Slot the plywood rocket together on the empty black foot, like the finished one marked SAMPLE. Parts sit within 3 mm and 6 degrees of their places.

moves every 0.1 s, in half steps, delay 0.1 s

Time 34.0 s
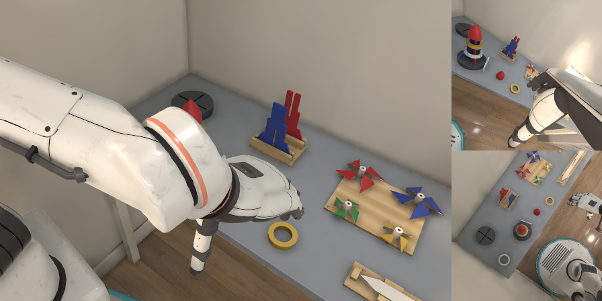C543 R511612328500600500569500572136t521485675i530648677m506649678r482650673l460647646e395532328

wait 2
Ri501500500m501500500r500485502l500497502
Ri503500500m502500500r501441491l502469509
Rm503500500r502417458l509424494
Ri502501500r503433425l510416454
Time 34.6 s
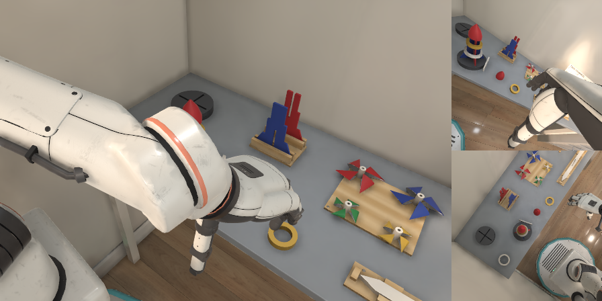C543 R511612328500600500569500572136t521485675i532648677m507649678r483604669l462624654e395532328

Rr502471437l506449436
Rl501487453
Rr501500493l500501482
Ri501499500r500501497l501501493
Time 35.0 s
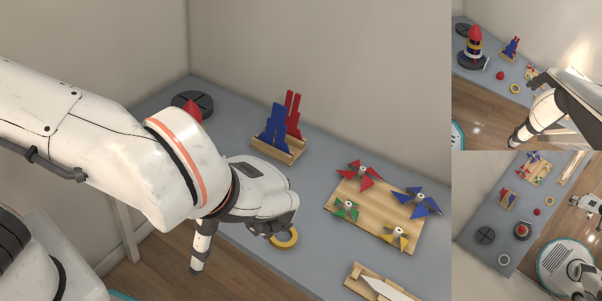C543 R511612328500600500569500572136t521484675i533648677m509649678r485557596l469554590e395532328

Rt500506502i501494501m500494500l501501495
R500498500t500511501i500490500m500488500
Rt500511501i500494499m500488500
Rt500511500i500496498m500488500
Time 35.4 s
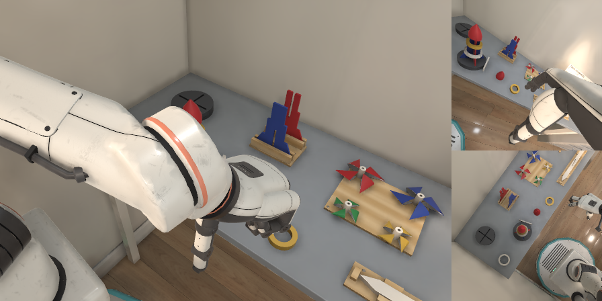C543 R511612328500600500569500572124t522493677i533636680m509640678r486557594l470555585e395532328

Rt500511500i500493499m500488500
Rt500511500i500489500m500488500
Rt500511500i500489500m500488500
R500498500t500511500i500488500m500488500
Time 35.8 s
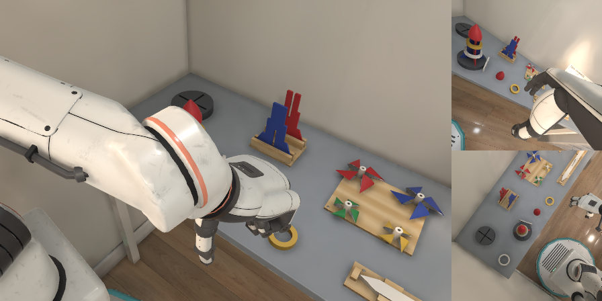C543 R511612328500600500569500572097t522507677i533626678m509624678r486557594l470555585e395532328

R500488500t500510500i500489500m500488500e500490500
R500472500t500509500i500489500m500488500e500474500
R500458500t500509500i500488500m500488500e498462500
R498452500t500509500i500488500m500488500e498460500
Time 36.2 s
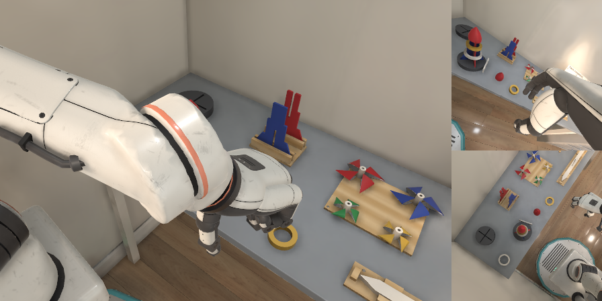C543 R512608327500600500569500572069t522519677i533611678m509608678r486557594l470555585e395530328

R500450500t500510500i500488500m500495500e498458500
R500458500t500510500i500494500m500495500e500458500
R500470500t500500499i500499500m500498500e502458500
R500486500t500508498i500494499m500492498r500500498l501501498e502474500
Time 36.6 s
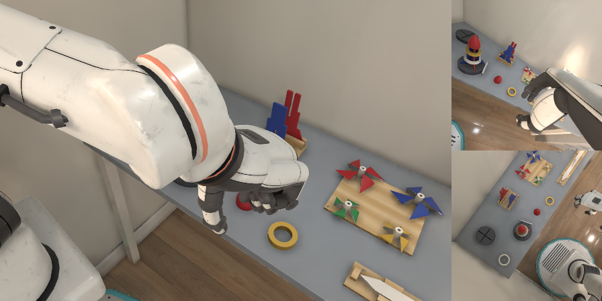C543 R511598327500600500569500572046t522531677i533599678m509599678r486557594l470555585e394521328

Rt500503500i500498500m500499500r500499500l501500500
Rl500500501
Rt500499501i500501500m500501501r500500501l500500501
Rt500509498i500495498m500495498r500501498l500501498
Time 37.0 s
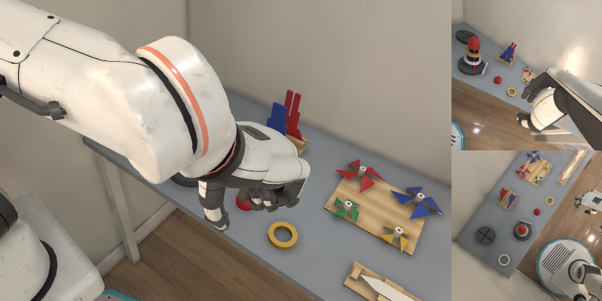C543 R511597327500600500569500572041t522534676i533597678m509597678r486557594l470555585e395518328

Rt500502500i500501500m500501500r500501500l501500500
Ri500502501r500500501 B506498500
Rm500503501 B518493500
B531487500
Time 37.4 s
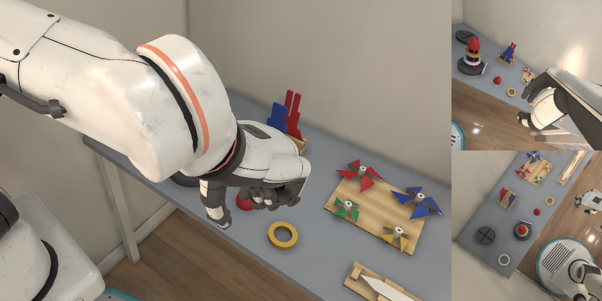C543 R513597328500600500569500572039t521537676i533597678m509597678r486557594l470555585e396518329

R506502504t500499500 B543482500
B551480500
B555478501
B555478501
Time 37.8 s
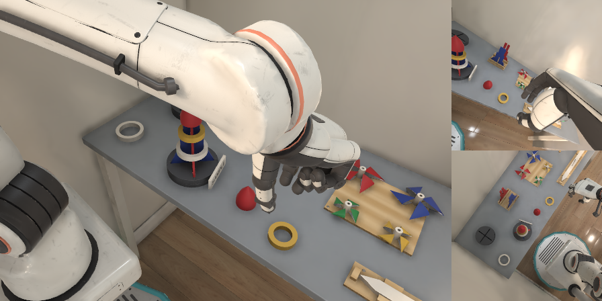C543 R532597337500600500569500572040t521536676i533597678m509597678r486557594l470555585e412518336

B550480500
B544483500
B534487500
B520492500
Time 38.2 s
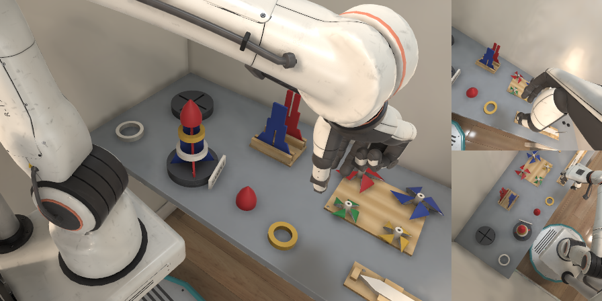C543 R553597347500600500569500573040t521536676i533597678m509597678r486557594l470555585e434518346

hold
hold
hold
hold
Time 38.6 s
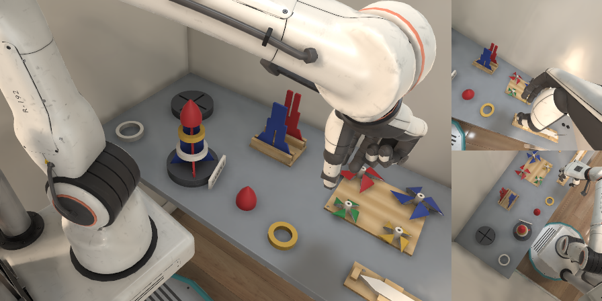C543 R555597348500600500569500573040t521536676i533597678m509597678r486557594l470555585e439518349

hold
hold
hold
R501504520
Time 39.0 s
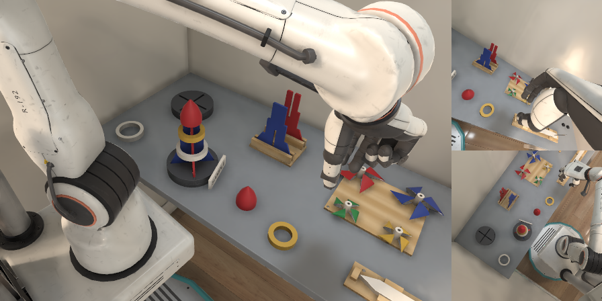C543 R555597348500600500569500573040t521536676i533597678m509597678r486557594l470555585e439518349

R502508544
R501514570
R502518588500498500500
R502520600
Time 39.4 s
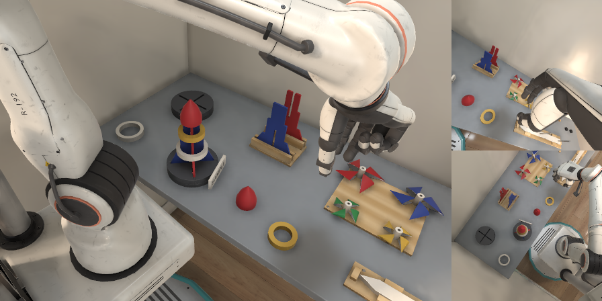C543 R556600359499600500569501573040t521536676i533597678m509597678r486557594l470555585e437518347

R503522606502496498500
R503522606502496498500
R503522606502496498500
R503522606502496498500
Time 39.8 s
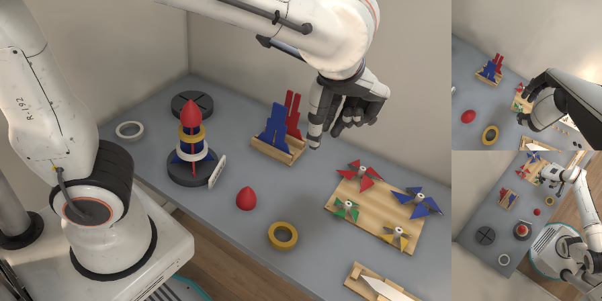C543 R557604382499600499567502574040t521536676i533597678m509597678r486557594l470555585e439518343

R503522606504496498500
R503522606504496498500
R502522604504496498500
R503522608504496498500
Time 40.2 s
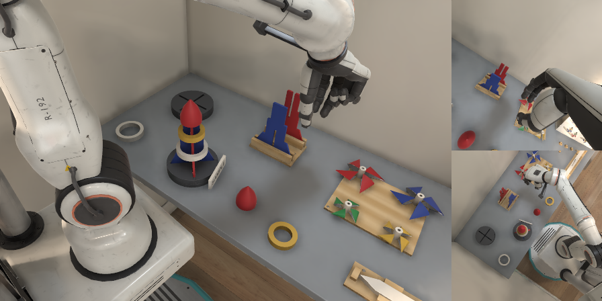C543 R558609405499600498564502576040t521536676i533597678m509597678r486557594l470555585e447517342

R503522608504496498500
R503522606504496498500
R503522606504496498500
R503522608504496500500
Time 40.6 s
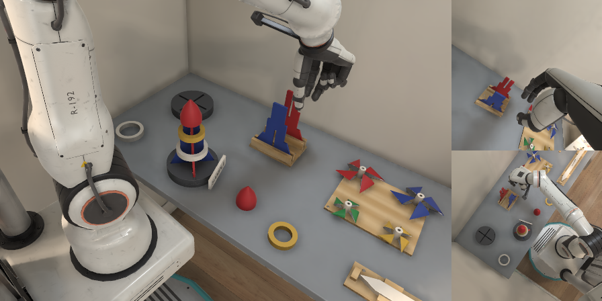C543 R558614428500600499562501578040t521536676i533597678m509597678r486557594l470555585e458516347

R502522604502496500500
R502520598
R502518586504498498500
R501520560
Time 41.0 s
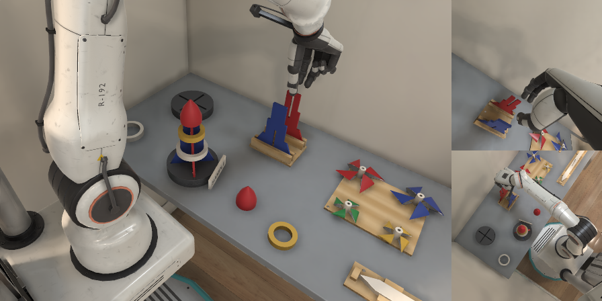C543 R559619450499600498560502580040t521536676i533597678m509597678r486557594l470555585e469519358

R501520534
R501516514
R500508504
hold
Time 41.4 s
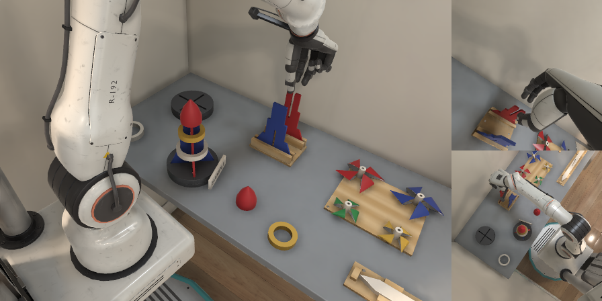C543 R560623457500600499560501580040t521536676i533597678m509597678r486557594l470555585e473521363

R500500498
hold
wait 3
R498498498
R498498496
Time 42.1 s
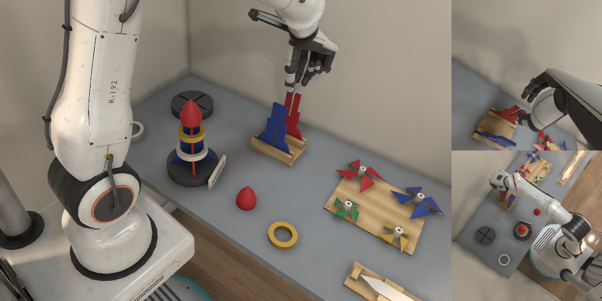C543 R560624457500600500560500580040t521536676i533597678m509597678r486557594l470555585e473521363

R498496496
hold
hold
hold
R500512496t500505500i500494500m500495500
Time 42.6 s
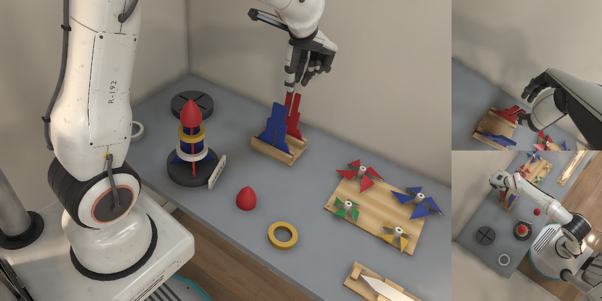C543 R559623457500600500560500580040t521536676i533597678m509597678r486557594l470555585e473520363

R502526494
R502534496i500494499m500495500
R502532498t500504500i500494500m500495500
R500528498i500495500m500495500
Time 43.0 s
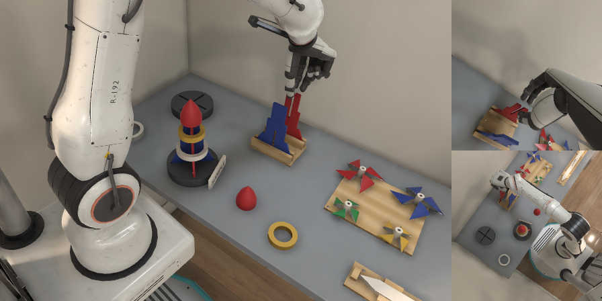C543 R560628457500600500560500580030t522540676i533591678m509592678r486557594l470555585e474521364

R498524496t500504500i500495500m500495500
R498514496t500504500i500494500m500495500
Rt500504500i500495500m500495500
Rt500504500i500494500m500495500
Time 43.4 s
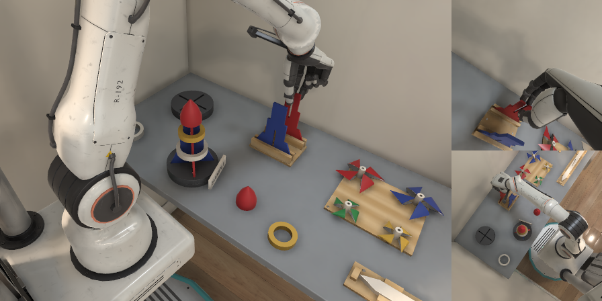C543 R560634456500600500560500580019t522545676i533584678m509586678r486557594l470555585e476522366

Rt500504500i500494500m500495500
Rt499504500i500494500m500495500
Rt499504500i500494500m500495500
Rt500504500m500495500
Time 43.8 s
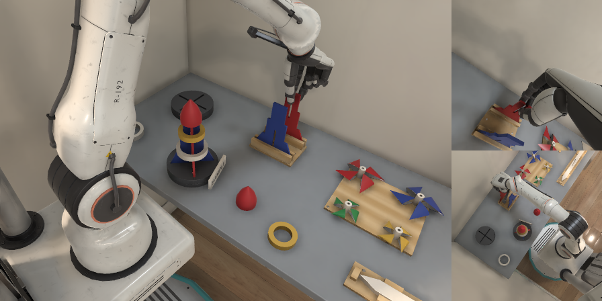C543 R560634456500600500560500580007t522550677i534577679m509579678r486557594l470555585e476522365

Rt500504499i499496499m500499499r500500499
Rt501514496i498493497m500496497r500500496l500501497
Rt502523492i497488495m499492495l501500496
Rt503525490i497487494m499490495r500500496l501501496
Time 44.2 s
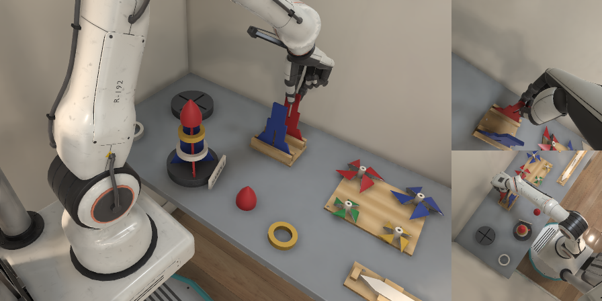C543 R560634456500600500560500580002t521552677i534575679m509576677r486557593l470556584e476522365

R498494498t503525490i496485494m499489495r500500496l501501496
R498476498r500500496
R500458498r500501496l500501497
R500454498r500501496l500501497
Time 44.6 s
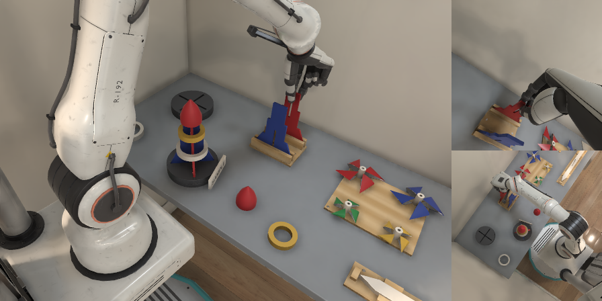C543 R560632456500600500560500580000t521553676i533574679m508575677r486557587l470557578e475522365

R498462498
R500472500i497485494r500501496l500501497
R500484498
R498494498
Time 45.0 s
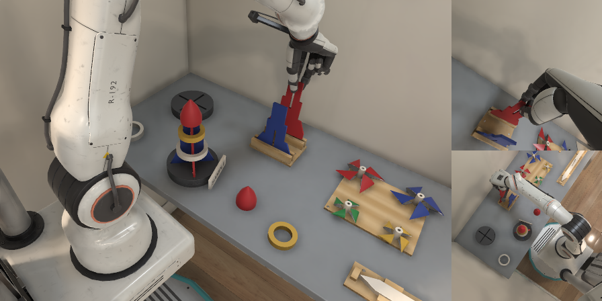C543 R560624457500600500560500580000t521554676i533574678m508575677r486558583l469558575e473521363

R500494498t503525491r499502498l500501498
R500496498
hold
hold
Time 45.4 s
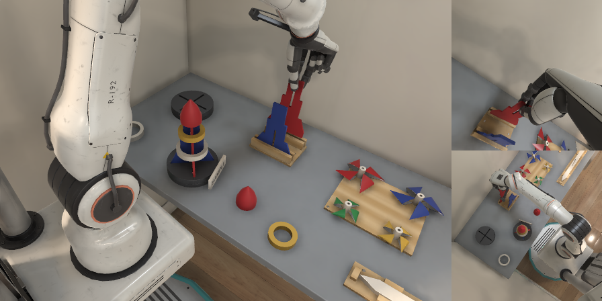C543 R560623456500600500560500580000t521553676i534573678m508575677r486560580l469560572e473520363

R492480502
R482466507
R455470520500502498500
R429488535
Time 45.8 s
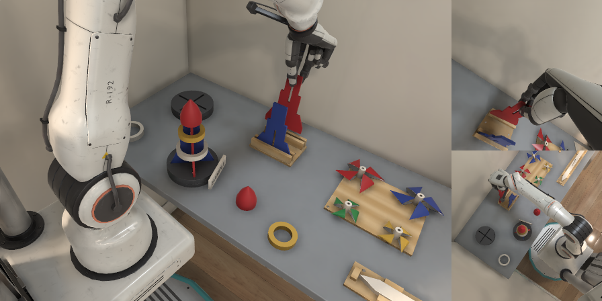C543 R557619458500600500560500580000t521553676i534573678m508575677r486560580l469560572e471520362

R412498544500502496500
R408502546500502496500
R404502546500502496500
R406502546500504496500
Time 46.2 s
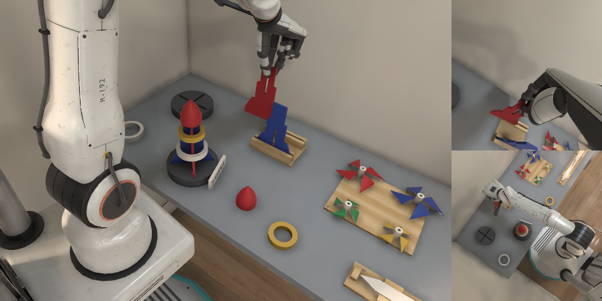C543 R539619468503600500562498579000t521553676i534573678m508575677r486560580l469560572e465518360

R408502546
R406500548500502498500
R408502546500504496500
R408502546500504496500
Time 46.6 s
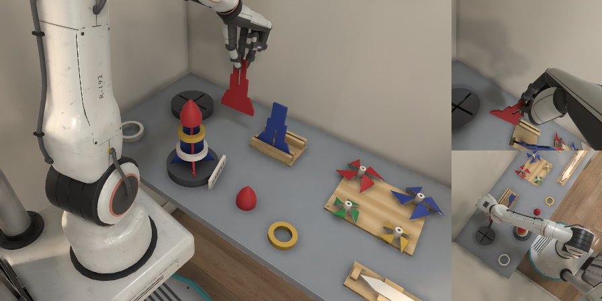C543 R518619478507600499563497577000t521553676i534573678m508575677r486560580l469560572e460518361

R408502546500502498500
R410502546500502498500
R408502546500502498500
R410502544500502498500
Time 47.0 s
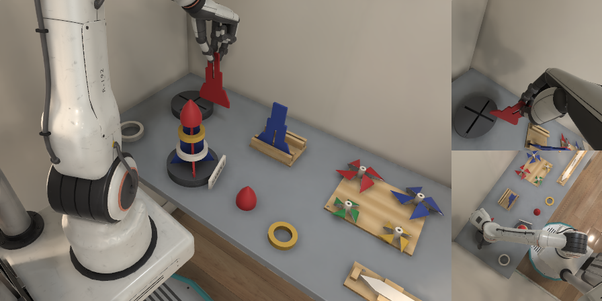C543 R499620489510599498565495576000t521553676i534573678m508575677r486560580l469560572e457519366

R416502540
R431502533502500500500
R455508522502500500500
R474514511
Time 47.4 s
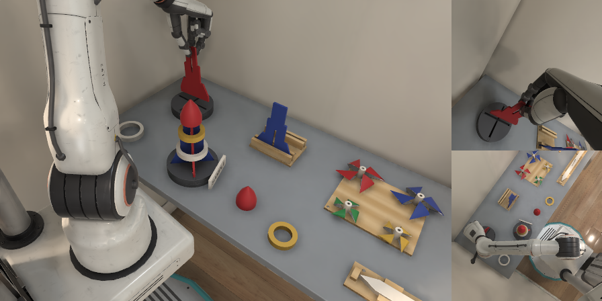C543 R482621497512599499566493575000t521553676i534573678m508575677r486560580l469560572e454521373

R490512504
R498506500
R500502498
R500500496
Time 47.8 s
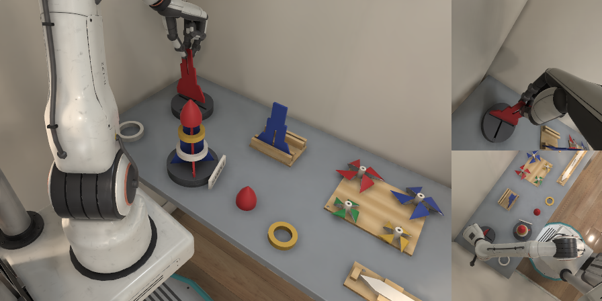C543 R480624499511599499566493575000t521553676i534573678m508575677r486560580l469560572e453522376

hold
hold
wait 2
R508504494500502500500
R514512491
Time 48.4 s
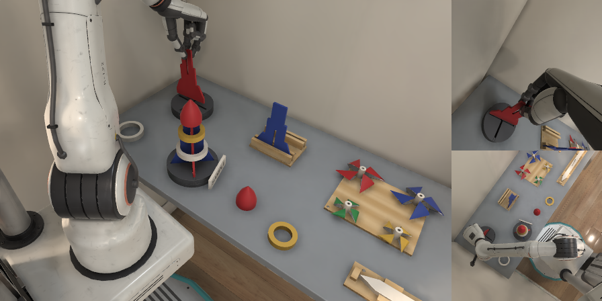C543 R479624499511599499566493575000t521553676i534573678m508575677r486560580l469560572e453522376

R512514493
R506512496t504525491i496485494r500501499
R500510498
R498508500502500502500
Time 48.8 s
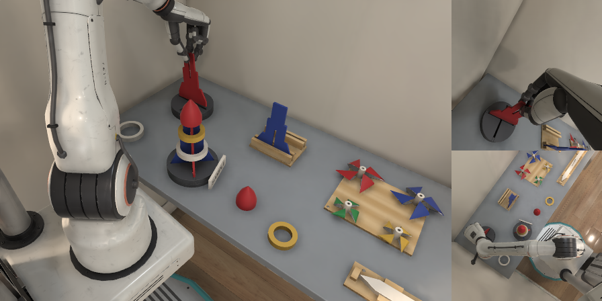C543 R481627498511599499567494574000t521553676i534573678m508575677r486560580l469560572e454522376

R500508498502500504500
R506508492504500506500
R510512490506500506500m500490495
R511518487504502506500
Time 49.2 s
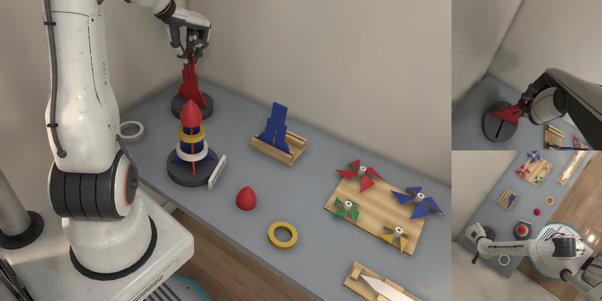C543 R481629498509600500567494574000t521553676i534573678m508575677r486561579l469560572e454522376

R509522488
R510524490500500502500
R506516494
R504510494500500502500
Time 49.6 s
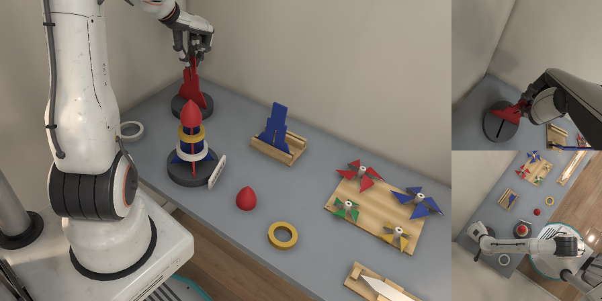C543 R483631497506600503567494574000t521553676i535572678m509575677r486561579l469560572e455522375

hold
R504510494
Rt504526490m499491496
hold
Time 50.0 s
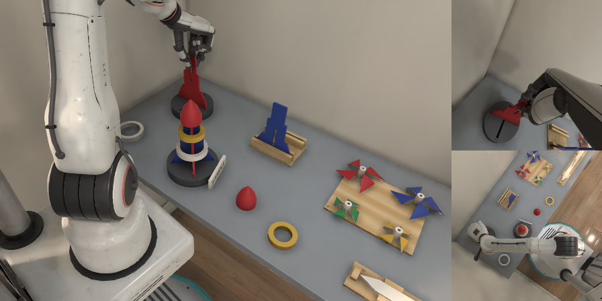C543 R483631497505600503567494574000t521553676i535572678m509575677r486561579l469560572e455522375

R502508494
R502500494
R502492496
R500484498
R500480498
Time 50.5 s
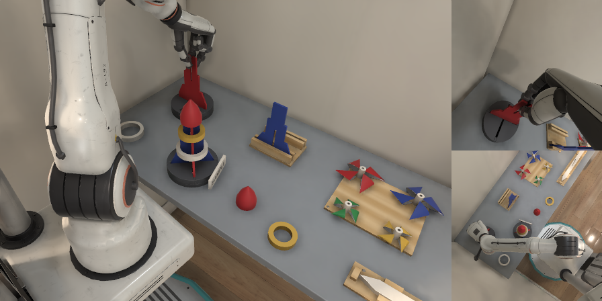C543 R484630496505600503567494574000t521553676i535573678m509575677r486561579l469560572e455522374

R500484498
R500490498
R500494498
hold
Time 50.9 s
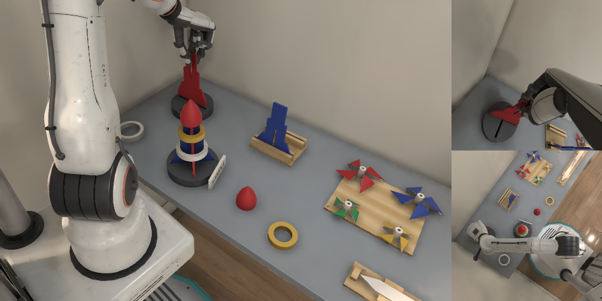C543 R483628496505600503567494574000t521553676i535572678m509575678r486561579l469560572e455521373

hold
hold
R496494500498502496500t505526490i495485493
R490490504496504492500
R488490507498502492500
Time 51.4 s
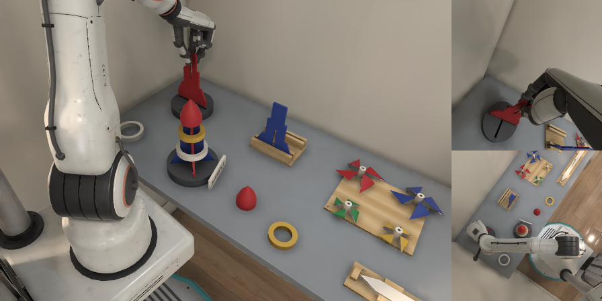C543 R483627496506600502567494574000t521553676i534572678m509575678r486561579l469560572e455521374

R492494504498502494500
R496496500t505523492i496486494m499492496
Rt505518494i497488495m499494497
hold
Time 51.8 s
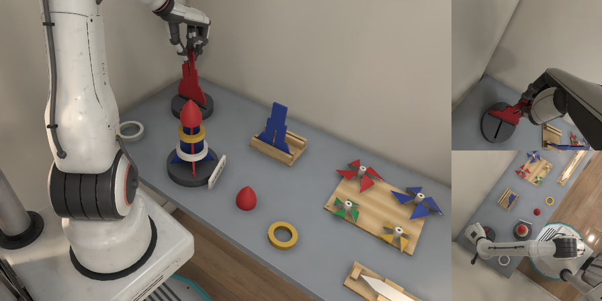C543 R481626498510599500569493572000t521553676i534573678m509575678r486561579l469560572e454522376

R500498498t505519494
hold
hold
R500500498500500498500
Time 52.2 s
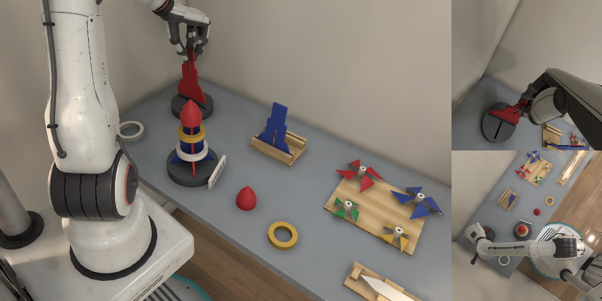C543 R481626498510599500569493572000t521553676i535572678m509576678r486561579l469560572e454522376

R502504498498500498500
R502508496498500498500
R502510496
R500510496500500498500
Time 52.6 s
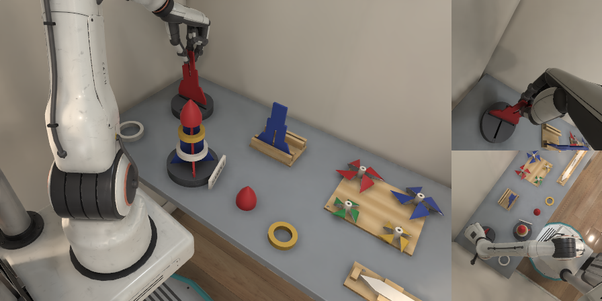C543 R482627498512599499568493573000t521553676i535572678m509576678r486561579l469560572e453522377

R500508498
R498508500
R496508500
R498506500502500502500
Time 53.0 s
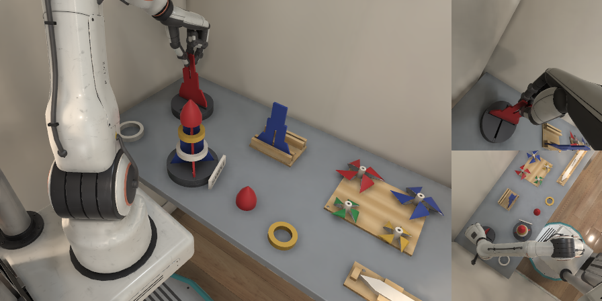C543 R482630498512599499568492572000t521553676i535572678m509576678r486561579l469560572e453523378

R502504496504500504500
R506506494504500506500
R506506492
R508508492502500504500t506521493i495488495m500493497
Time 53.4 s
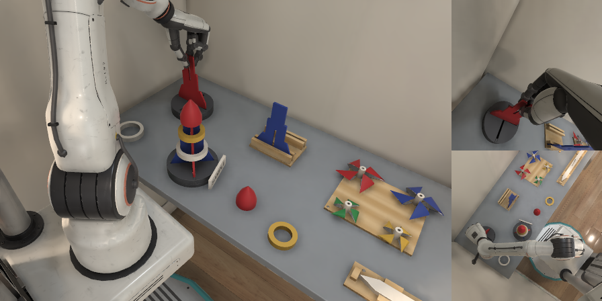C543 R481631498510599501568492573000t521553676i535572678m509576677r486561579l469560572e454523378

R508508492504500504500t505519493m500494497
R508508492i496488495
R506508494502500502500
R504506496
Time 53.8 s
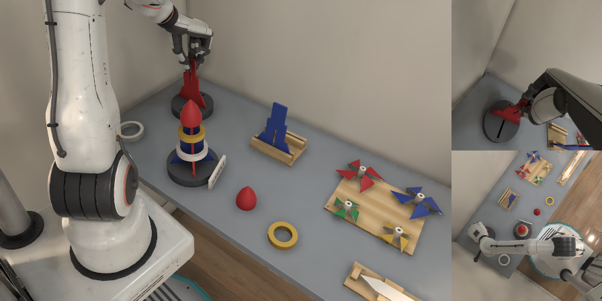C543 R483634497508600502569493572000t522553676i533573678m509576678r486561579l469560572e454522377

R504504496
R502500496
hold
hold
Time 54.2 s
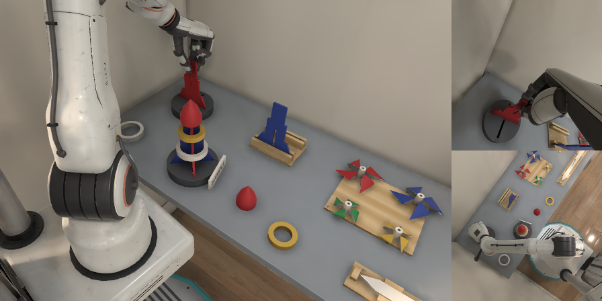C543 R483635496507600503569493572000t522553676i533573678m509576678r486561579l469560572e455522377

Rt504516495i498490496m499495498
R500498498t502507498i499496498m500498499
Rt500499500i500501500m500501500
Rt500499500
Rt500498500i500501500m500502500
Rt500498500i500502500m500502500
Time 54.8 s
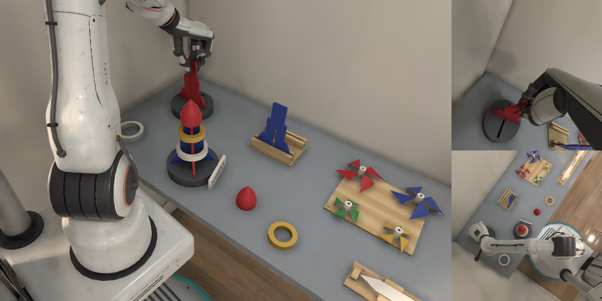C543 R483635496507600503569493572004t521551676i534575678m509577678r486561579l469560572e455522377

Rt500496500i500506501m500505500r500500501l500500501
Rt500491500i499512499m500511500r500499502l500499502
Rt500490500i499512499m500512500r500497509l501497507
Rt500494500i500511500r500498506l502496507
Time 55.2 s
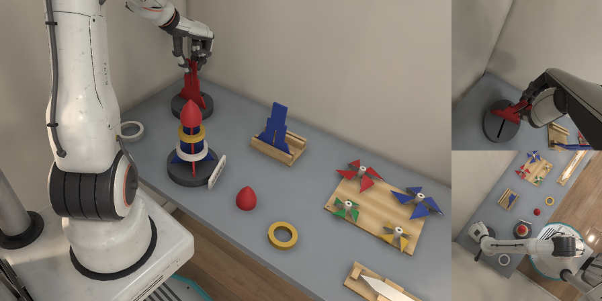C543 R483635496507600503569493572020t521544676i533583678m509586678r486560581l468559573e455522377

Rt500499500l501498507
Rr500498505l500500504
R502486496t500497500i501505500m500505500l500501504
R506468494t500495500i501505500m499506500r500499504l501500503
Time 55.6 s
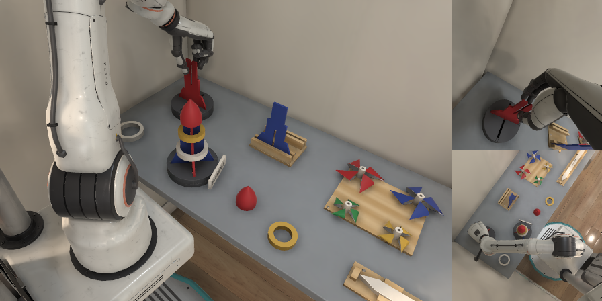C543 R483635496507600503569493572030t521541676i533592678m509592678r486557589l469556582e455522377

R521456481i500504500r500500503
R544456460r500501502
R564466443500498502500
R575476435502498504500r500501501
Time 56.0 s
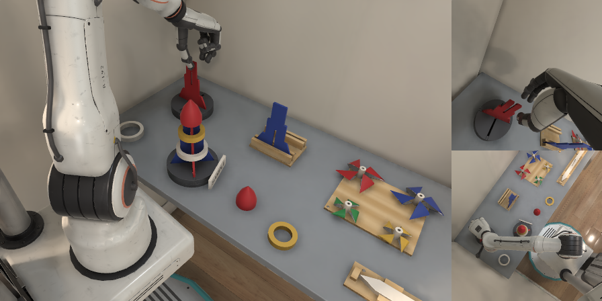C543 R490626491507600503569493572040t521536676i533597678m509597678r486557593l470556584e455520370

R583482428502498506500
R583482428502498508500
R581482430504498508500
R581482430504496508500
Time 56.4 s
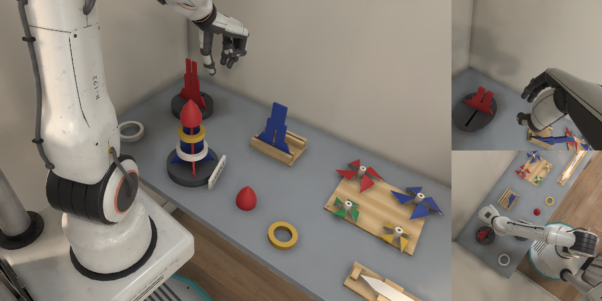C543 R507623476502600506567495574040t521536676i533597678m508598678r486557594l470556584e457517357

R579484431502496508500
R577484435502498508500
R573486437504498506500
R571486439504496506500
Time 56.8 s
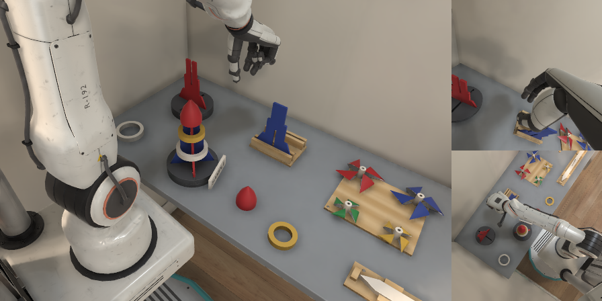C543 R524619462495599509566496575040t521536676i533597678m508598678r486557594l470556584e456517350

R575486435502496508500
R579486433502496508500
R581492430502496508500
R581504430504496508500
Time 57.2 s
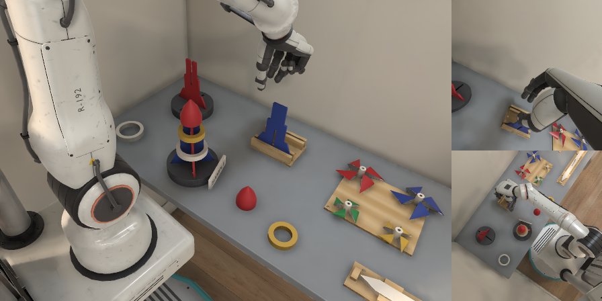C543 R540616448489599512564498577040t521536676i533597678m508598678r486557594l470556584e457517349

R579520433504496508500
R573542437502496506500
R564562445502496506500
R546582458502498506500
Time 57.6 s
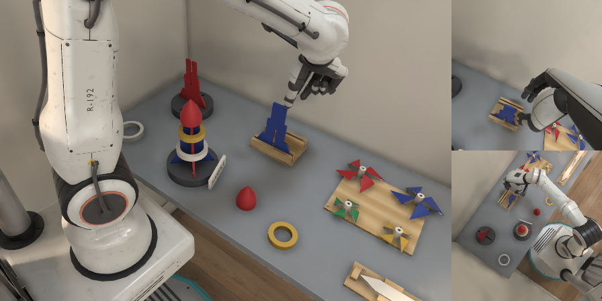C543 R557622434482597515561499579040t521536676i533597678m508598678r486557594l470556584e467518352

R531594473502498506500
R513594485
R504584494500500500500
R498564498
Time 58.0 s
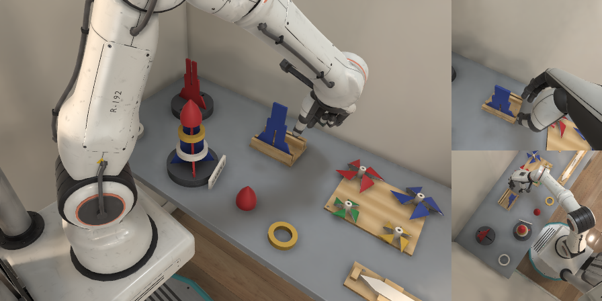C543 R563642429477596516560500580040t521536676i533597678m508598678r486557594l470556584e482522357

R496540500
R496522500
R498510500
R498504500
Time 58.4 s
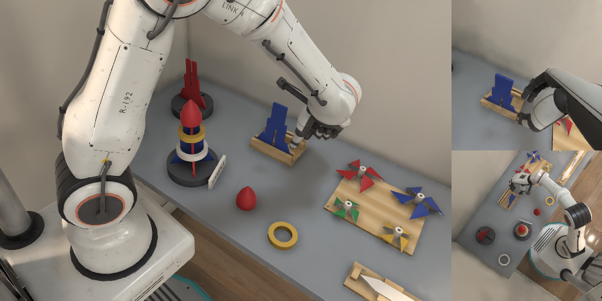C543 R563651429478596516560500580040t521536676i533597678m508598678r486557594l470556584e488525359

hold
hold
R498498498
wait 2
R490508504
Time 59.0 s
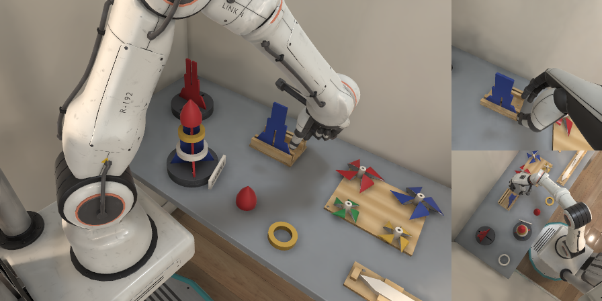C543 R562651430478596516560500580040t521536676i533597678m508598678r486557594l470556584e488525359

R480520511t500502500i500496500m500497500
R477526515t500505500i500494500m500495500
R477524515i500494500
R479522515t500504500i500494500m500495500
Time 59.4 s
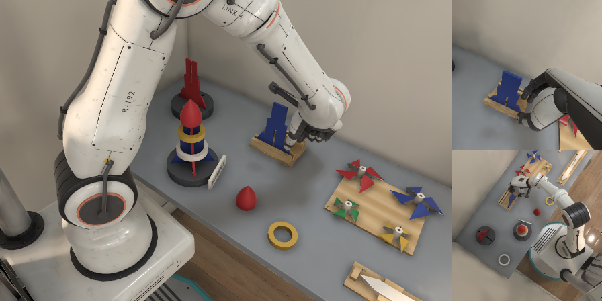C543 R559656432478596516560501580033t521539676i533592678m508594678r486557594l470556584e488525361

R479524515t500503500i500494500m500495500
R481522513t500504500i500494499m500495500
R482516511t500504500i500494499m500495500
R488508505t500504500i500495500m501495500
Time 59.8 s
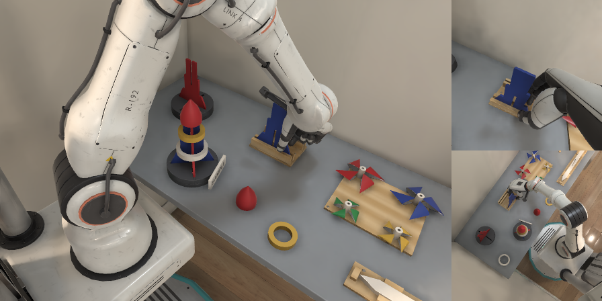C543 R555661435478596516560500580021t521544676i533585678m508588678r486557594l470556584e489526363

R496502500t500504500i500496500m501495500
Rt500504500i500496500m500495500
Rt500504500i500495500m500495500
Rt500504500i500496500m500495500
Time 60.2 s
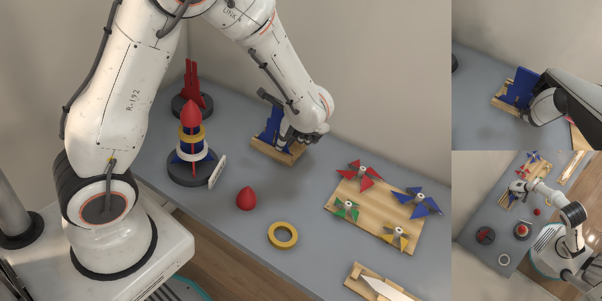C543 R554662436478596516560500580010t522549676i533579678m509581678r486557594l470556584e489526364

Rt500504500i500495500m500495500
Rt500504500m500495500
Rt500504499i499498499m500498499
Rt501514495i498494497m499495496r500500496l500500497
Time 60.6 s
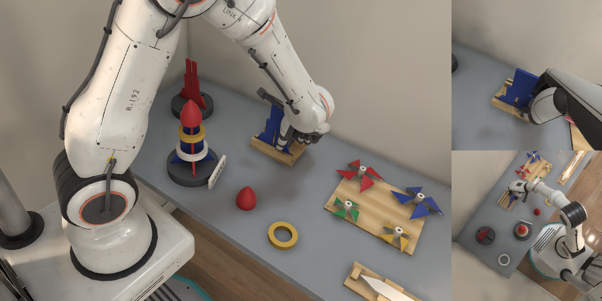C543 R554662436478596516560500580003t522551677i534575679m509576679r486557594l470556584e489526364

Rt502523491i497489495m499491494l501500496
Rt503524491i497487495m499489495r500500496l501501496
R498494498m499489495r500500496l501501496
R498478498i497486495r500500496
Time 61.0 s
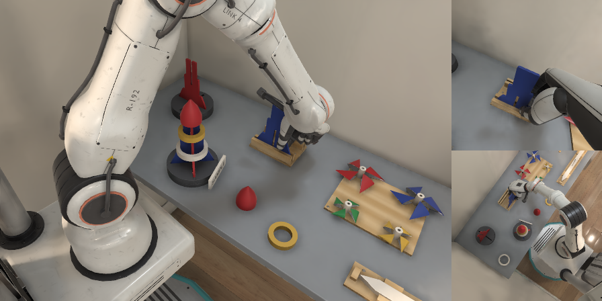C543 R554662436478596516560500580000t522554676i533575678m509576677r486557589l470556580e489526364

R498460498t502523491r500501496l500501497
R500454498r500501496l500501497
R500460498
R498472500r499501496l500501497
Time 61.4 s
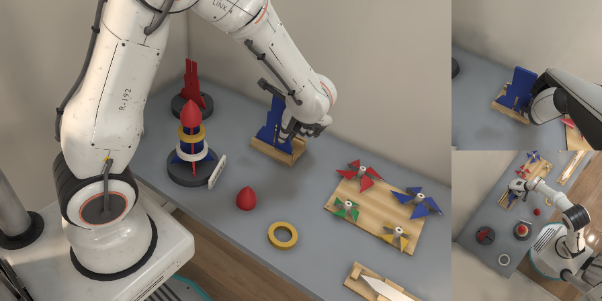C543 R554654436478596516560500580000t521554676i533575678m509575677r486558584l470558576e485524362

R498484500
hold
R500496498r500502498l500501498
hold
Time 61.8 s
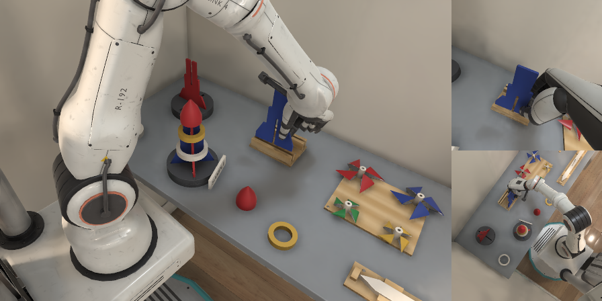C543 R554651436478596516560500580000t521554676i533575678m509575677r486558581l469559573e483523360

hold
hold
R487490513
R471478527502496500500
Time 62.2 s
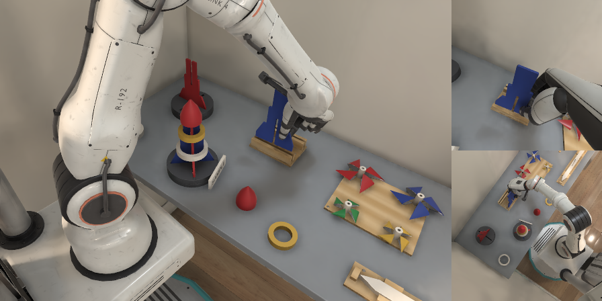C543 R554651436478596516560500580000t521554676i533575678m509575677r486560579l469560572e483523360

R456468542500488500500
R446462550500480500500
R444460554502472500500
R448462552502466502500
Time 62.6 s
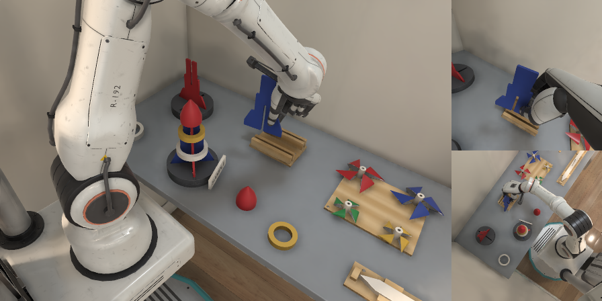C543 R544644446477596514551500586000t521554676i533575678m509575677r486560579l469560572e478521361

R452464548502464504500
R456466544502464504500
R458468544502464502500
R458468546502462502500
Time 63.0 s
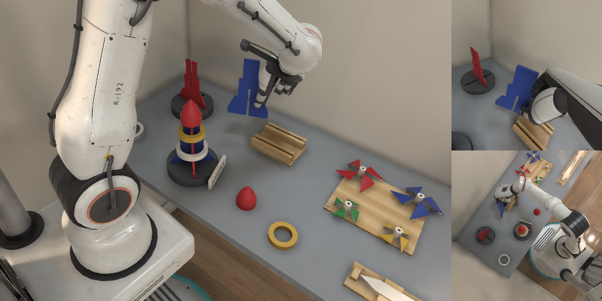C543 R533637456473596508526500596000t521554676i533575678m509575677r486560579l469560572e478522364

R458468544502462504500
R456468544502464504500
R454468544502464504500
R456468544502464502500
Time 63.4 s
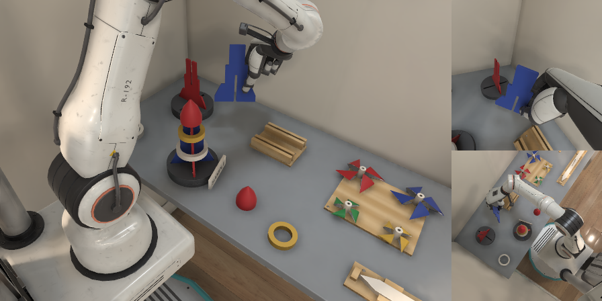C543 R524630466471596500499499600000t521554676i533575678m509575677r486560579l469560572e480524369

R456468544502464502500
R456468544502464504500
R456468544502464504500
R456468544502464502500
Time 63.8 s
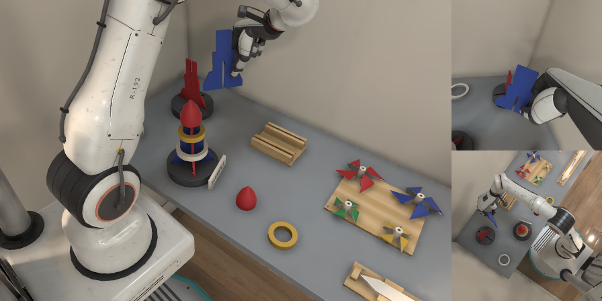C543 R514624476472596493471499596000t521554676i533575678m509575677r486560579l469560572e482528377

R454468544502464502500
R454468544502464504500
R456468542502464504500
R454468544502464502500
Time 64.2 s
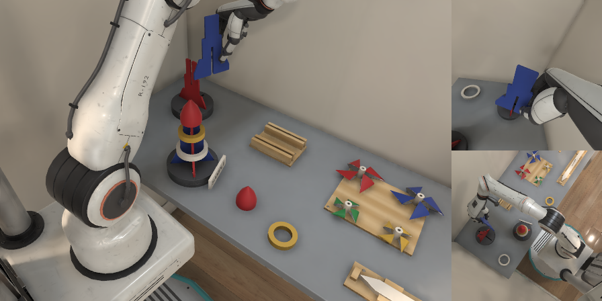C543 R504617485474596486446497584000t521554676i533575678m509575677r486560579l469560572e484533387

R448464548502464502500
R442462555500468502500
R444472552500478502500
R448486548500486502500
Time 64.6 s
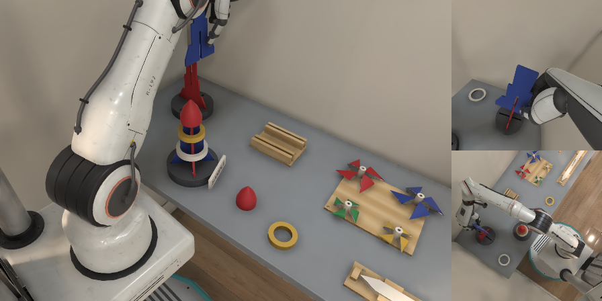C543 R493609497478596481426496567000t521554676i533575678m509575677r486560579l469560572e485542399

R469508527500494502500
R486522511
R500520498i497486494r499501500
R502510496
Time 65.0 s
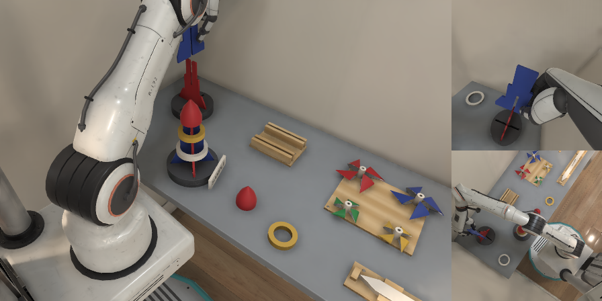C543 R487612502478595479423497564000t521554676i533575678m509575677r486560579l469560572e483549406

hold
R500500498
hold
hold
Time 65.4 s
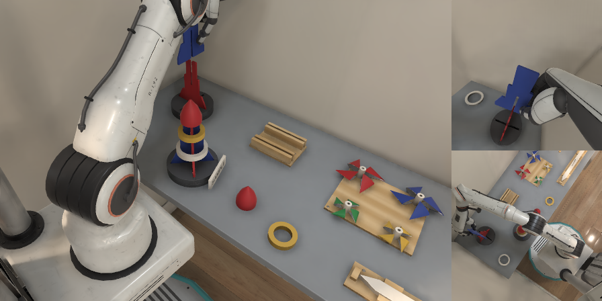C543 R487613502478595479423496564000t521553676i534574678m509575677r485561580l469560572e483548406

hold
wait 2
R500506498502502500500
R498518498502504500500
R498526498502504500500
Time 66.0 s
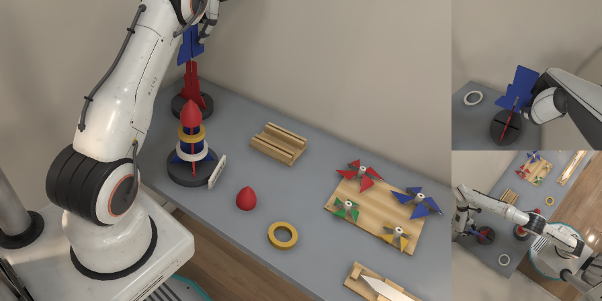C543 R487615503478596480424496565000t521553676i534574678m509575677r485561580l469560572e483548406

R500530498
R502542496
R500554496m499490496
R500558496
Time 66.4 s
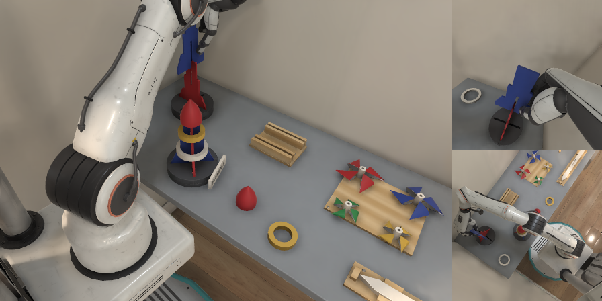C543 R487623503477596481425495566000t521553676i534574678m509576677r485561580l469560572e483548406

R500552498
R500538498
R500524496
R500512496
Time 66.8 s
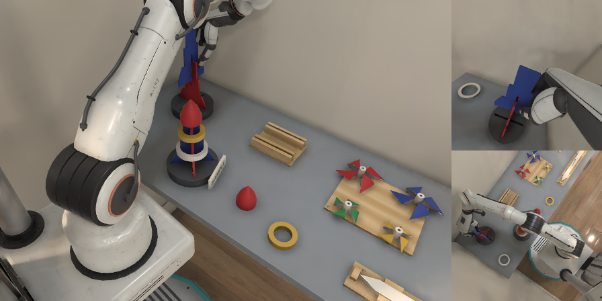C543 R487634503477596481425495566000t521554676i534574678m509576678r485561580l469560572e484550407

R500506498
hold
hold
R500498496
hold
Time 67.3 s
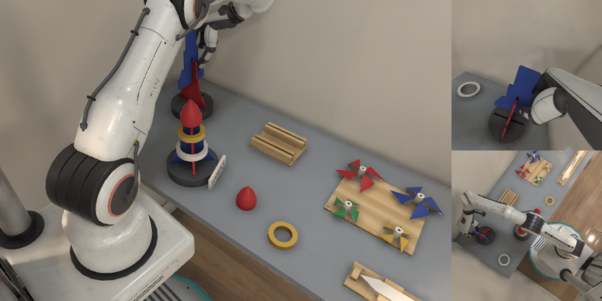C543 R487636503477596481425495566000t521553676i534574678m509576678r485561580l469560572e484551408

hold
hold
R502500498
R502504496502502498500
R502508496504504498500
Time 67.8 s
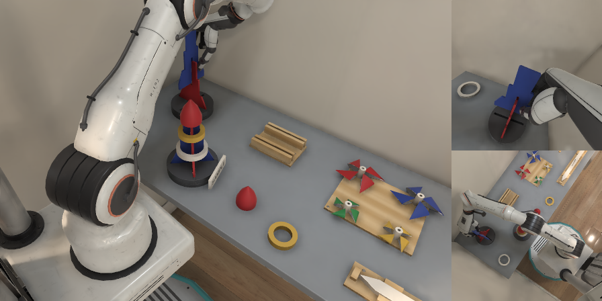C543 R487636503478596481425495566000t521554676i534574678m509576678r485561580l469560572e484551408

R500508496
R500508496
R500508496
R500508498
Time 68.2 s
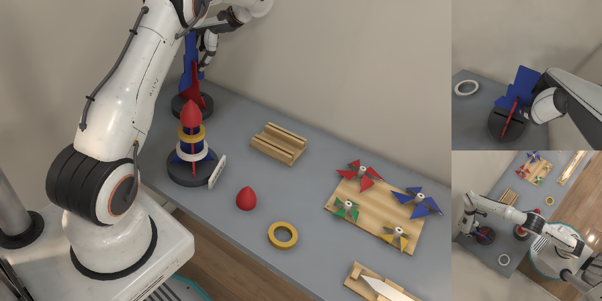C543 R487639502478596483426495567000t521554676i534574678m509576678r485561580l469560572e484550407

R500508498t503523492i496486494m499490494
R500506498
hold
hold
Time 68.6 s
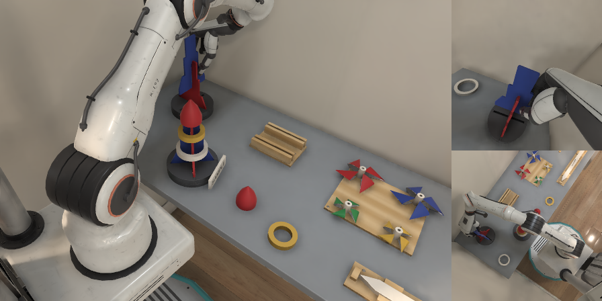C543 R487641503478596483426495567000t521553676i533574678m508575677r485561580l469560572e484550407

hold
R500514496
R500534496
R500548498
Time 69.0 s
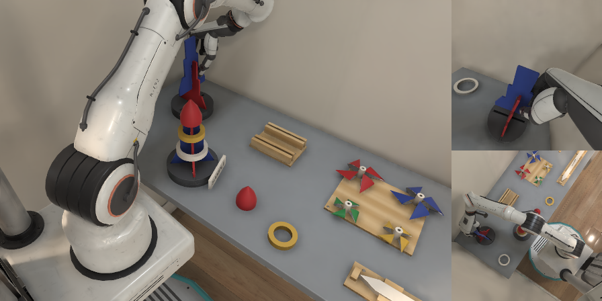C543 R487643502478596483426495567000t521553676i532574678m508575677r485561580l469560572e484551408

R500548498500498502500
R498538496
R500526498
R500512498
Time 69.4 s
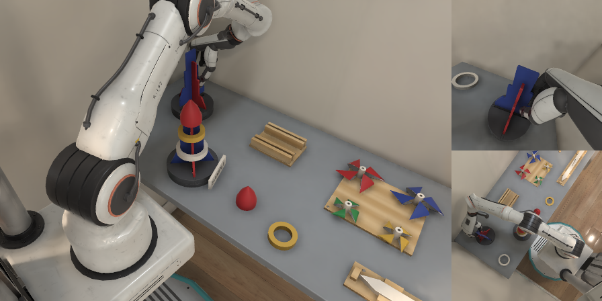C543 R487653502477596482425494566000t521553676i532574678m508576677r485561580l469560572e486555410

R500506498
hold
hold
R500498496
hold
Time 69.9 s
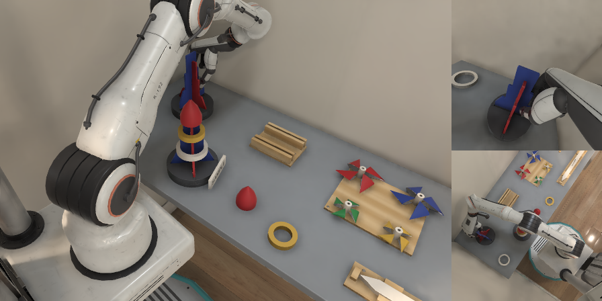C543 R487654503477596483425494566000t521553676i532574678m508576677r485561580l469560572e486556411

R500498498
hold
hold
R500504498498500500500
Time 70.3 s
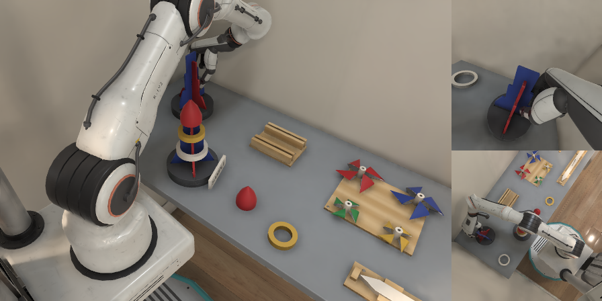C543 R487654503478596483425494566000t521553676i532574678m508576677r485561580l469560572e486556411

R500510498496500500500
R500512498
R500510498
R500516498
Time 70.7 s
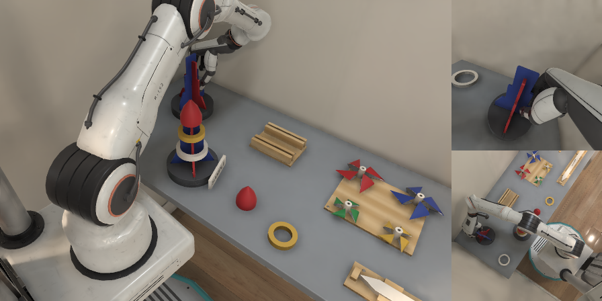C543 R487656503477595481425496566000t521553676i532574678m508576677r485561580l469560572e486558412

R500518498
R500512498
R500506498
hold
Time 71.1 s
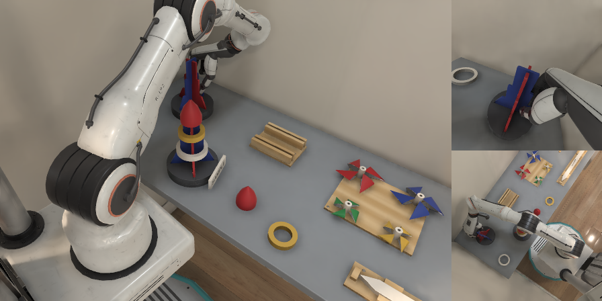C543 R487660503477595481425496566000t521553676i532574678m508576677r485561580l469560572e487559413

R500500498
hold
hold
Rt502512497i499492497m500495498
Rt499500500i500499500m500499500
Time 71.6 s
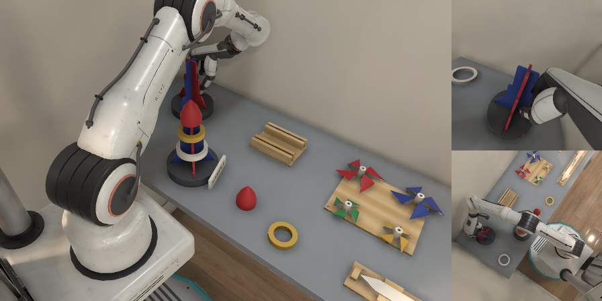C543 R487661503477596481425496566000t521553676i532574678m508576677r485561580l469560572e487559413

Rt500499500i500501500m500501500
R500498496t500499500i499502500m500502500
Rt500499499i499502499m500502499
R502494498t500498500i500503500m500503500
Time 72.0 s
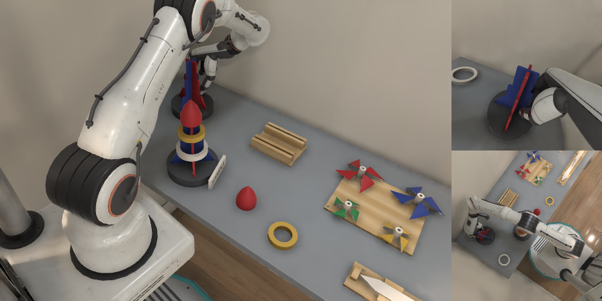C543 R487661503478596481425496566005t520551677i532576678m508578678r485561580l469560572e487559413

R504482502504500498500t501492500i500511500m500509500r500500504l501498505
R506468504506500496500t501489500i501515500m500513500r500499506l500498504
R508454506508500494500t501493500r501495507l501497508
R508446508510500492500m501505500r500498507l500500505
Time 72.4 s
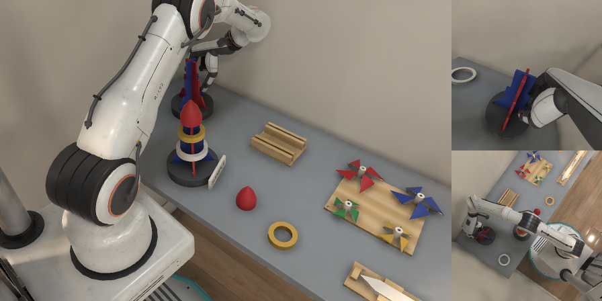C543 R488656504480597484425495566026t521542676i533589678m508589677r486560584l469558576e486557412

R508442510510500492500r500501505l500501504
R508446510510500492500r500501505l501500502
R508454508508500494500l501500502
R506468502506500496500l501499502
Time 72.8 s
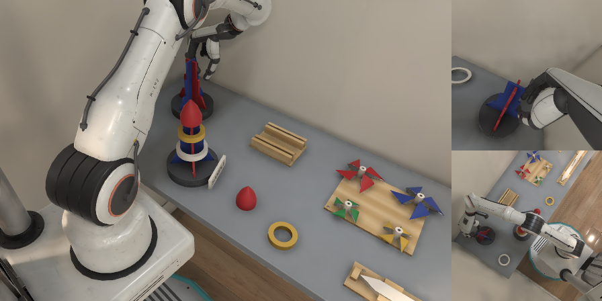C543 R490645507486599491425495566030t521541676i533592678m509591677r486558592l469557582e484551408

R504482500r500499501
Rl500499501
Rl500499501
hold
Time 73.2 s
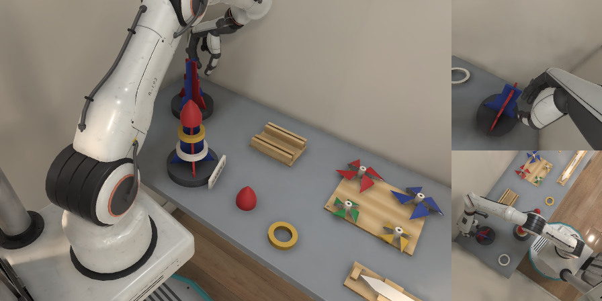C543 R491642507487599493425495566030t522541676i533592678m509591677r486557594l469556583e483549406

Rm500501501
Rt500494502i500508503m499496497l501500501
Rt499477503i497527504m498479480
Rt500462502i495538502m499471455
Rt501458498i491538497m501478440
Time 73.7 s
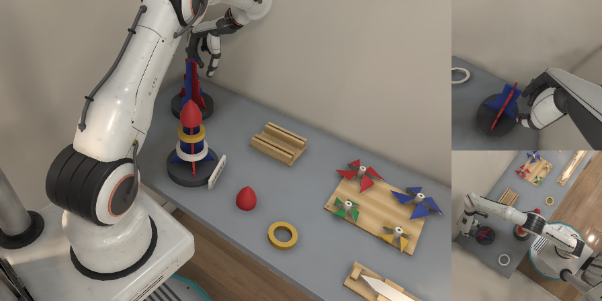C543 R491642507487599492425495566047t521525679i532612682m507575663r486557594l470556585e484549406

Rt501471497i492528495
Rt500481496i494516495
Ri497507498m500500493
Rm500501495
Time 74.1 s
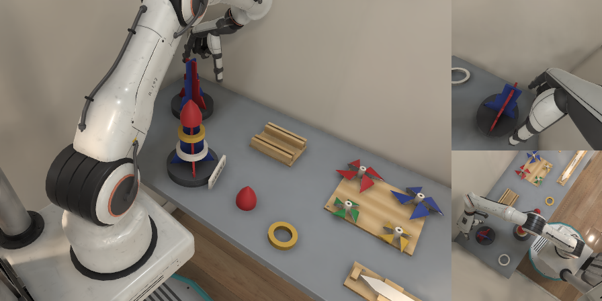C543 R491642507487599492425495566096t521487676i522647676m509561610r486557594l470556585e484549406

hold
hold
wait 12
R500494498t500503501i500496501
R500478496t500511502i500488502
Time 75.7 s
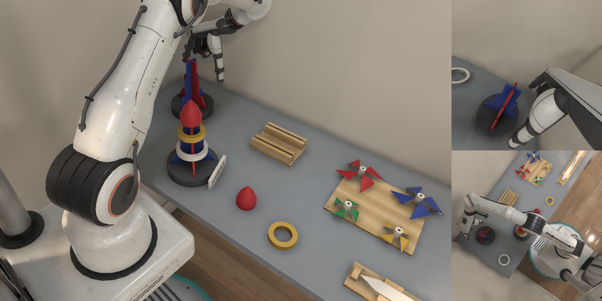C543 R491642507487599492425495566100t521484675i521648676m509562606r486557594l470556585e484549406

R498456494t500516501i500483501
R491430482498502502500t500513500
R481420467494502504500t500504500
R467436441490502506500t500501500i500499500
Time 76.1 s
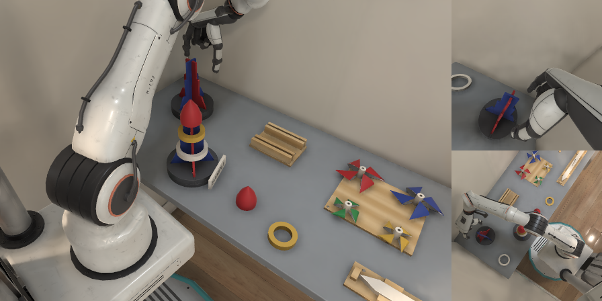C543 R489631505486599492426495567074t521501677i521630678m509562606r486557594l470556585e482545404

R455458422488504511500t500502500
R448484412486506511500t500503500
R442496414485506513500
R431504421485504513500
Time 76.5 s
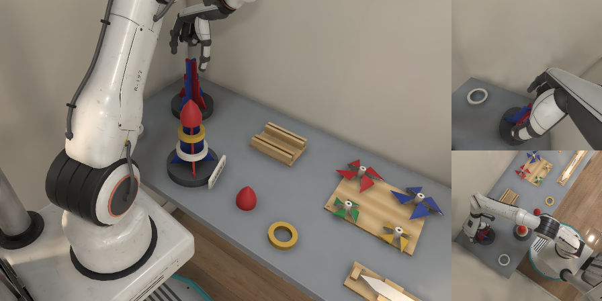C543 R479624488479597485428496570072t521502677i521630678m509562606r486557594l470556585e477534392

R421504429485504513500
R411504442485504513500
R404506452485504513500
R404516460485504513500
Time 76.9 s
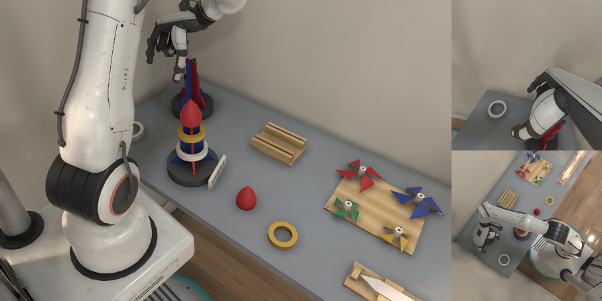C543 R461625474470592476431497573072t521503677i521630678m509562606r486557594l470556585e470527383

R408530466487504513500
R425558473487506513500
R445582480487506513500
R472600489489506513500
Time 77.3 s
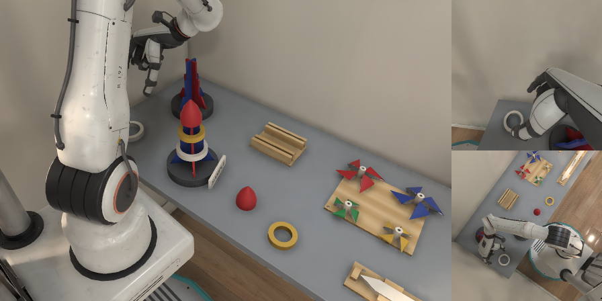C543 R442634467461586468434499575072t521503677i521630678m509562606r486557594l470556585e465526382

R490606494490506510500
R498604494492504506500
R498590496498502504500
R498570496500502502500
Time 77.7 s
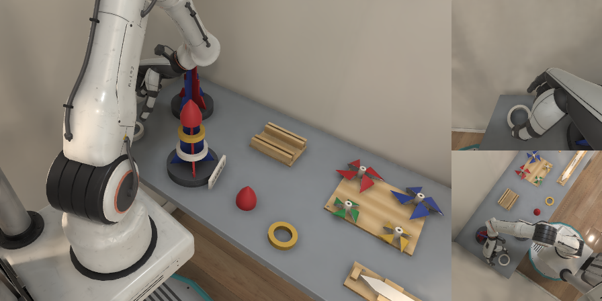C543 R439656466455581462436501577072t521503677i521630678m509562606r486557594l470556585e469534395

R500546496
R502524496
R500512496
R500504498
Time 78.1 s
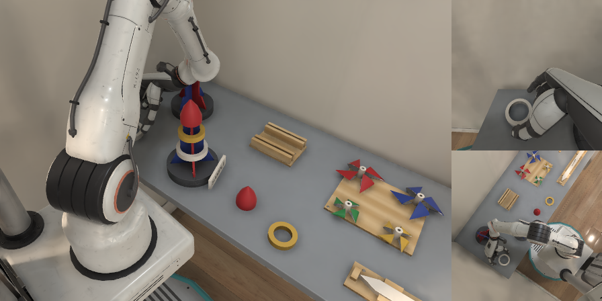C543 R439665466454580462437500577072t521503677i521630678m509562606r486557594l470556585e471539402

hold
hold
R496510494
R491522488
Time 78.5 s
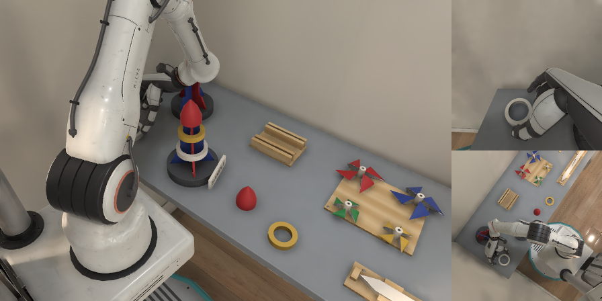C543 R439666466454581463437500578072t521503677i521630678m509562606r486557594l470556585e471539402

R489526486
R487524487t500502500i500496500
R487522487t500504500i500493500
R489518488t500504500i500493500
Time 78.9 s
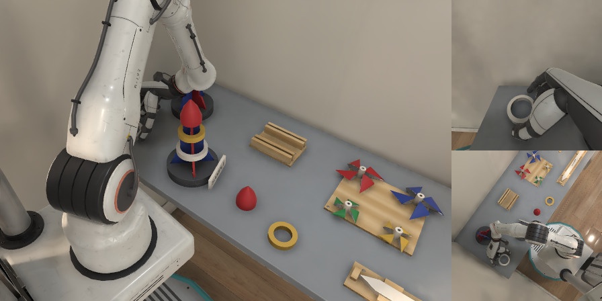C543 R436672463454581462437500577070t521504677i522627678m509562606r486557594l470556585e471541404

R494510492t500504500i500494500
Rt499505500i500494500
Ri500493500
Rt499505500
Rt499505500i500494500
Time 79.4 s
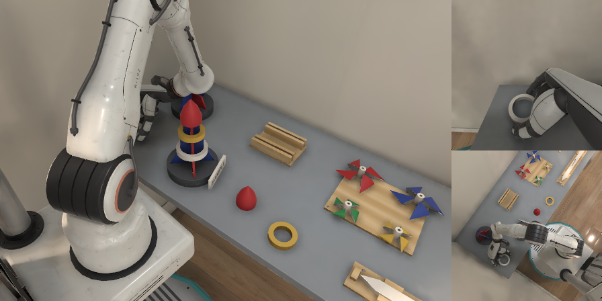C543 R435673463454581463437500578062t523507677i522620678m509562606r486557594l470556585e471542405

Rt498505500i499494500
Rt498506500
Ri499494500
Rt499506500
R502500496t499502500i500499500
R502488496t499511500i501490500m500500497r500500498l500500498
R500472498t499520499i501480499m500499495r500500496l500500496
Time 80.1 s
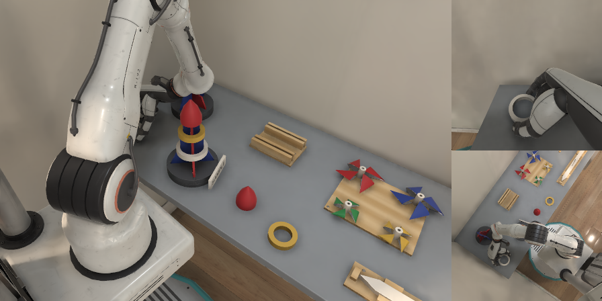C543 R435673463454581463437500578057t523511677i522617678m509562606r486557594l470556585e471542404

R500466498t501526498i502474497r500500496l501500496
R500472498t502526498m500500495r500500496l501501496
R500482498t502528497i502474496m500500495r500500496l501501496
R500490498m500500496r500501496
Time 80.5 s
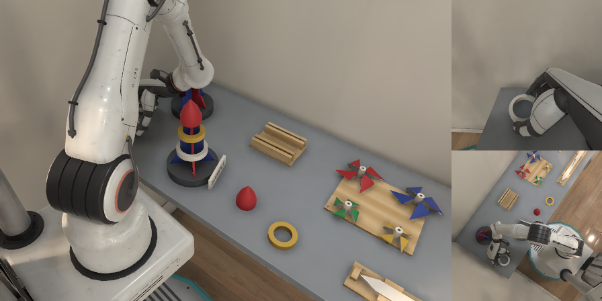C543 R435668462455581463437500578054t522513677i521615678m509561600r486557589l470556580e470539401

R500494498m500500496r500501496l500501497
Rm500500496r500501496l500501497
Rm500500496r499501496l500501497
Rm500501496r499501497l500501497
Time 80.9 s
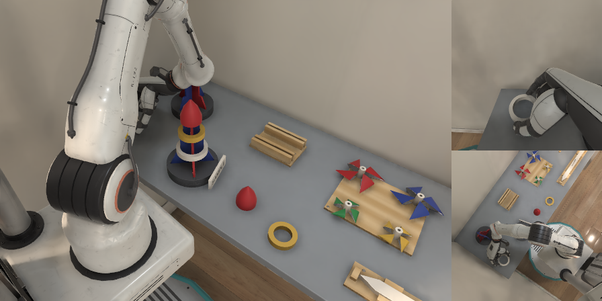C543 R435666463454581463437500578054t522513677i521615678m509561594r486558584l470558576e470538400

hold
Rm500502498r500502498l500501498
R500494498
R500478498
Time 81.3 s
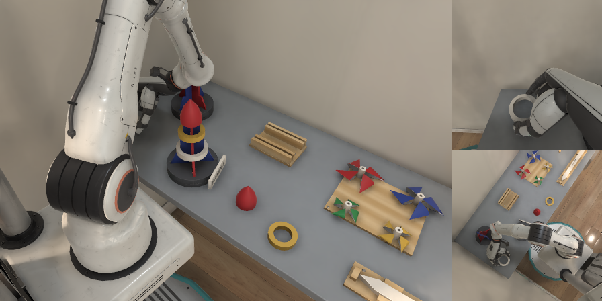C543 R435666463454581463437500578054t522513677i521615678m509563590r486559580l469559573e470538401

R500458498m500501499r499502499
R504434498500506500500
R506416500500512500500
R514402503500518500500
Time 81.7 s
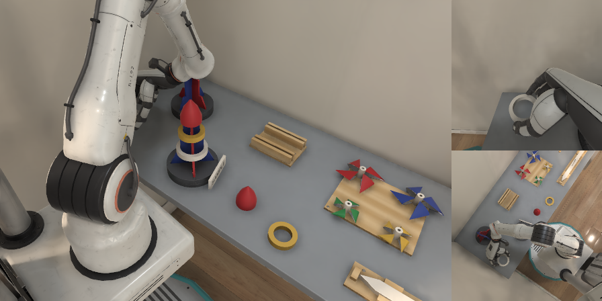C543 R435658463454581464438500579055t522513677i521615678m509564589r485561579l469559572e468534395

R522402511500522500500
R537406518500526500500
R547416526498526500500
R558428536498526502500
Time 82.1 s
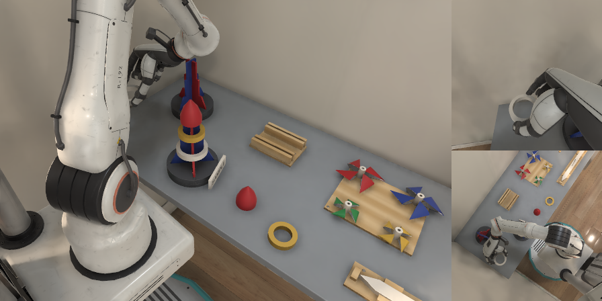C543 R440637466449581472453500588055t522513677i521615678m509564589r485561579l469559572e465525380

R568436543500526502500
R574452545500526500500
R576462549500526500500
R578470551500528500500
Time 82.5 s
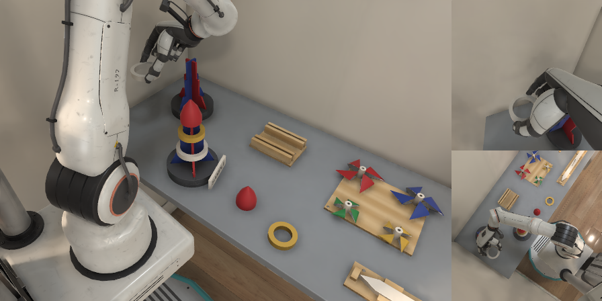C543 R454624476443581483471500596055t522513677i521615678m509564589r485561579l469559572e467523375

R582474554502528498500
R582476552502524498500
R580480553502522500500
R570494545500516500500
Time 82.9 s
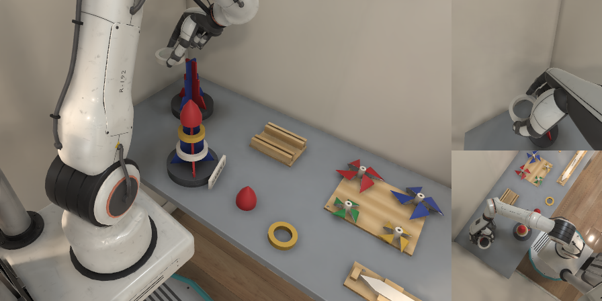C543 R471618488441581494490501600055t522513677i521615678m509564589r485561579l469559572e471525378

R556510536500508498500
R533522523502504498500
R512528507
R500522498
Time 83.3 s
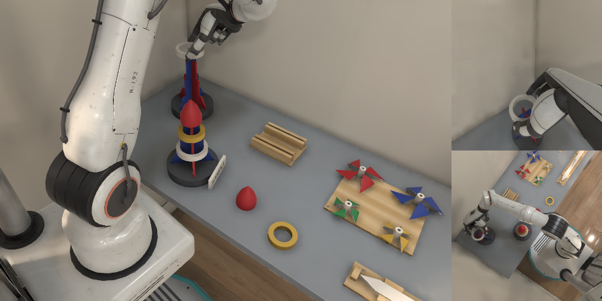C543 R484619497441580498498501600055t522513677i521615678m509564589r485561579l469559572e477529384

R498510498
R500504498
hold
hold
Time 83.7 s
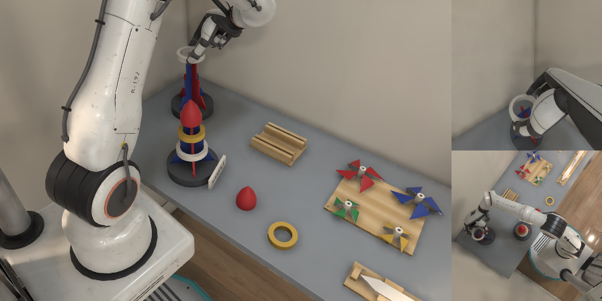C543 R484622497441581499498500600055t522513677i521615678m509564589r485561579l469559572e478530385

hold
R500510496
R500524494
R500540496
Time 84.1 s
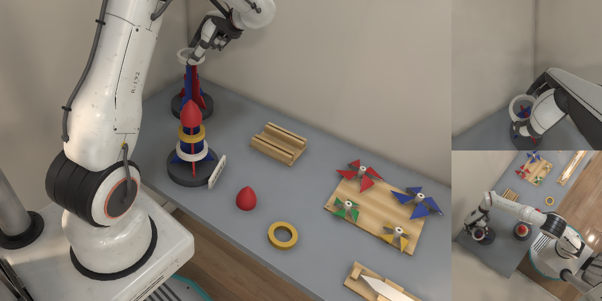C543 R484624497441581499498500600055t522513677i521615678m509564589r485561579l469559572e478530385

R500552496
R500558496
R500554496
R500540498
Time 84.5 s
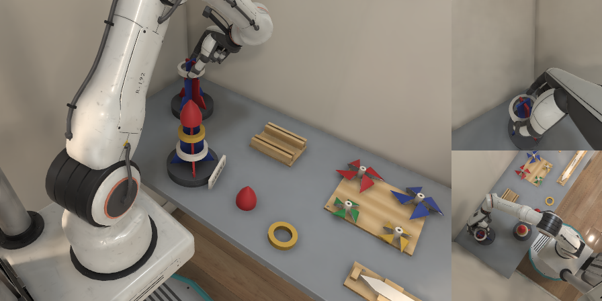C543 R484636497441581498498501600055t522513677i521615678m509564589r485561579l469559572e480533389

R500530496
R500526498
R500534496
R500544498
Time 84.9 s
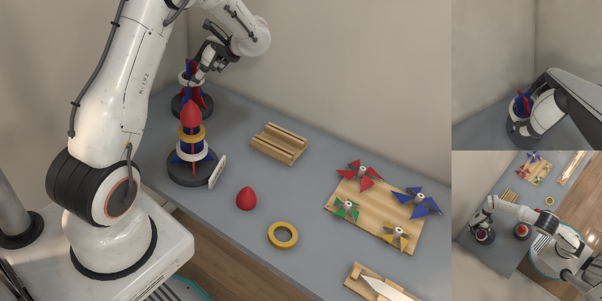C543 R484644497441581499498500600055t522513677i521615678m509564589r485561579l469559572e482536392

R500548498
R500542498
R500528496
R500516496
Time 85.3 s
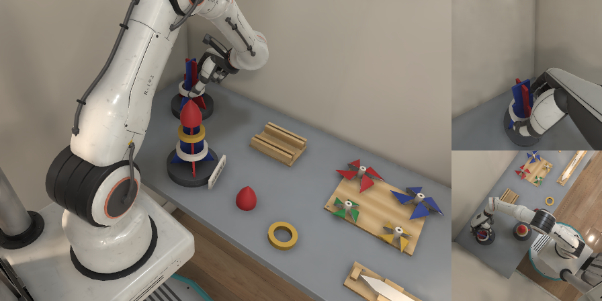C543 R484654497441581498498501600055t522513677i521615678m509564589r485561579l469559572e484540396

R500508498
R500504498
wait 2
Rt500514499i501487499
R500500498t499500500i499500500
Rt500499500i500501500
Rt500499500i500502500
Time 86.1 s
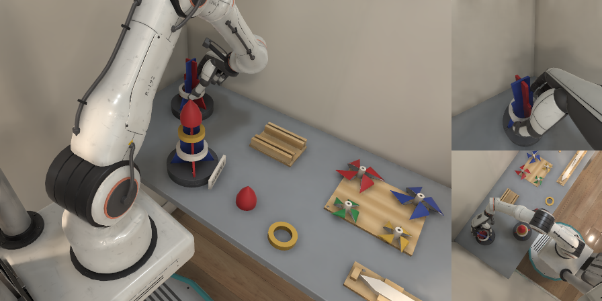C543 R484655497441581499498500600057t523511677i521615678m509564589r485561579l469559572e485541397

Rt500499500i500502500
Rt500498500i500502500
Rt499492500i500510500m500498506r500498505l501498505
Rt499492500i500511500m500497510l500498505
Rt499496500m500497511r500498509l501497508
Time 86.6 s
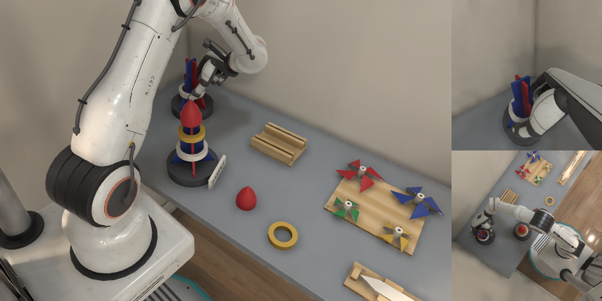C543 R484655497441581499498500600064t522507677i521621678m509563590r485560580l469559573e485541397

Rt499503500i500497500m500500511r500498510l501498509
R510484496t500506500
R524468493t500506500i500495500r500499504
R545460478t500501500i500499500
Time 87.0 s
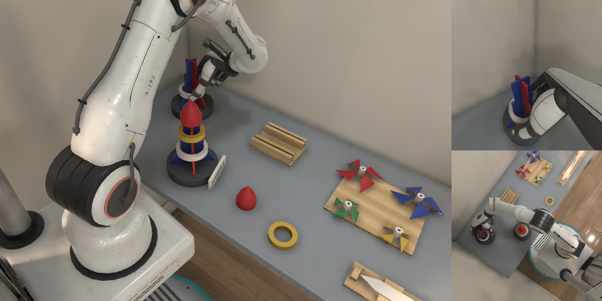C543 R485655497441581499498500600066t521506677i521624678m509561605r486557593l469555584e485540397

R560462457t500505500i500494500m500500499r500500499l501500499
R567474433t500501500i500499500m500500499r500500501l501500500
R564494417t500502500m500501500r500500501
R564506411500500502500m500500501r500500501
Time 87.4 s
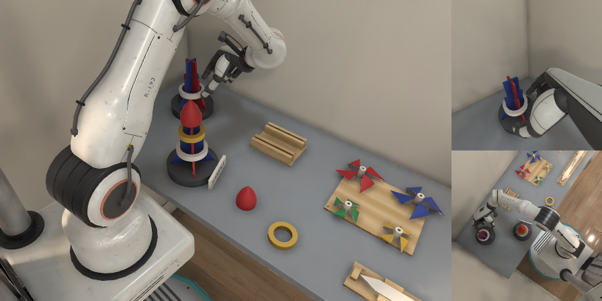C543 R496647489442581499499500600059t522511677i521620678m509562605r486557593l470555584e488537390

R564508409498502502500
R564508407498502500500
R560508409
R560508407498502500500
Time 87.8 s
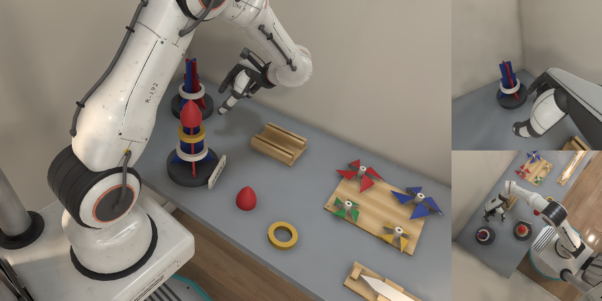C543 R510649470441581501501499600060t522511677i521622678m509562606r486557594l470555585e493535382

R558508405
R556508403498502500500
R554508406
R550508402498500500500
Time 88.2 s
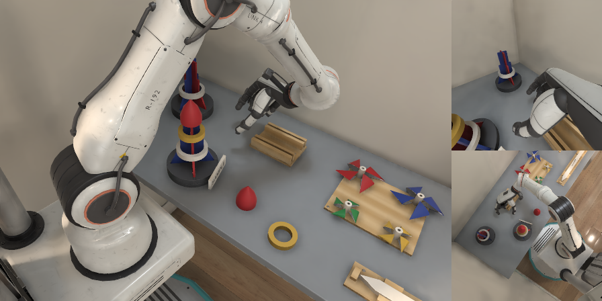C543 R523651450441581503503499600060t522511677i521622678m509562606r486557594l470555585e498534374

R548510400498502500500
R546510400
R542508400498502500500
R540508398
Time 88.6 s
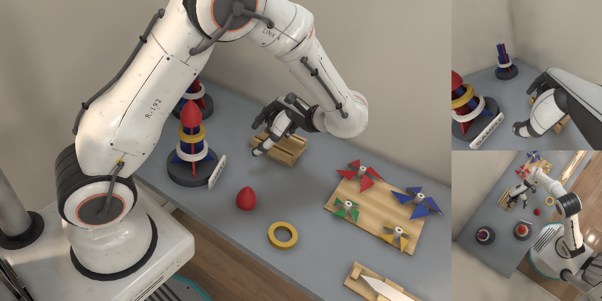C543 R534653429442581504505499600060t522511677i521622678m509562606r486557594l470555585e503535365

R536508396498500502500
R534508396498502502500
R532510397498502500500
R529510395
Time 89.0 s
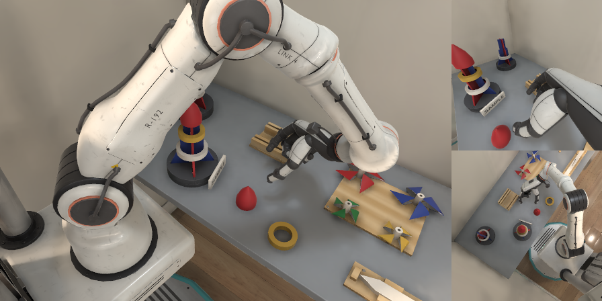C543 R542654407441581506508499600060t522511677i521622678m509562606r486557594l470555585e508536356

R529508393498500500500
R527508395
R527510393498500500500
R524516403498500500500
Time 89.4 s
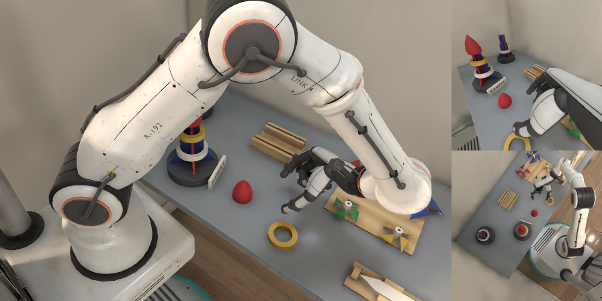C543 R549656384442581507510499600060t522511677i521622678m509562606r486557594l470555585e512538346

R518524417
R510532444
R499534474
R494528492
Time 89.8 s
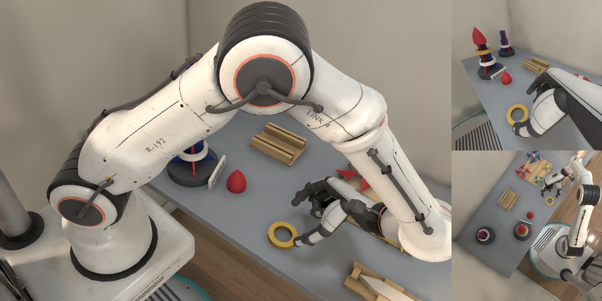C543 R553661366442581507511499599060t522511677i521622678m509562606r486557594l470555585e516543338

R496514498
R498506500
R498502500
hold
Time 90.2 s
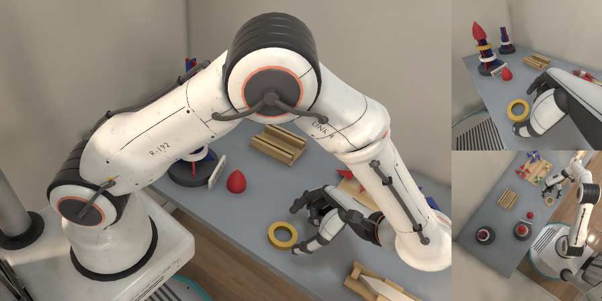C543 R553665365441581506510500600060t522511677i521622678m509562606r486557594l470555585e518545337

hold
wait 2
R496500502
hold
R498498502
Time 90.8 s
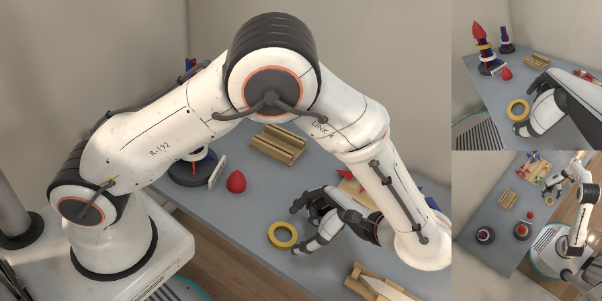C543 R553666365442581506510500600060t522511677i521622678m509562606r486557594l470555585e518545337

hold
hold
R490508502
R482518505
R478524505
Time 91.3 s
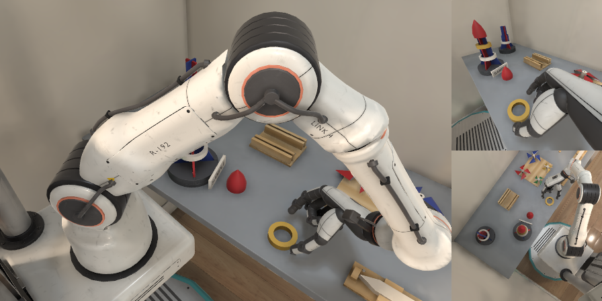C543 R552667366441581506510500600060t522511677i521622678m509562606r486557594l470555585e518545337

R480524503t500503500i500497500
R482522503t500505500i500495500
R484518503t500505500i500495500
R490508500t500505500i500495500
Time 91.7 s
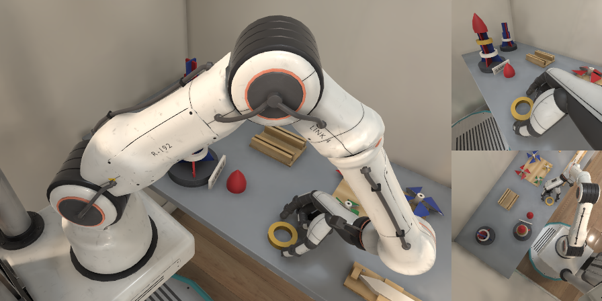C543 R548672367441581506510500600054t522514677i521618678m509562606r486557594l470555585e519546338

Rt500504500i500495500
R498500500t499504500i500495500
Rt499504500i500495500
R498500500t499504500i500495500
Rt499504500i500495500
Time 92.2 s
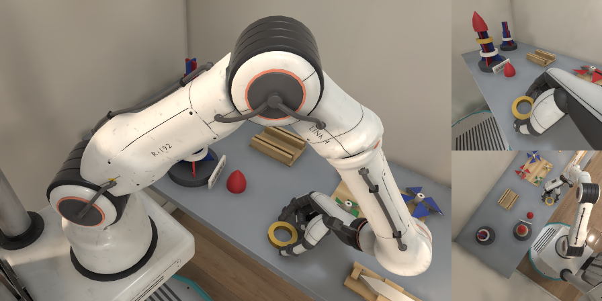C543 R547673367442581506510500600047t522519677i521612678m509562606r486557594l470555585e519546337

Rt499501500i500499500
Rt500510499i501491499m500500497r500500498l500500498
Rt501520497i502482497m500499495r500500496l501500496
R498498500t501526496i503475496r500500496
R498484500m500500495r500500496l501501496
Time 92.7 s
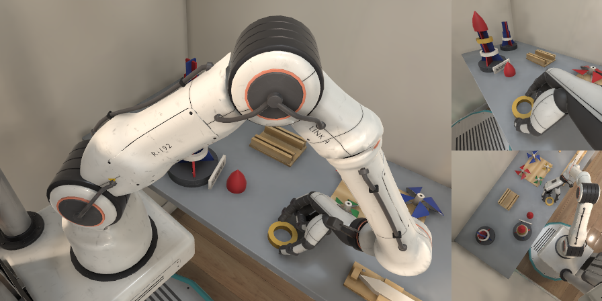C543 R547673367442581506510500600042t522522676i522609678m509561602r486557591l470555582e519546337

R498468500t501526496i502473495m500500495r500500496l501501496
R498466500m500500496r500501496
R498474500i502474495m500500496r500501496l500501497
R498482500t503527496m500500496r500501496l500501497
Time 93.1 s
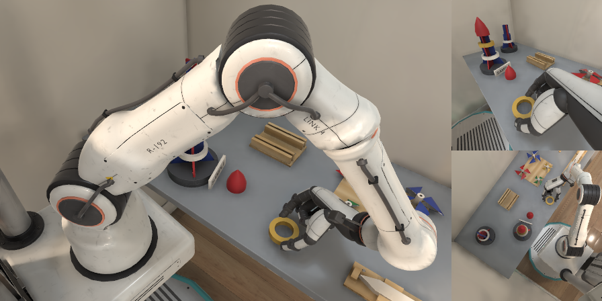C543 R547668367442581506510500600042t521522676i521608678m509561596r486557586l470557577e516543338

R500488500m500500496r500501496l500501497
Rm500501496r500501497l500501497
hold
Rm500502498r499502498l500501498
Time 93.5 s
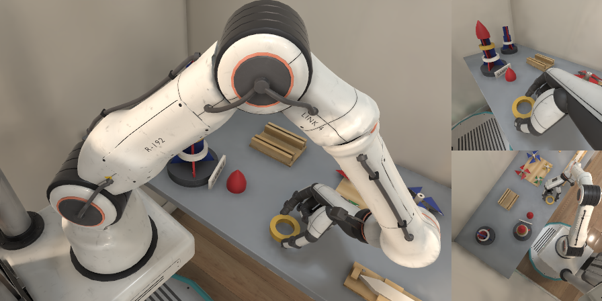C543 R547666367442581506510500600042t522522677i521608678m509562591r486558581l469558573e515542338

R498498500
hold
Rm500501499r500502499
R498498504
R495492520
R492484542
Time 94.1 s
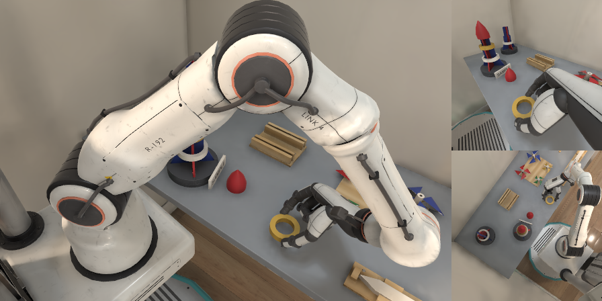C543 R547665367441581506510500600043t522522677i521608678m509564589r486561579l469559572e515542338

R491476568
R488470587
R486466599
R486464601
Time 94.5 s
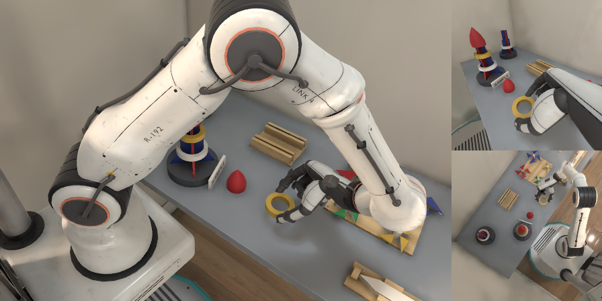C543 R545660383441581505509500600043t522522677i521608678m509564589r486561579l469559572e512539345

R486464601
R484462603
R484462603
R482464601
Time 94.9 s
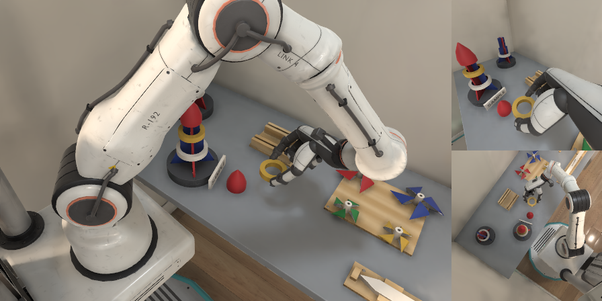C543 R542652405441581505509501600043t522522677i521608678m509564589r486561579l469559572e507535354

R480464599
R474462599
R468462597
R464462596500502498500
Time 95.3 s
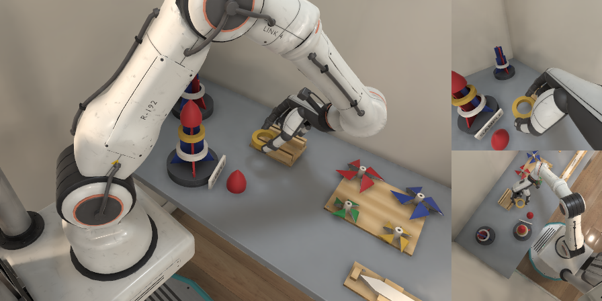C543 R538645427441581504509501600043t522522677i521608678m509564589r486561579l469559572e501532362

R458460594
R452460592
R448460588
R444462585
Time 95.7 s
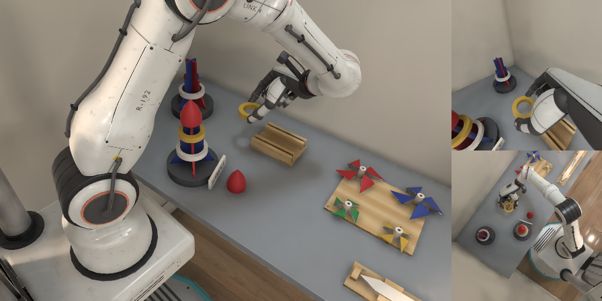C543 R528637448442581503509502600043t522522677i521608678m509564589r486561579l469559572e494530368

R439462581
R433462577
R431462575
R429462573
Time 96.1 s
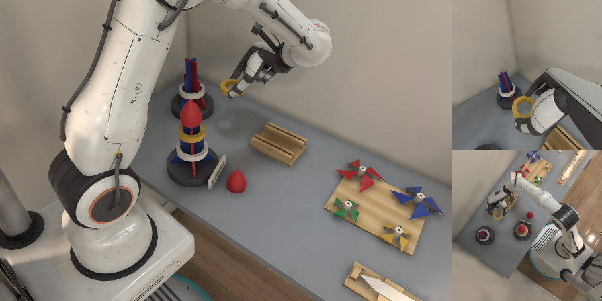C543 R514629466442581504509502600043t522522677i521608678m509564589r486561579l469559572e486527372

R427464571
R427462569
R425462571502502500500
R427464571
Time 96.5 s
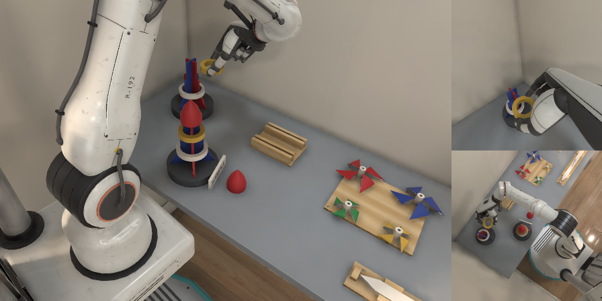C543 R499622482442581504509502600043t522522677i521608678m509564589r486561579l469559572e479526375

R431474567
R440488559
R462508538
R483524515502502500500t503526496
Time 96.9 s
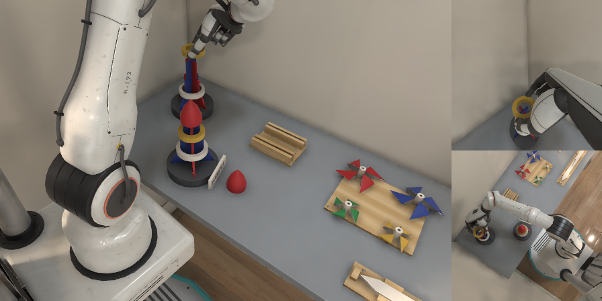C543 R485618496442582504509502600043t522522677i521608678m509564589r486561579l469559572e474526379

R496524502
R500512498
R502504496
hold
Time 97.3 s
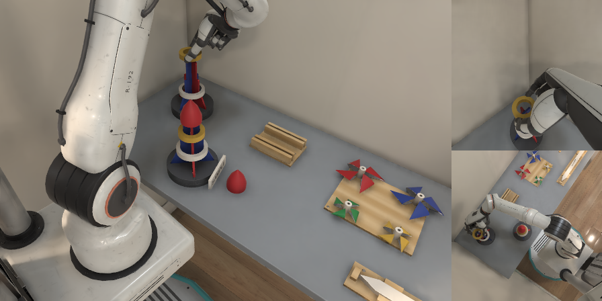C543 R483622497442582504510502599043t522522677i521608678m509564589r486561579l469559572e474527381

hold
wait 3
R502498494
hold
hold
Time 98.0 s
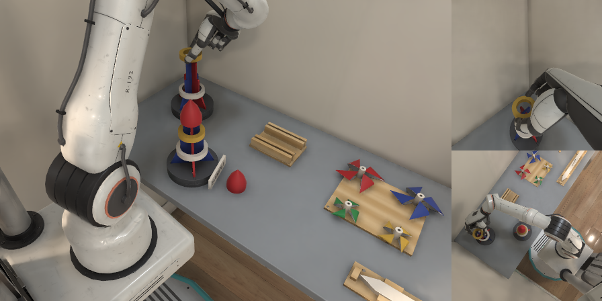C543 R484623497442582505510501599043t522522677i521608678m509564589r486561579l469559572e474527381

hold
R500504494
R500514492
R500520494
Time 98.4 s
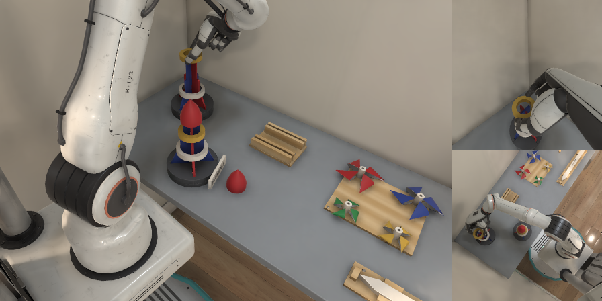C543 R484624496442582505510501599043t522522677i521608678m509564589r486561579l469559572e475527381

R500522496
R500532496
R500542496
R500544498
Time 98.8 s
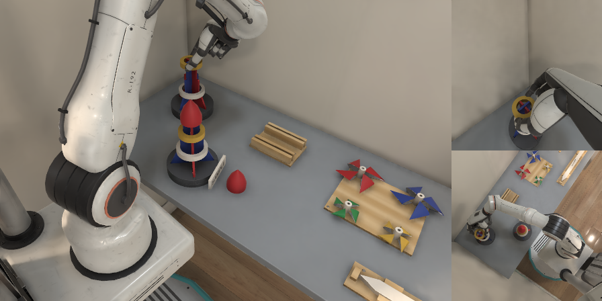C543 R484630496442582505510502599043t522522677i521608678m509564589r486561579l469559572e476528383

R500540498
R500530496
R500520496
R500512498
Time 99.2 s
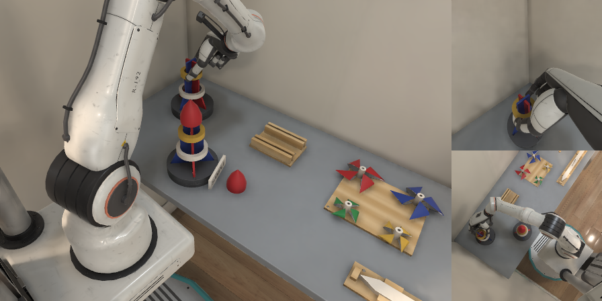C543 R484638496442581505510501599043t522522677i521608678m509564589r486561579l469559572e478531386

R500506498
hold
R500500496
hold
hold
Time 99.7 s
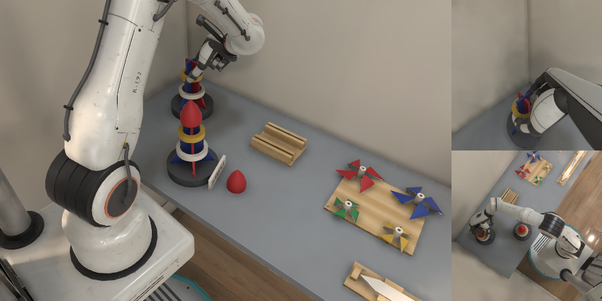C543 R484640496442581505510501599044t523521677i522608678m509564589r486561579l469559572e478531387

Rt501513498i501487498
R500498498t499500500i499500500
Rt500499500i500501500
Rt500499500i500501500
Rt500499500i500502500
Rt500498500i500502500
Rt500493500i500509500m500498506r500498505l501498505
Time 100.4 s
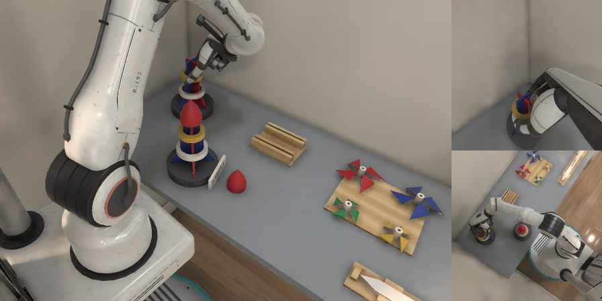C543 R484640496442582505510501599048t522519677i521611678m509564589r486561579l469559572e478531387

Rt499492500i500510500m500497510l500498504
Rt499495500i500507500m500497511r500497509l501498508
Rm500500509l500499505
R502496496t500504500i500498500m500501507r500499508l501499507
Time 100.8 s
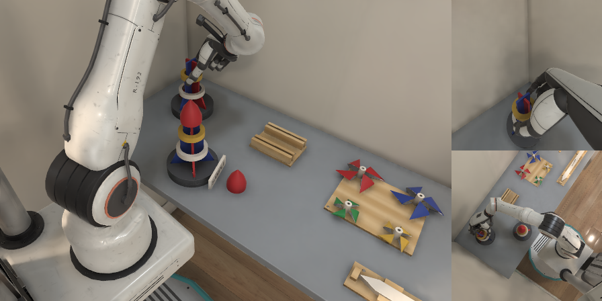C543 R484640496442582505510501599058t521512677i521621678m509561600r486558588l469556579e478531387

R510482494t500506500i500495500
R524468489
R541462470
R552468448t500509499i501491499m500500497r500500498l500500498
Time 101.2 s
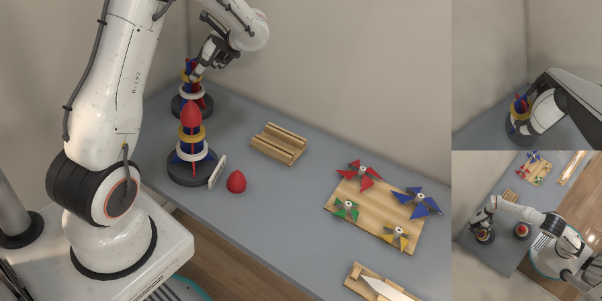C543 R487636495442582505510501599051t521517677i521616678m509562605r486557594l470556584e478530386

R553488424t500501500i500498500m500499500r500499500l500500501
R546510410i500501500m500500501r500500501l500500501
R542520404
R542522402i500502500
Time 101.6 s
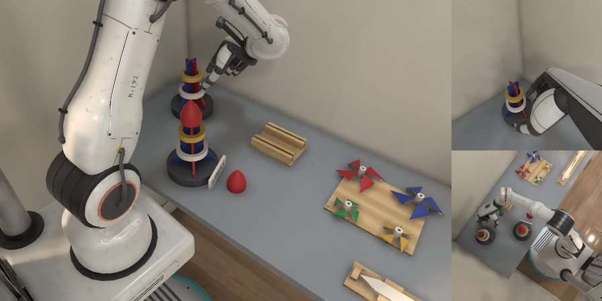C543 R498635478443582506511501599048t522519677i521614678m509562605r486557594l470556585e480527378

R540522402
R540524402
R542524402
R542524402500498502500
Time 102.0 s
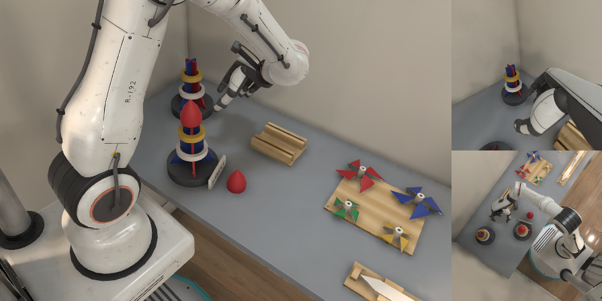C543 R507640458442582506511500599049t522518677i521615678m509562606r486557594l469556585e483525370

R540522402
R540524404
R542524402
R542524404
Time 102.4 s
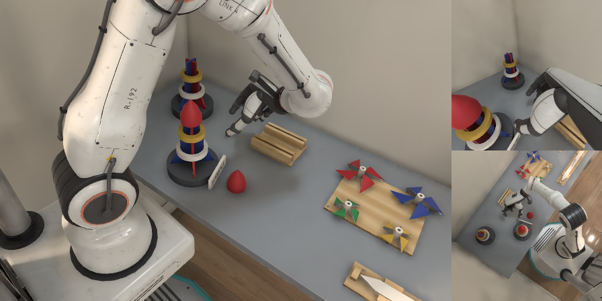C543 R516645437442581507511499599049t522518677i521615678m509562606r486557594l469556585e487525364

R540524404
R540524406
R538522410
R533520421
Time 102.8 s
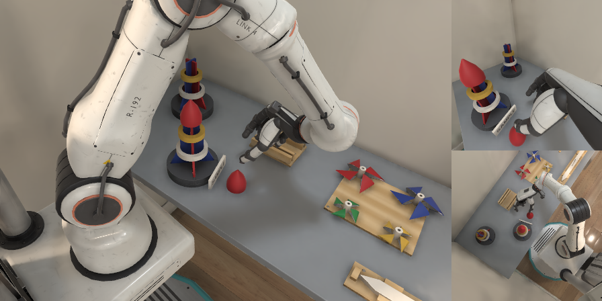C543 R525650417442581507511499599049t522518677i521615678m509562606r486557594l469556585e494527358

R520520443
R509520468
R499516486
R496510494
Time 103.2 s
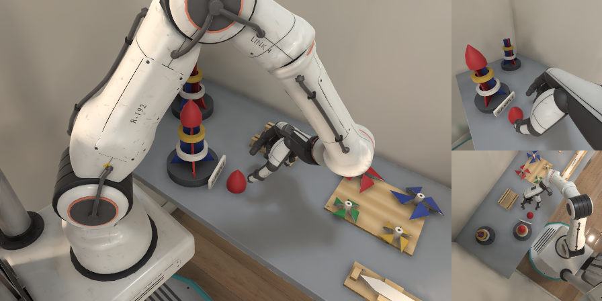C543 R529654406442581507511500599049t522518677i521615678m509562606r486557594l469556585e499530355

R496506498
hold
hold
hold
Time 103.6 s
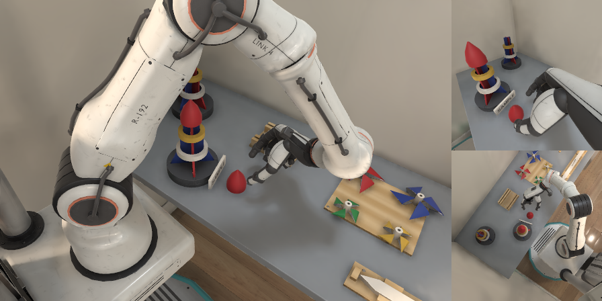C543 R529655406442581506510500599049t522518677i521615678m509562606r486557594l469556585e500530355

hold
hold
R496500502
hold
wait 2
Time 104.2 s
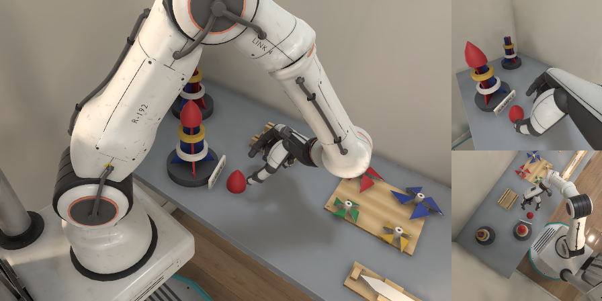C543 R529656406442581506510500599049t522518677i521615678m509562606r486557594l469556585e499530355

R492512500
R484528503
R478536505
R480536503
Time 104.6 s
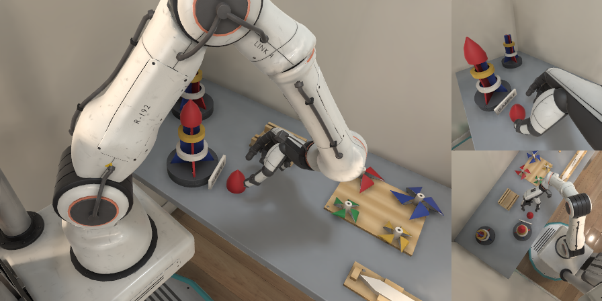C543 R526660407442581506510500599049t522518677i521615678m509562606r486557594l469556585e501531355

R480534501
R482532501
R482532501
R482532501t500503500i500497500
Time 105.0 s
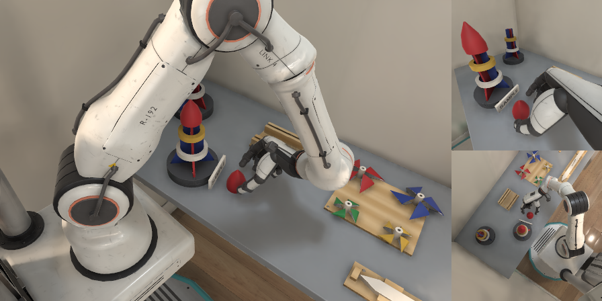C543 R523667407442581506510500599049t522518677i521615678m509562606r486557594l469556585e504533357

R484530501t500506500i500495500
R486524501i500495500
R492514500t500504500i500495500
R496504498t499504500i500495500
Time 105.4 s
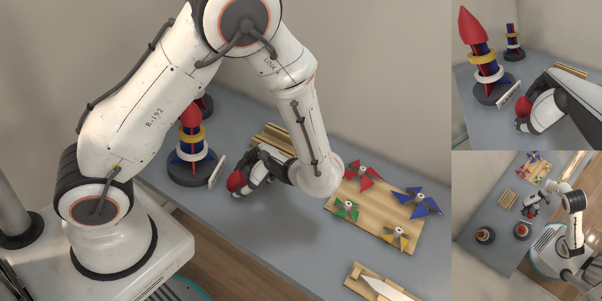C543 R520673408441581506510500599042t522523677i522610678m509562606r486557594l469556585e507536358

hold
R496504498500500500500t499505500
Rt498506500i499495500
hold
Rt498506500
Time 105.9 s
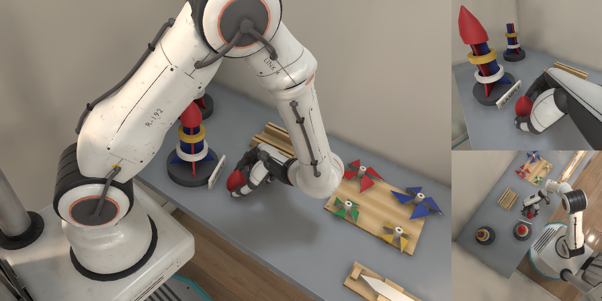C543 R520673408441581506510500599038t523526677i522608678m509562606r486557594l469556585e507536358

Rt498506500i500494500
Rt498506500
R498502498t498507499i500494499
R498488498t498507499i500494499
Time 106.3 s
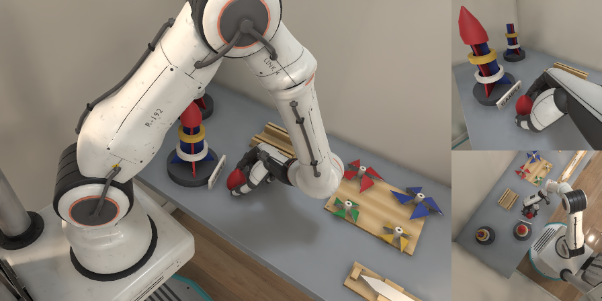C543 R520673408441581506511500599032t523530677i522605679m509562606r486557594l469556585e507536358

R498474500
R498468500t501514497i501486498m500500496r500500497l501500497
R498472498t503523494i503477495m500499495r500500496l501501496
R500482498t503526493i503474494m500500495r500500496
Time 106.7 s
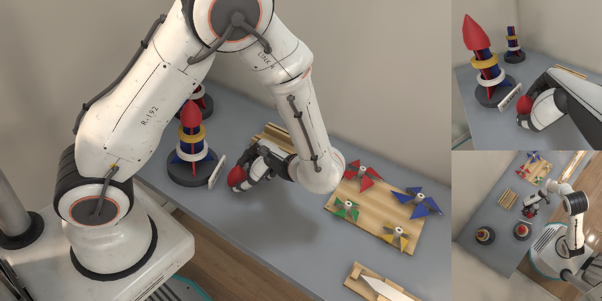C543 R519669408442581506510500599029t521533677i521603678m509562604r486557593l470556584e504533357

R500490500m500500495r500500496l501501496
R500494500m500500496r500500496
Rm500500496r500500496l500501497
Rm500500496r500501496l500501497
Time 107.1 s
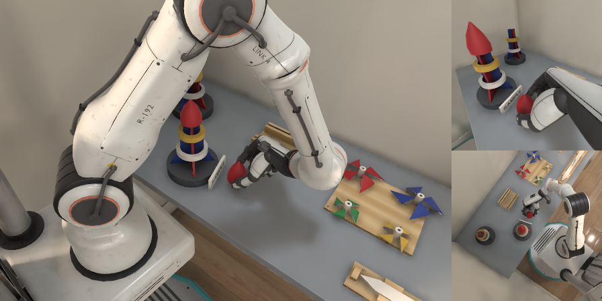C543 R519666408442581506510500599027t522534676i521603678m509562598r486557587l470557579e502532357

Rm500500496r499501496l500501497
Rm500500496r499501496l500501497
Rm500501496r499501497l500501497
R498496500
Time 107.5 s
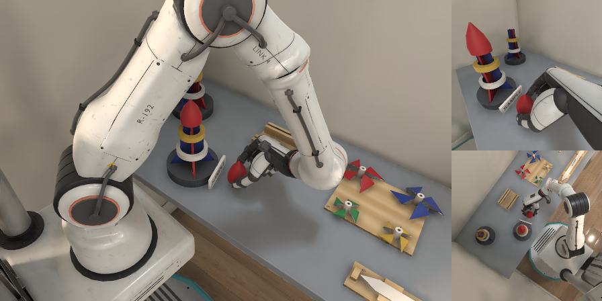C543 R519666408442581506510500599027t522534676i521603678m509562592r486558583l469558575e502532357

R498478500m500502498r500502498
R498458500
R500432506
R503414516
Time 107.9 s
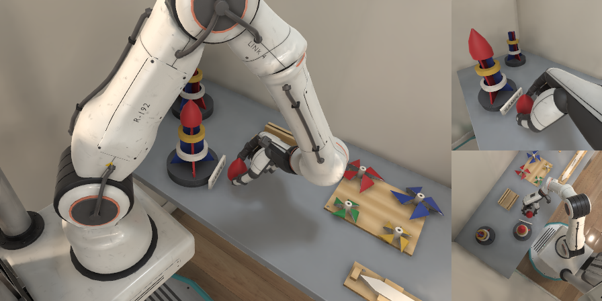C543 R519662408442581506510500599028t522534676i521603678m509564589r486560580l469559573e499530356

R503408532
R506412550
R509424568
R512440582
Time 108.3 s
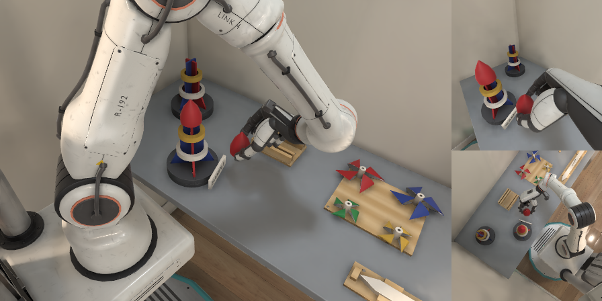C543 R520643415442581506510500599028t522534676i521603678m509564589r486560580l469559573e486523355

R514456591
R512466598502500500500
R508472600
R502476598
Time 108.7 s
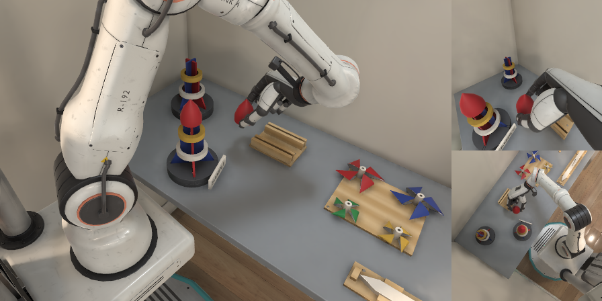C543 R523632434442581505509501600028t522534676i521603678m509564589r486560580l469559573e486524361

R494474600
R484474599
R472474595
R460472592
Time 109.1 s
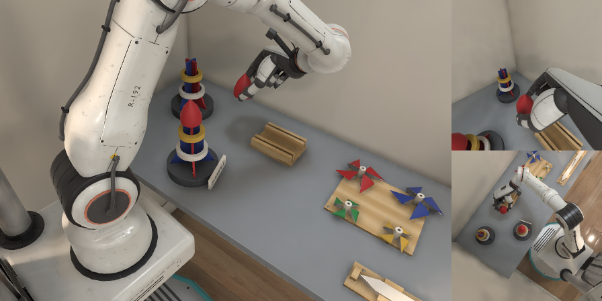C543 R522627456442581504509501600028t522534676i521603678m509564589r486560580l469559573e487527369

R450472584
R441474581504502498500
R435476575
R427476573t503525494r500501499
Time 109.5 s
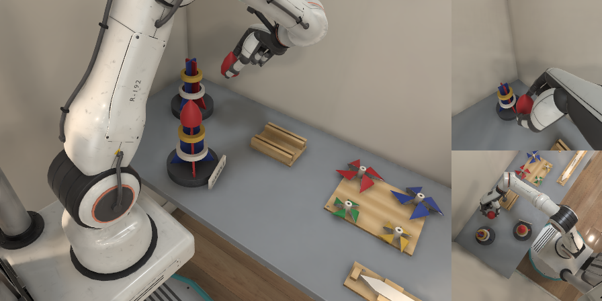C543 R512621476442581504509501600028t522534676i521603678m509564589r486560580l469559573e484527374

R425474569
R427478567
R436490559
R446506550
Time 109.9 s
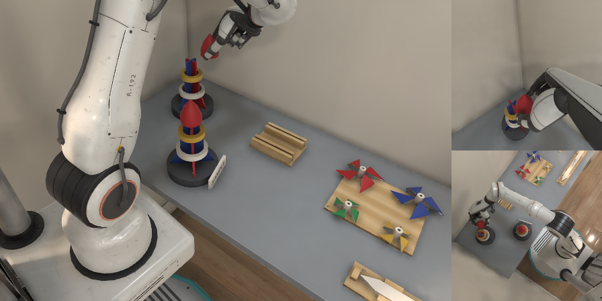C543 R496616491442582505509501600028t523534677i521603678m509564589r486561580l469559573e478527378

R467520529
R486528509
R498522498
R502514496
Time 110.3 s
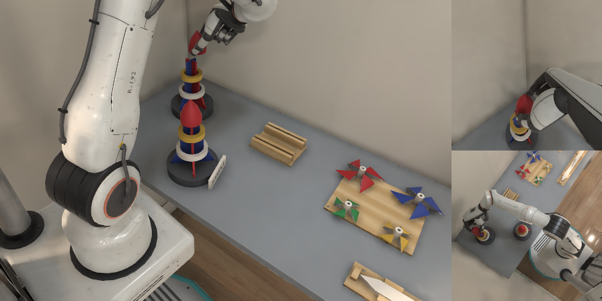C543 R488619499443582505509500600028t523534677i521603678m509564589r486561580l469559573e476528382

hold
hold
hold
hold
hold
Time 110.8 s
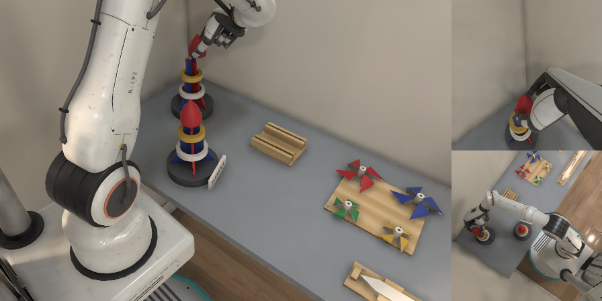C543 R488621499442582506510500600028t523534677i521603678m509564589r486561580l469559573e477528383

R502498496
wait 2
R500498496
hold
R498498496
R488502491
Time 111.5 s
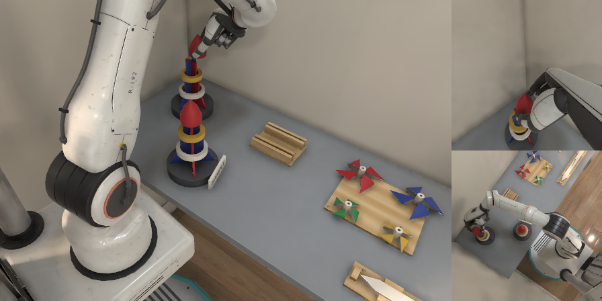C543 R488621499442582506510500600028t523534677i521603678m509564589r486561580l469559573e477528383

R477506483
R475508481
R479510485
R488514491
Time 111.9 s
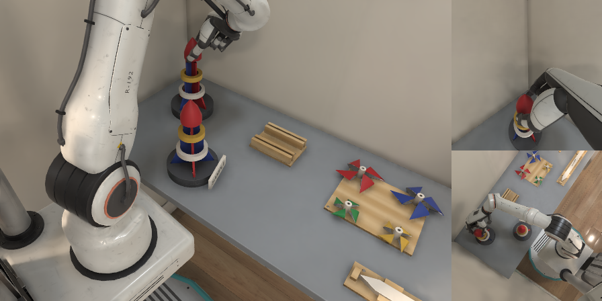C543 R484623496443582506510500600028t523534677i521603678m509564589r486561580l469559573e475527381

R496514494
R500514496
R500514496
R500512498
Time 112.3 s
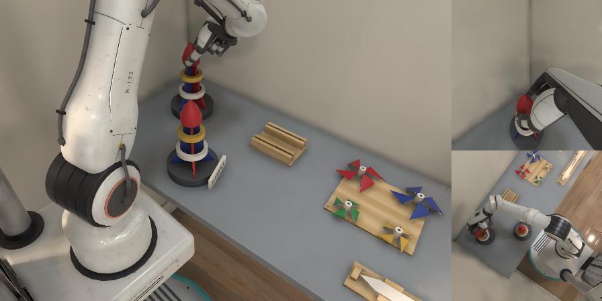C543 R483627495443582506510500600028t523534677i521603678m509564589r486561580l469559573e475527381

R500508498
hold
R500500496
hold
hold
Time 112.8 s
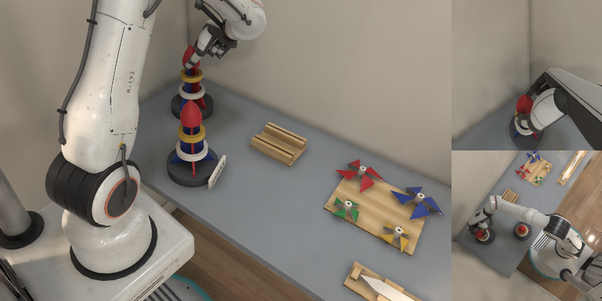C543 R483629496442582506510500600028t523534677i521603678m509564589r486561580l469559573e475528382

Rt500512498i501486498
R500498496t499500500i500499500
Rt500499500i500501500
Rt500499500i500502500
Rt500499500i500502500
R500496498t500498500i500502500
R510482498t499489500i500507500m500498506r500500504l500499502
R522466495t499487500i500510500m500497510r500498505l501497508
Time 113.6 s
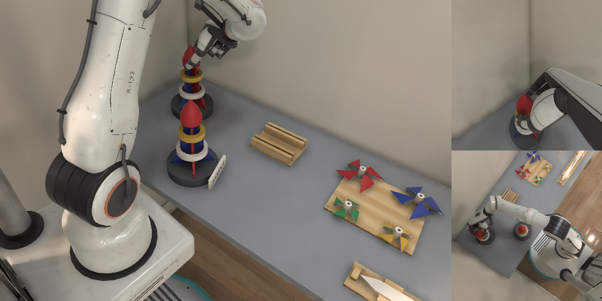C543 R483629495442582506510500600033t523531677i521607678m509564589r486561580l469559573e475527382

R530456493i500507500m500498511r500497510l500499506
R536452488m500500509l500499503
R543454478m500501506r499501505l500500502
R547460470t499499500r500500503l500500502
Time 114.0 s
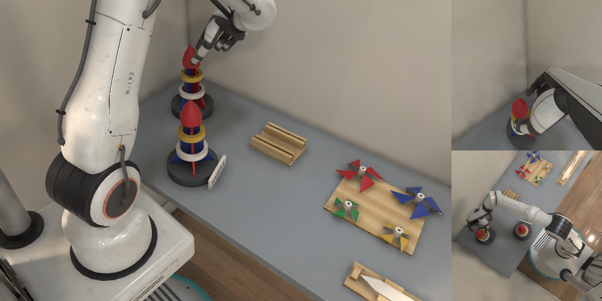C543 R489621494443582506510500600049t522519677i521615678m509561602r486557589l469557579e476527379

R550470458500500500500r500500503l501500502
R550480452m500500501l501500502
R538486458r500499502l501500502
R525490471l500500502
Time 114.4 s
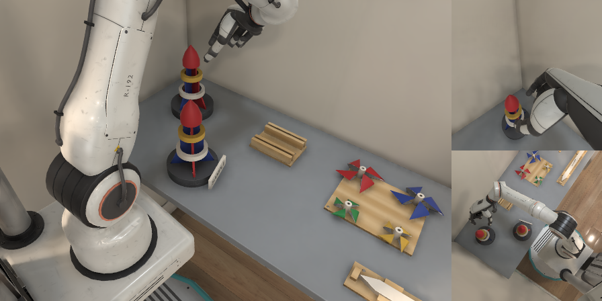C543 R500614486443582507510499599050t521518677i521615678m509562605r486558593l469557582e477525375

R513494483l500499502
R508496492
R504498496l501499501
R502498496
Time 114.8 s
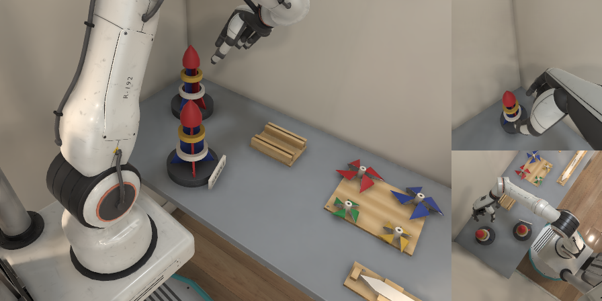C543 R504613483443582506510499599050t521517677i521615678m509562605r486557594l469556584e478525373

hold
hold
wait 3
R496498498
hold
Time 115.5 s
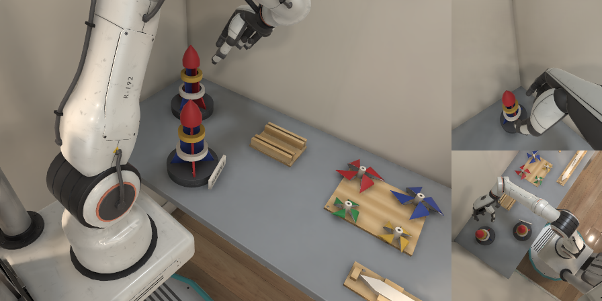C543 R504613482443582506510500600050t521517677i521615678m509562605r486557594l470555585e478525374

hold
R500498496
hold
hold
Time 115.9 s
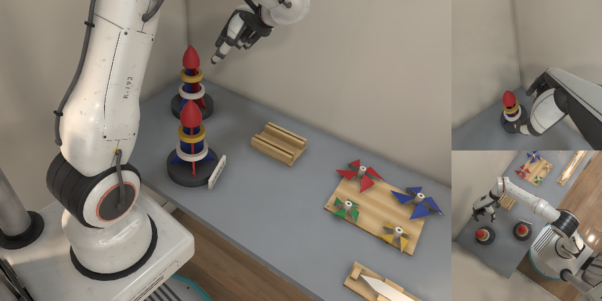C543 R504613482443582506510500600050t521517677i521615678m509562605r486557594l470555585e478525373

hold
hold
hold
hold
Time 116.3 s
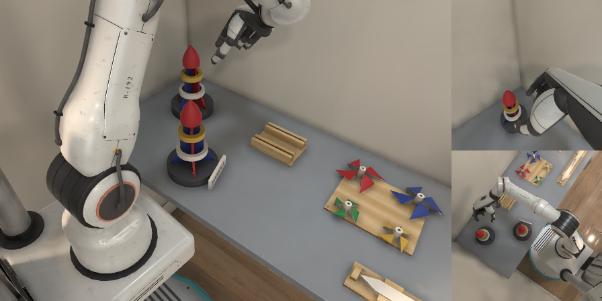C543 R504613482443582506510500600050t521517677i521615678m509562605r486557594l470555585e478525373

hold
hold
hold
hold
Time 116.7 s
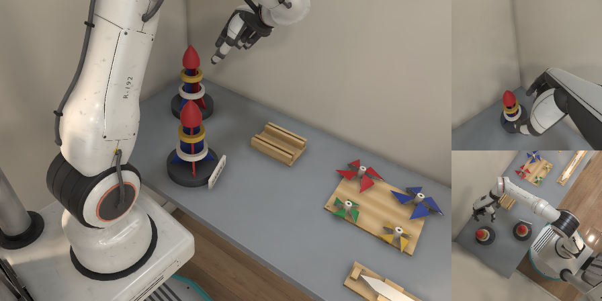C543 R504613482443582506510500600050t521517677i521615678m509562605r486557594l470555585e478525373

done
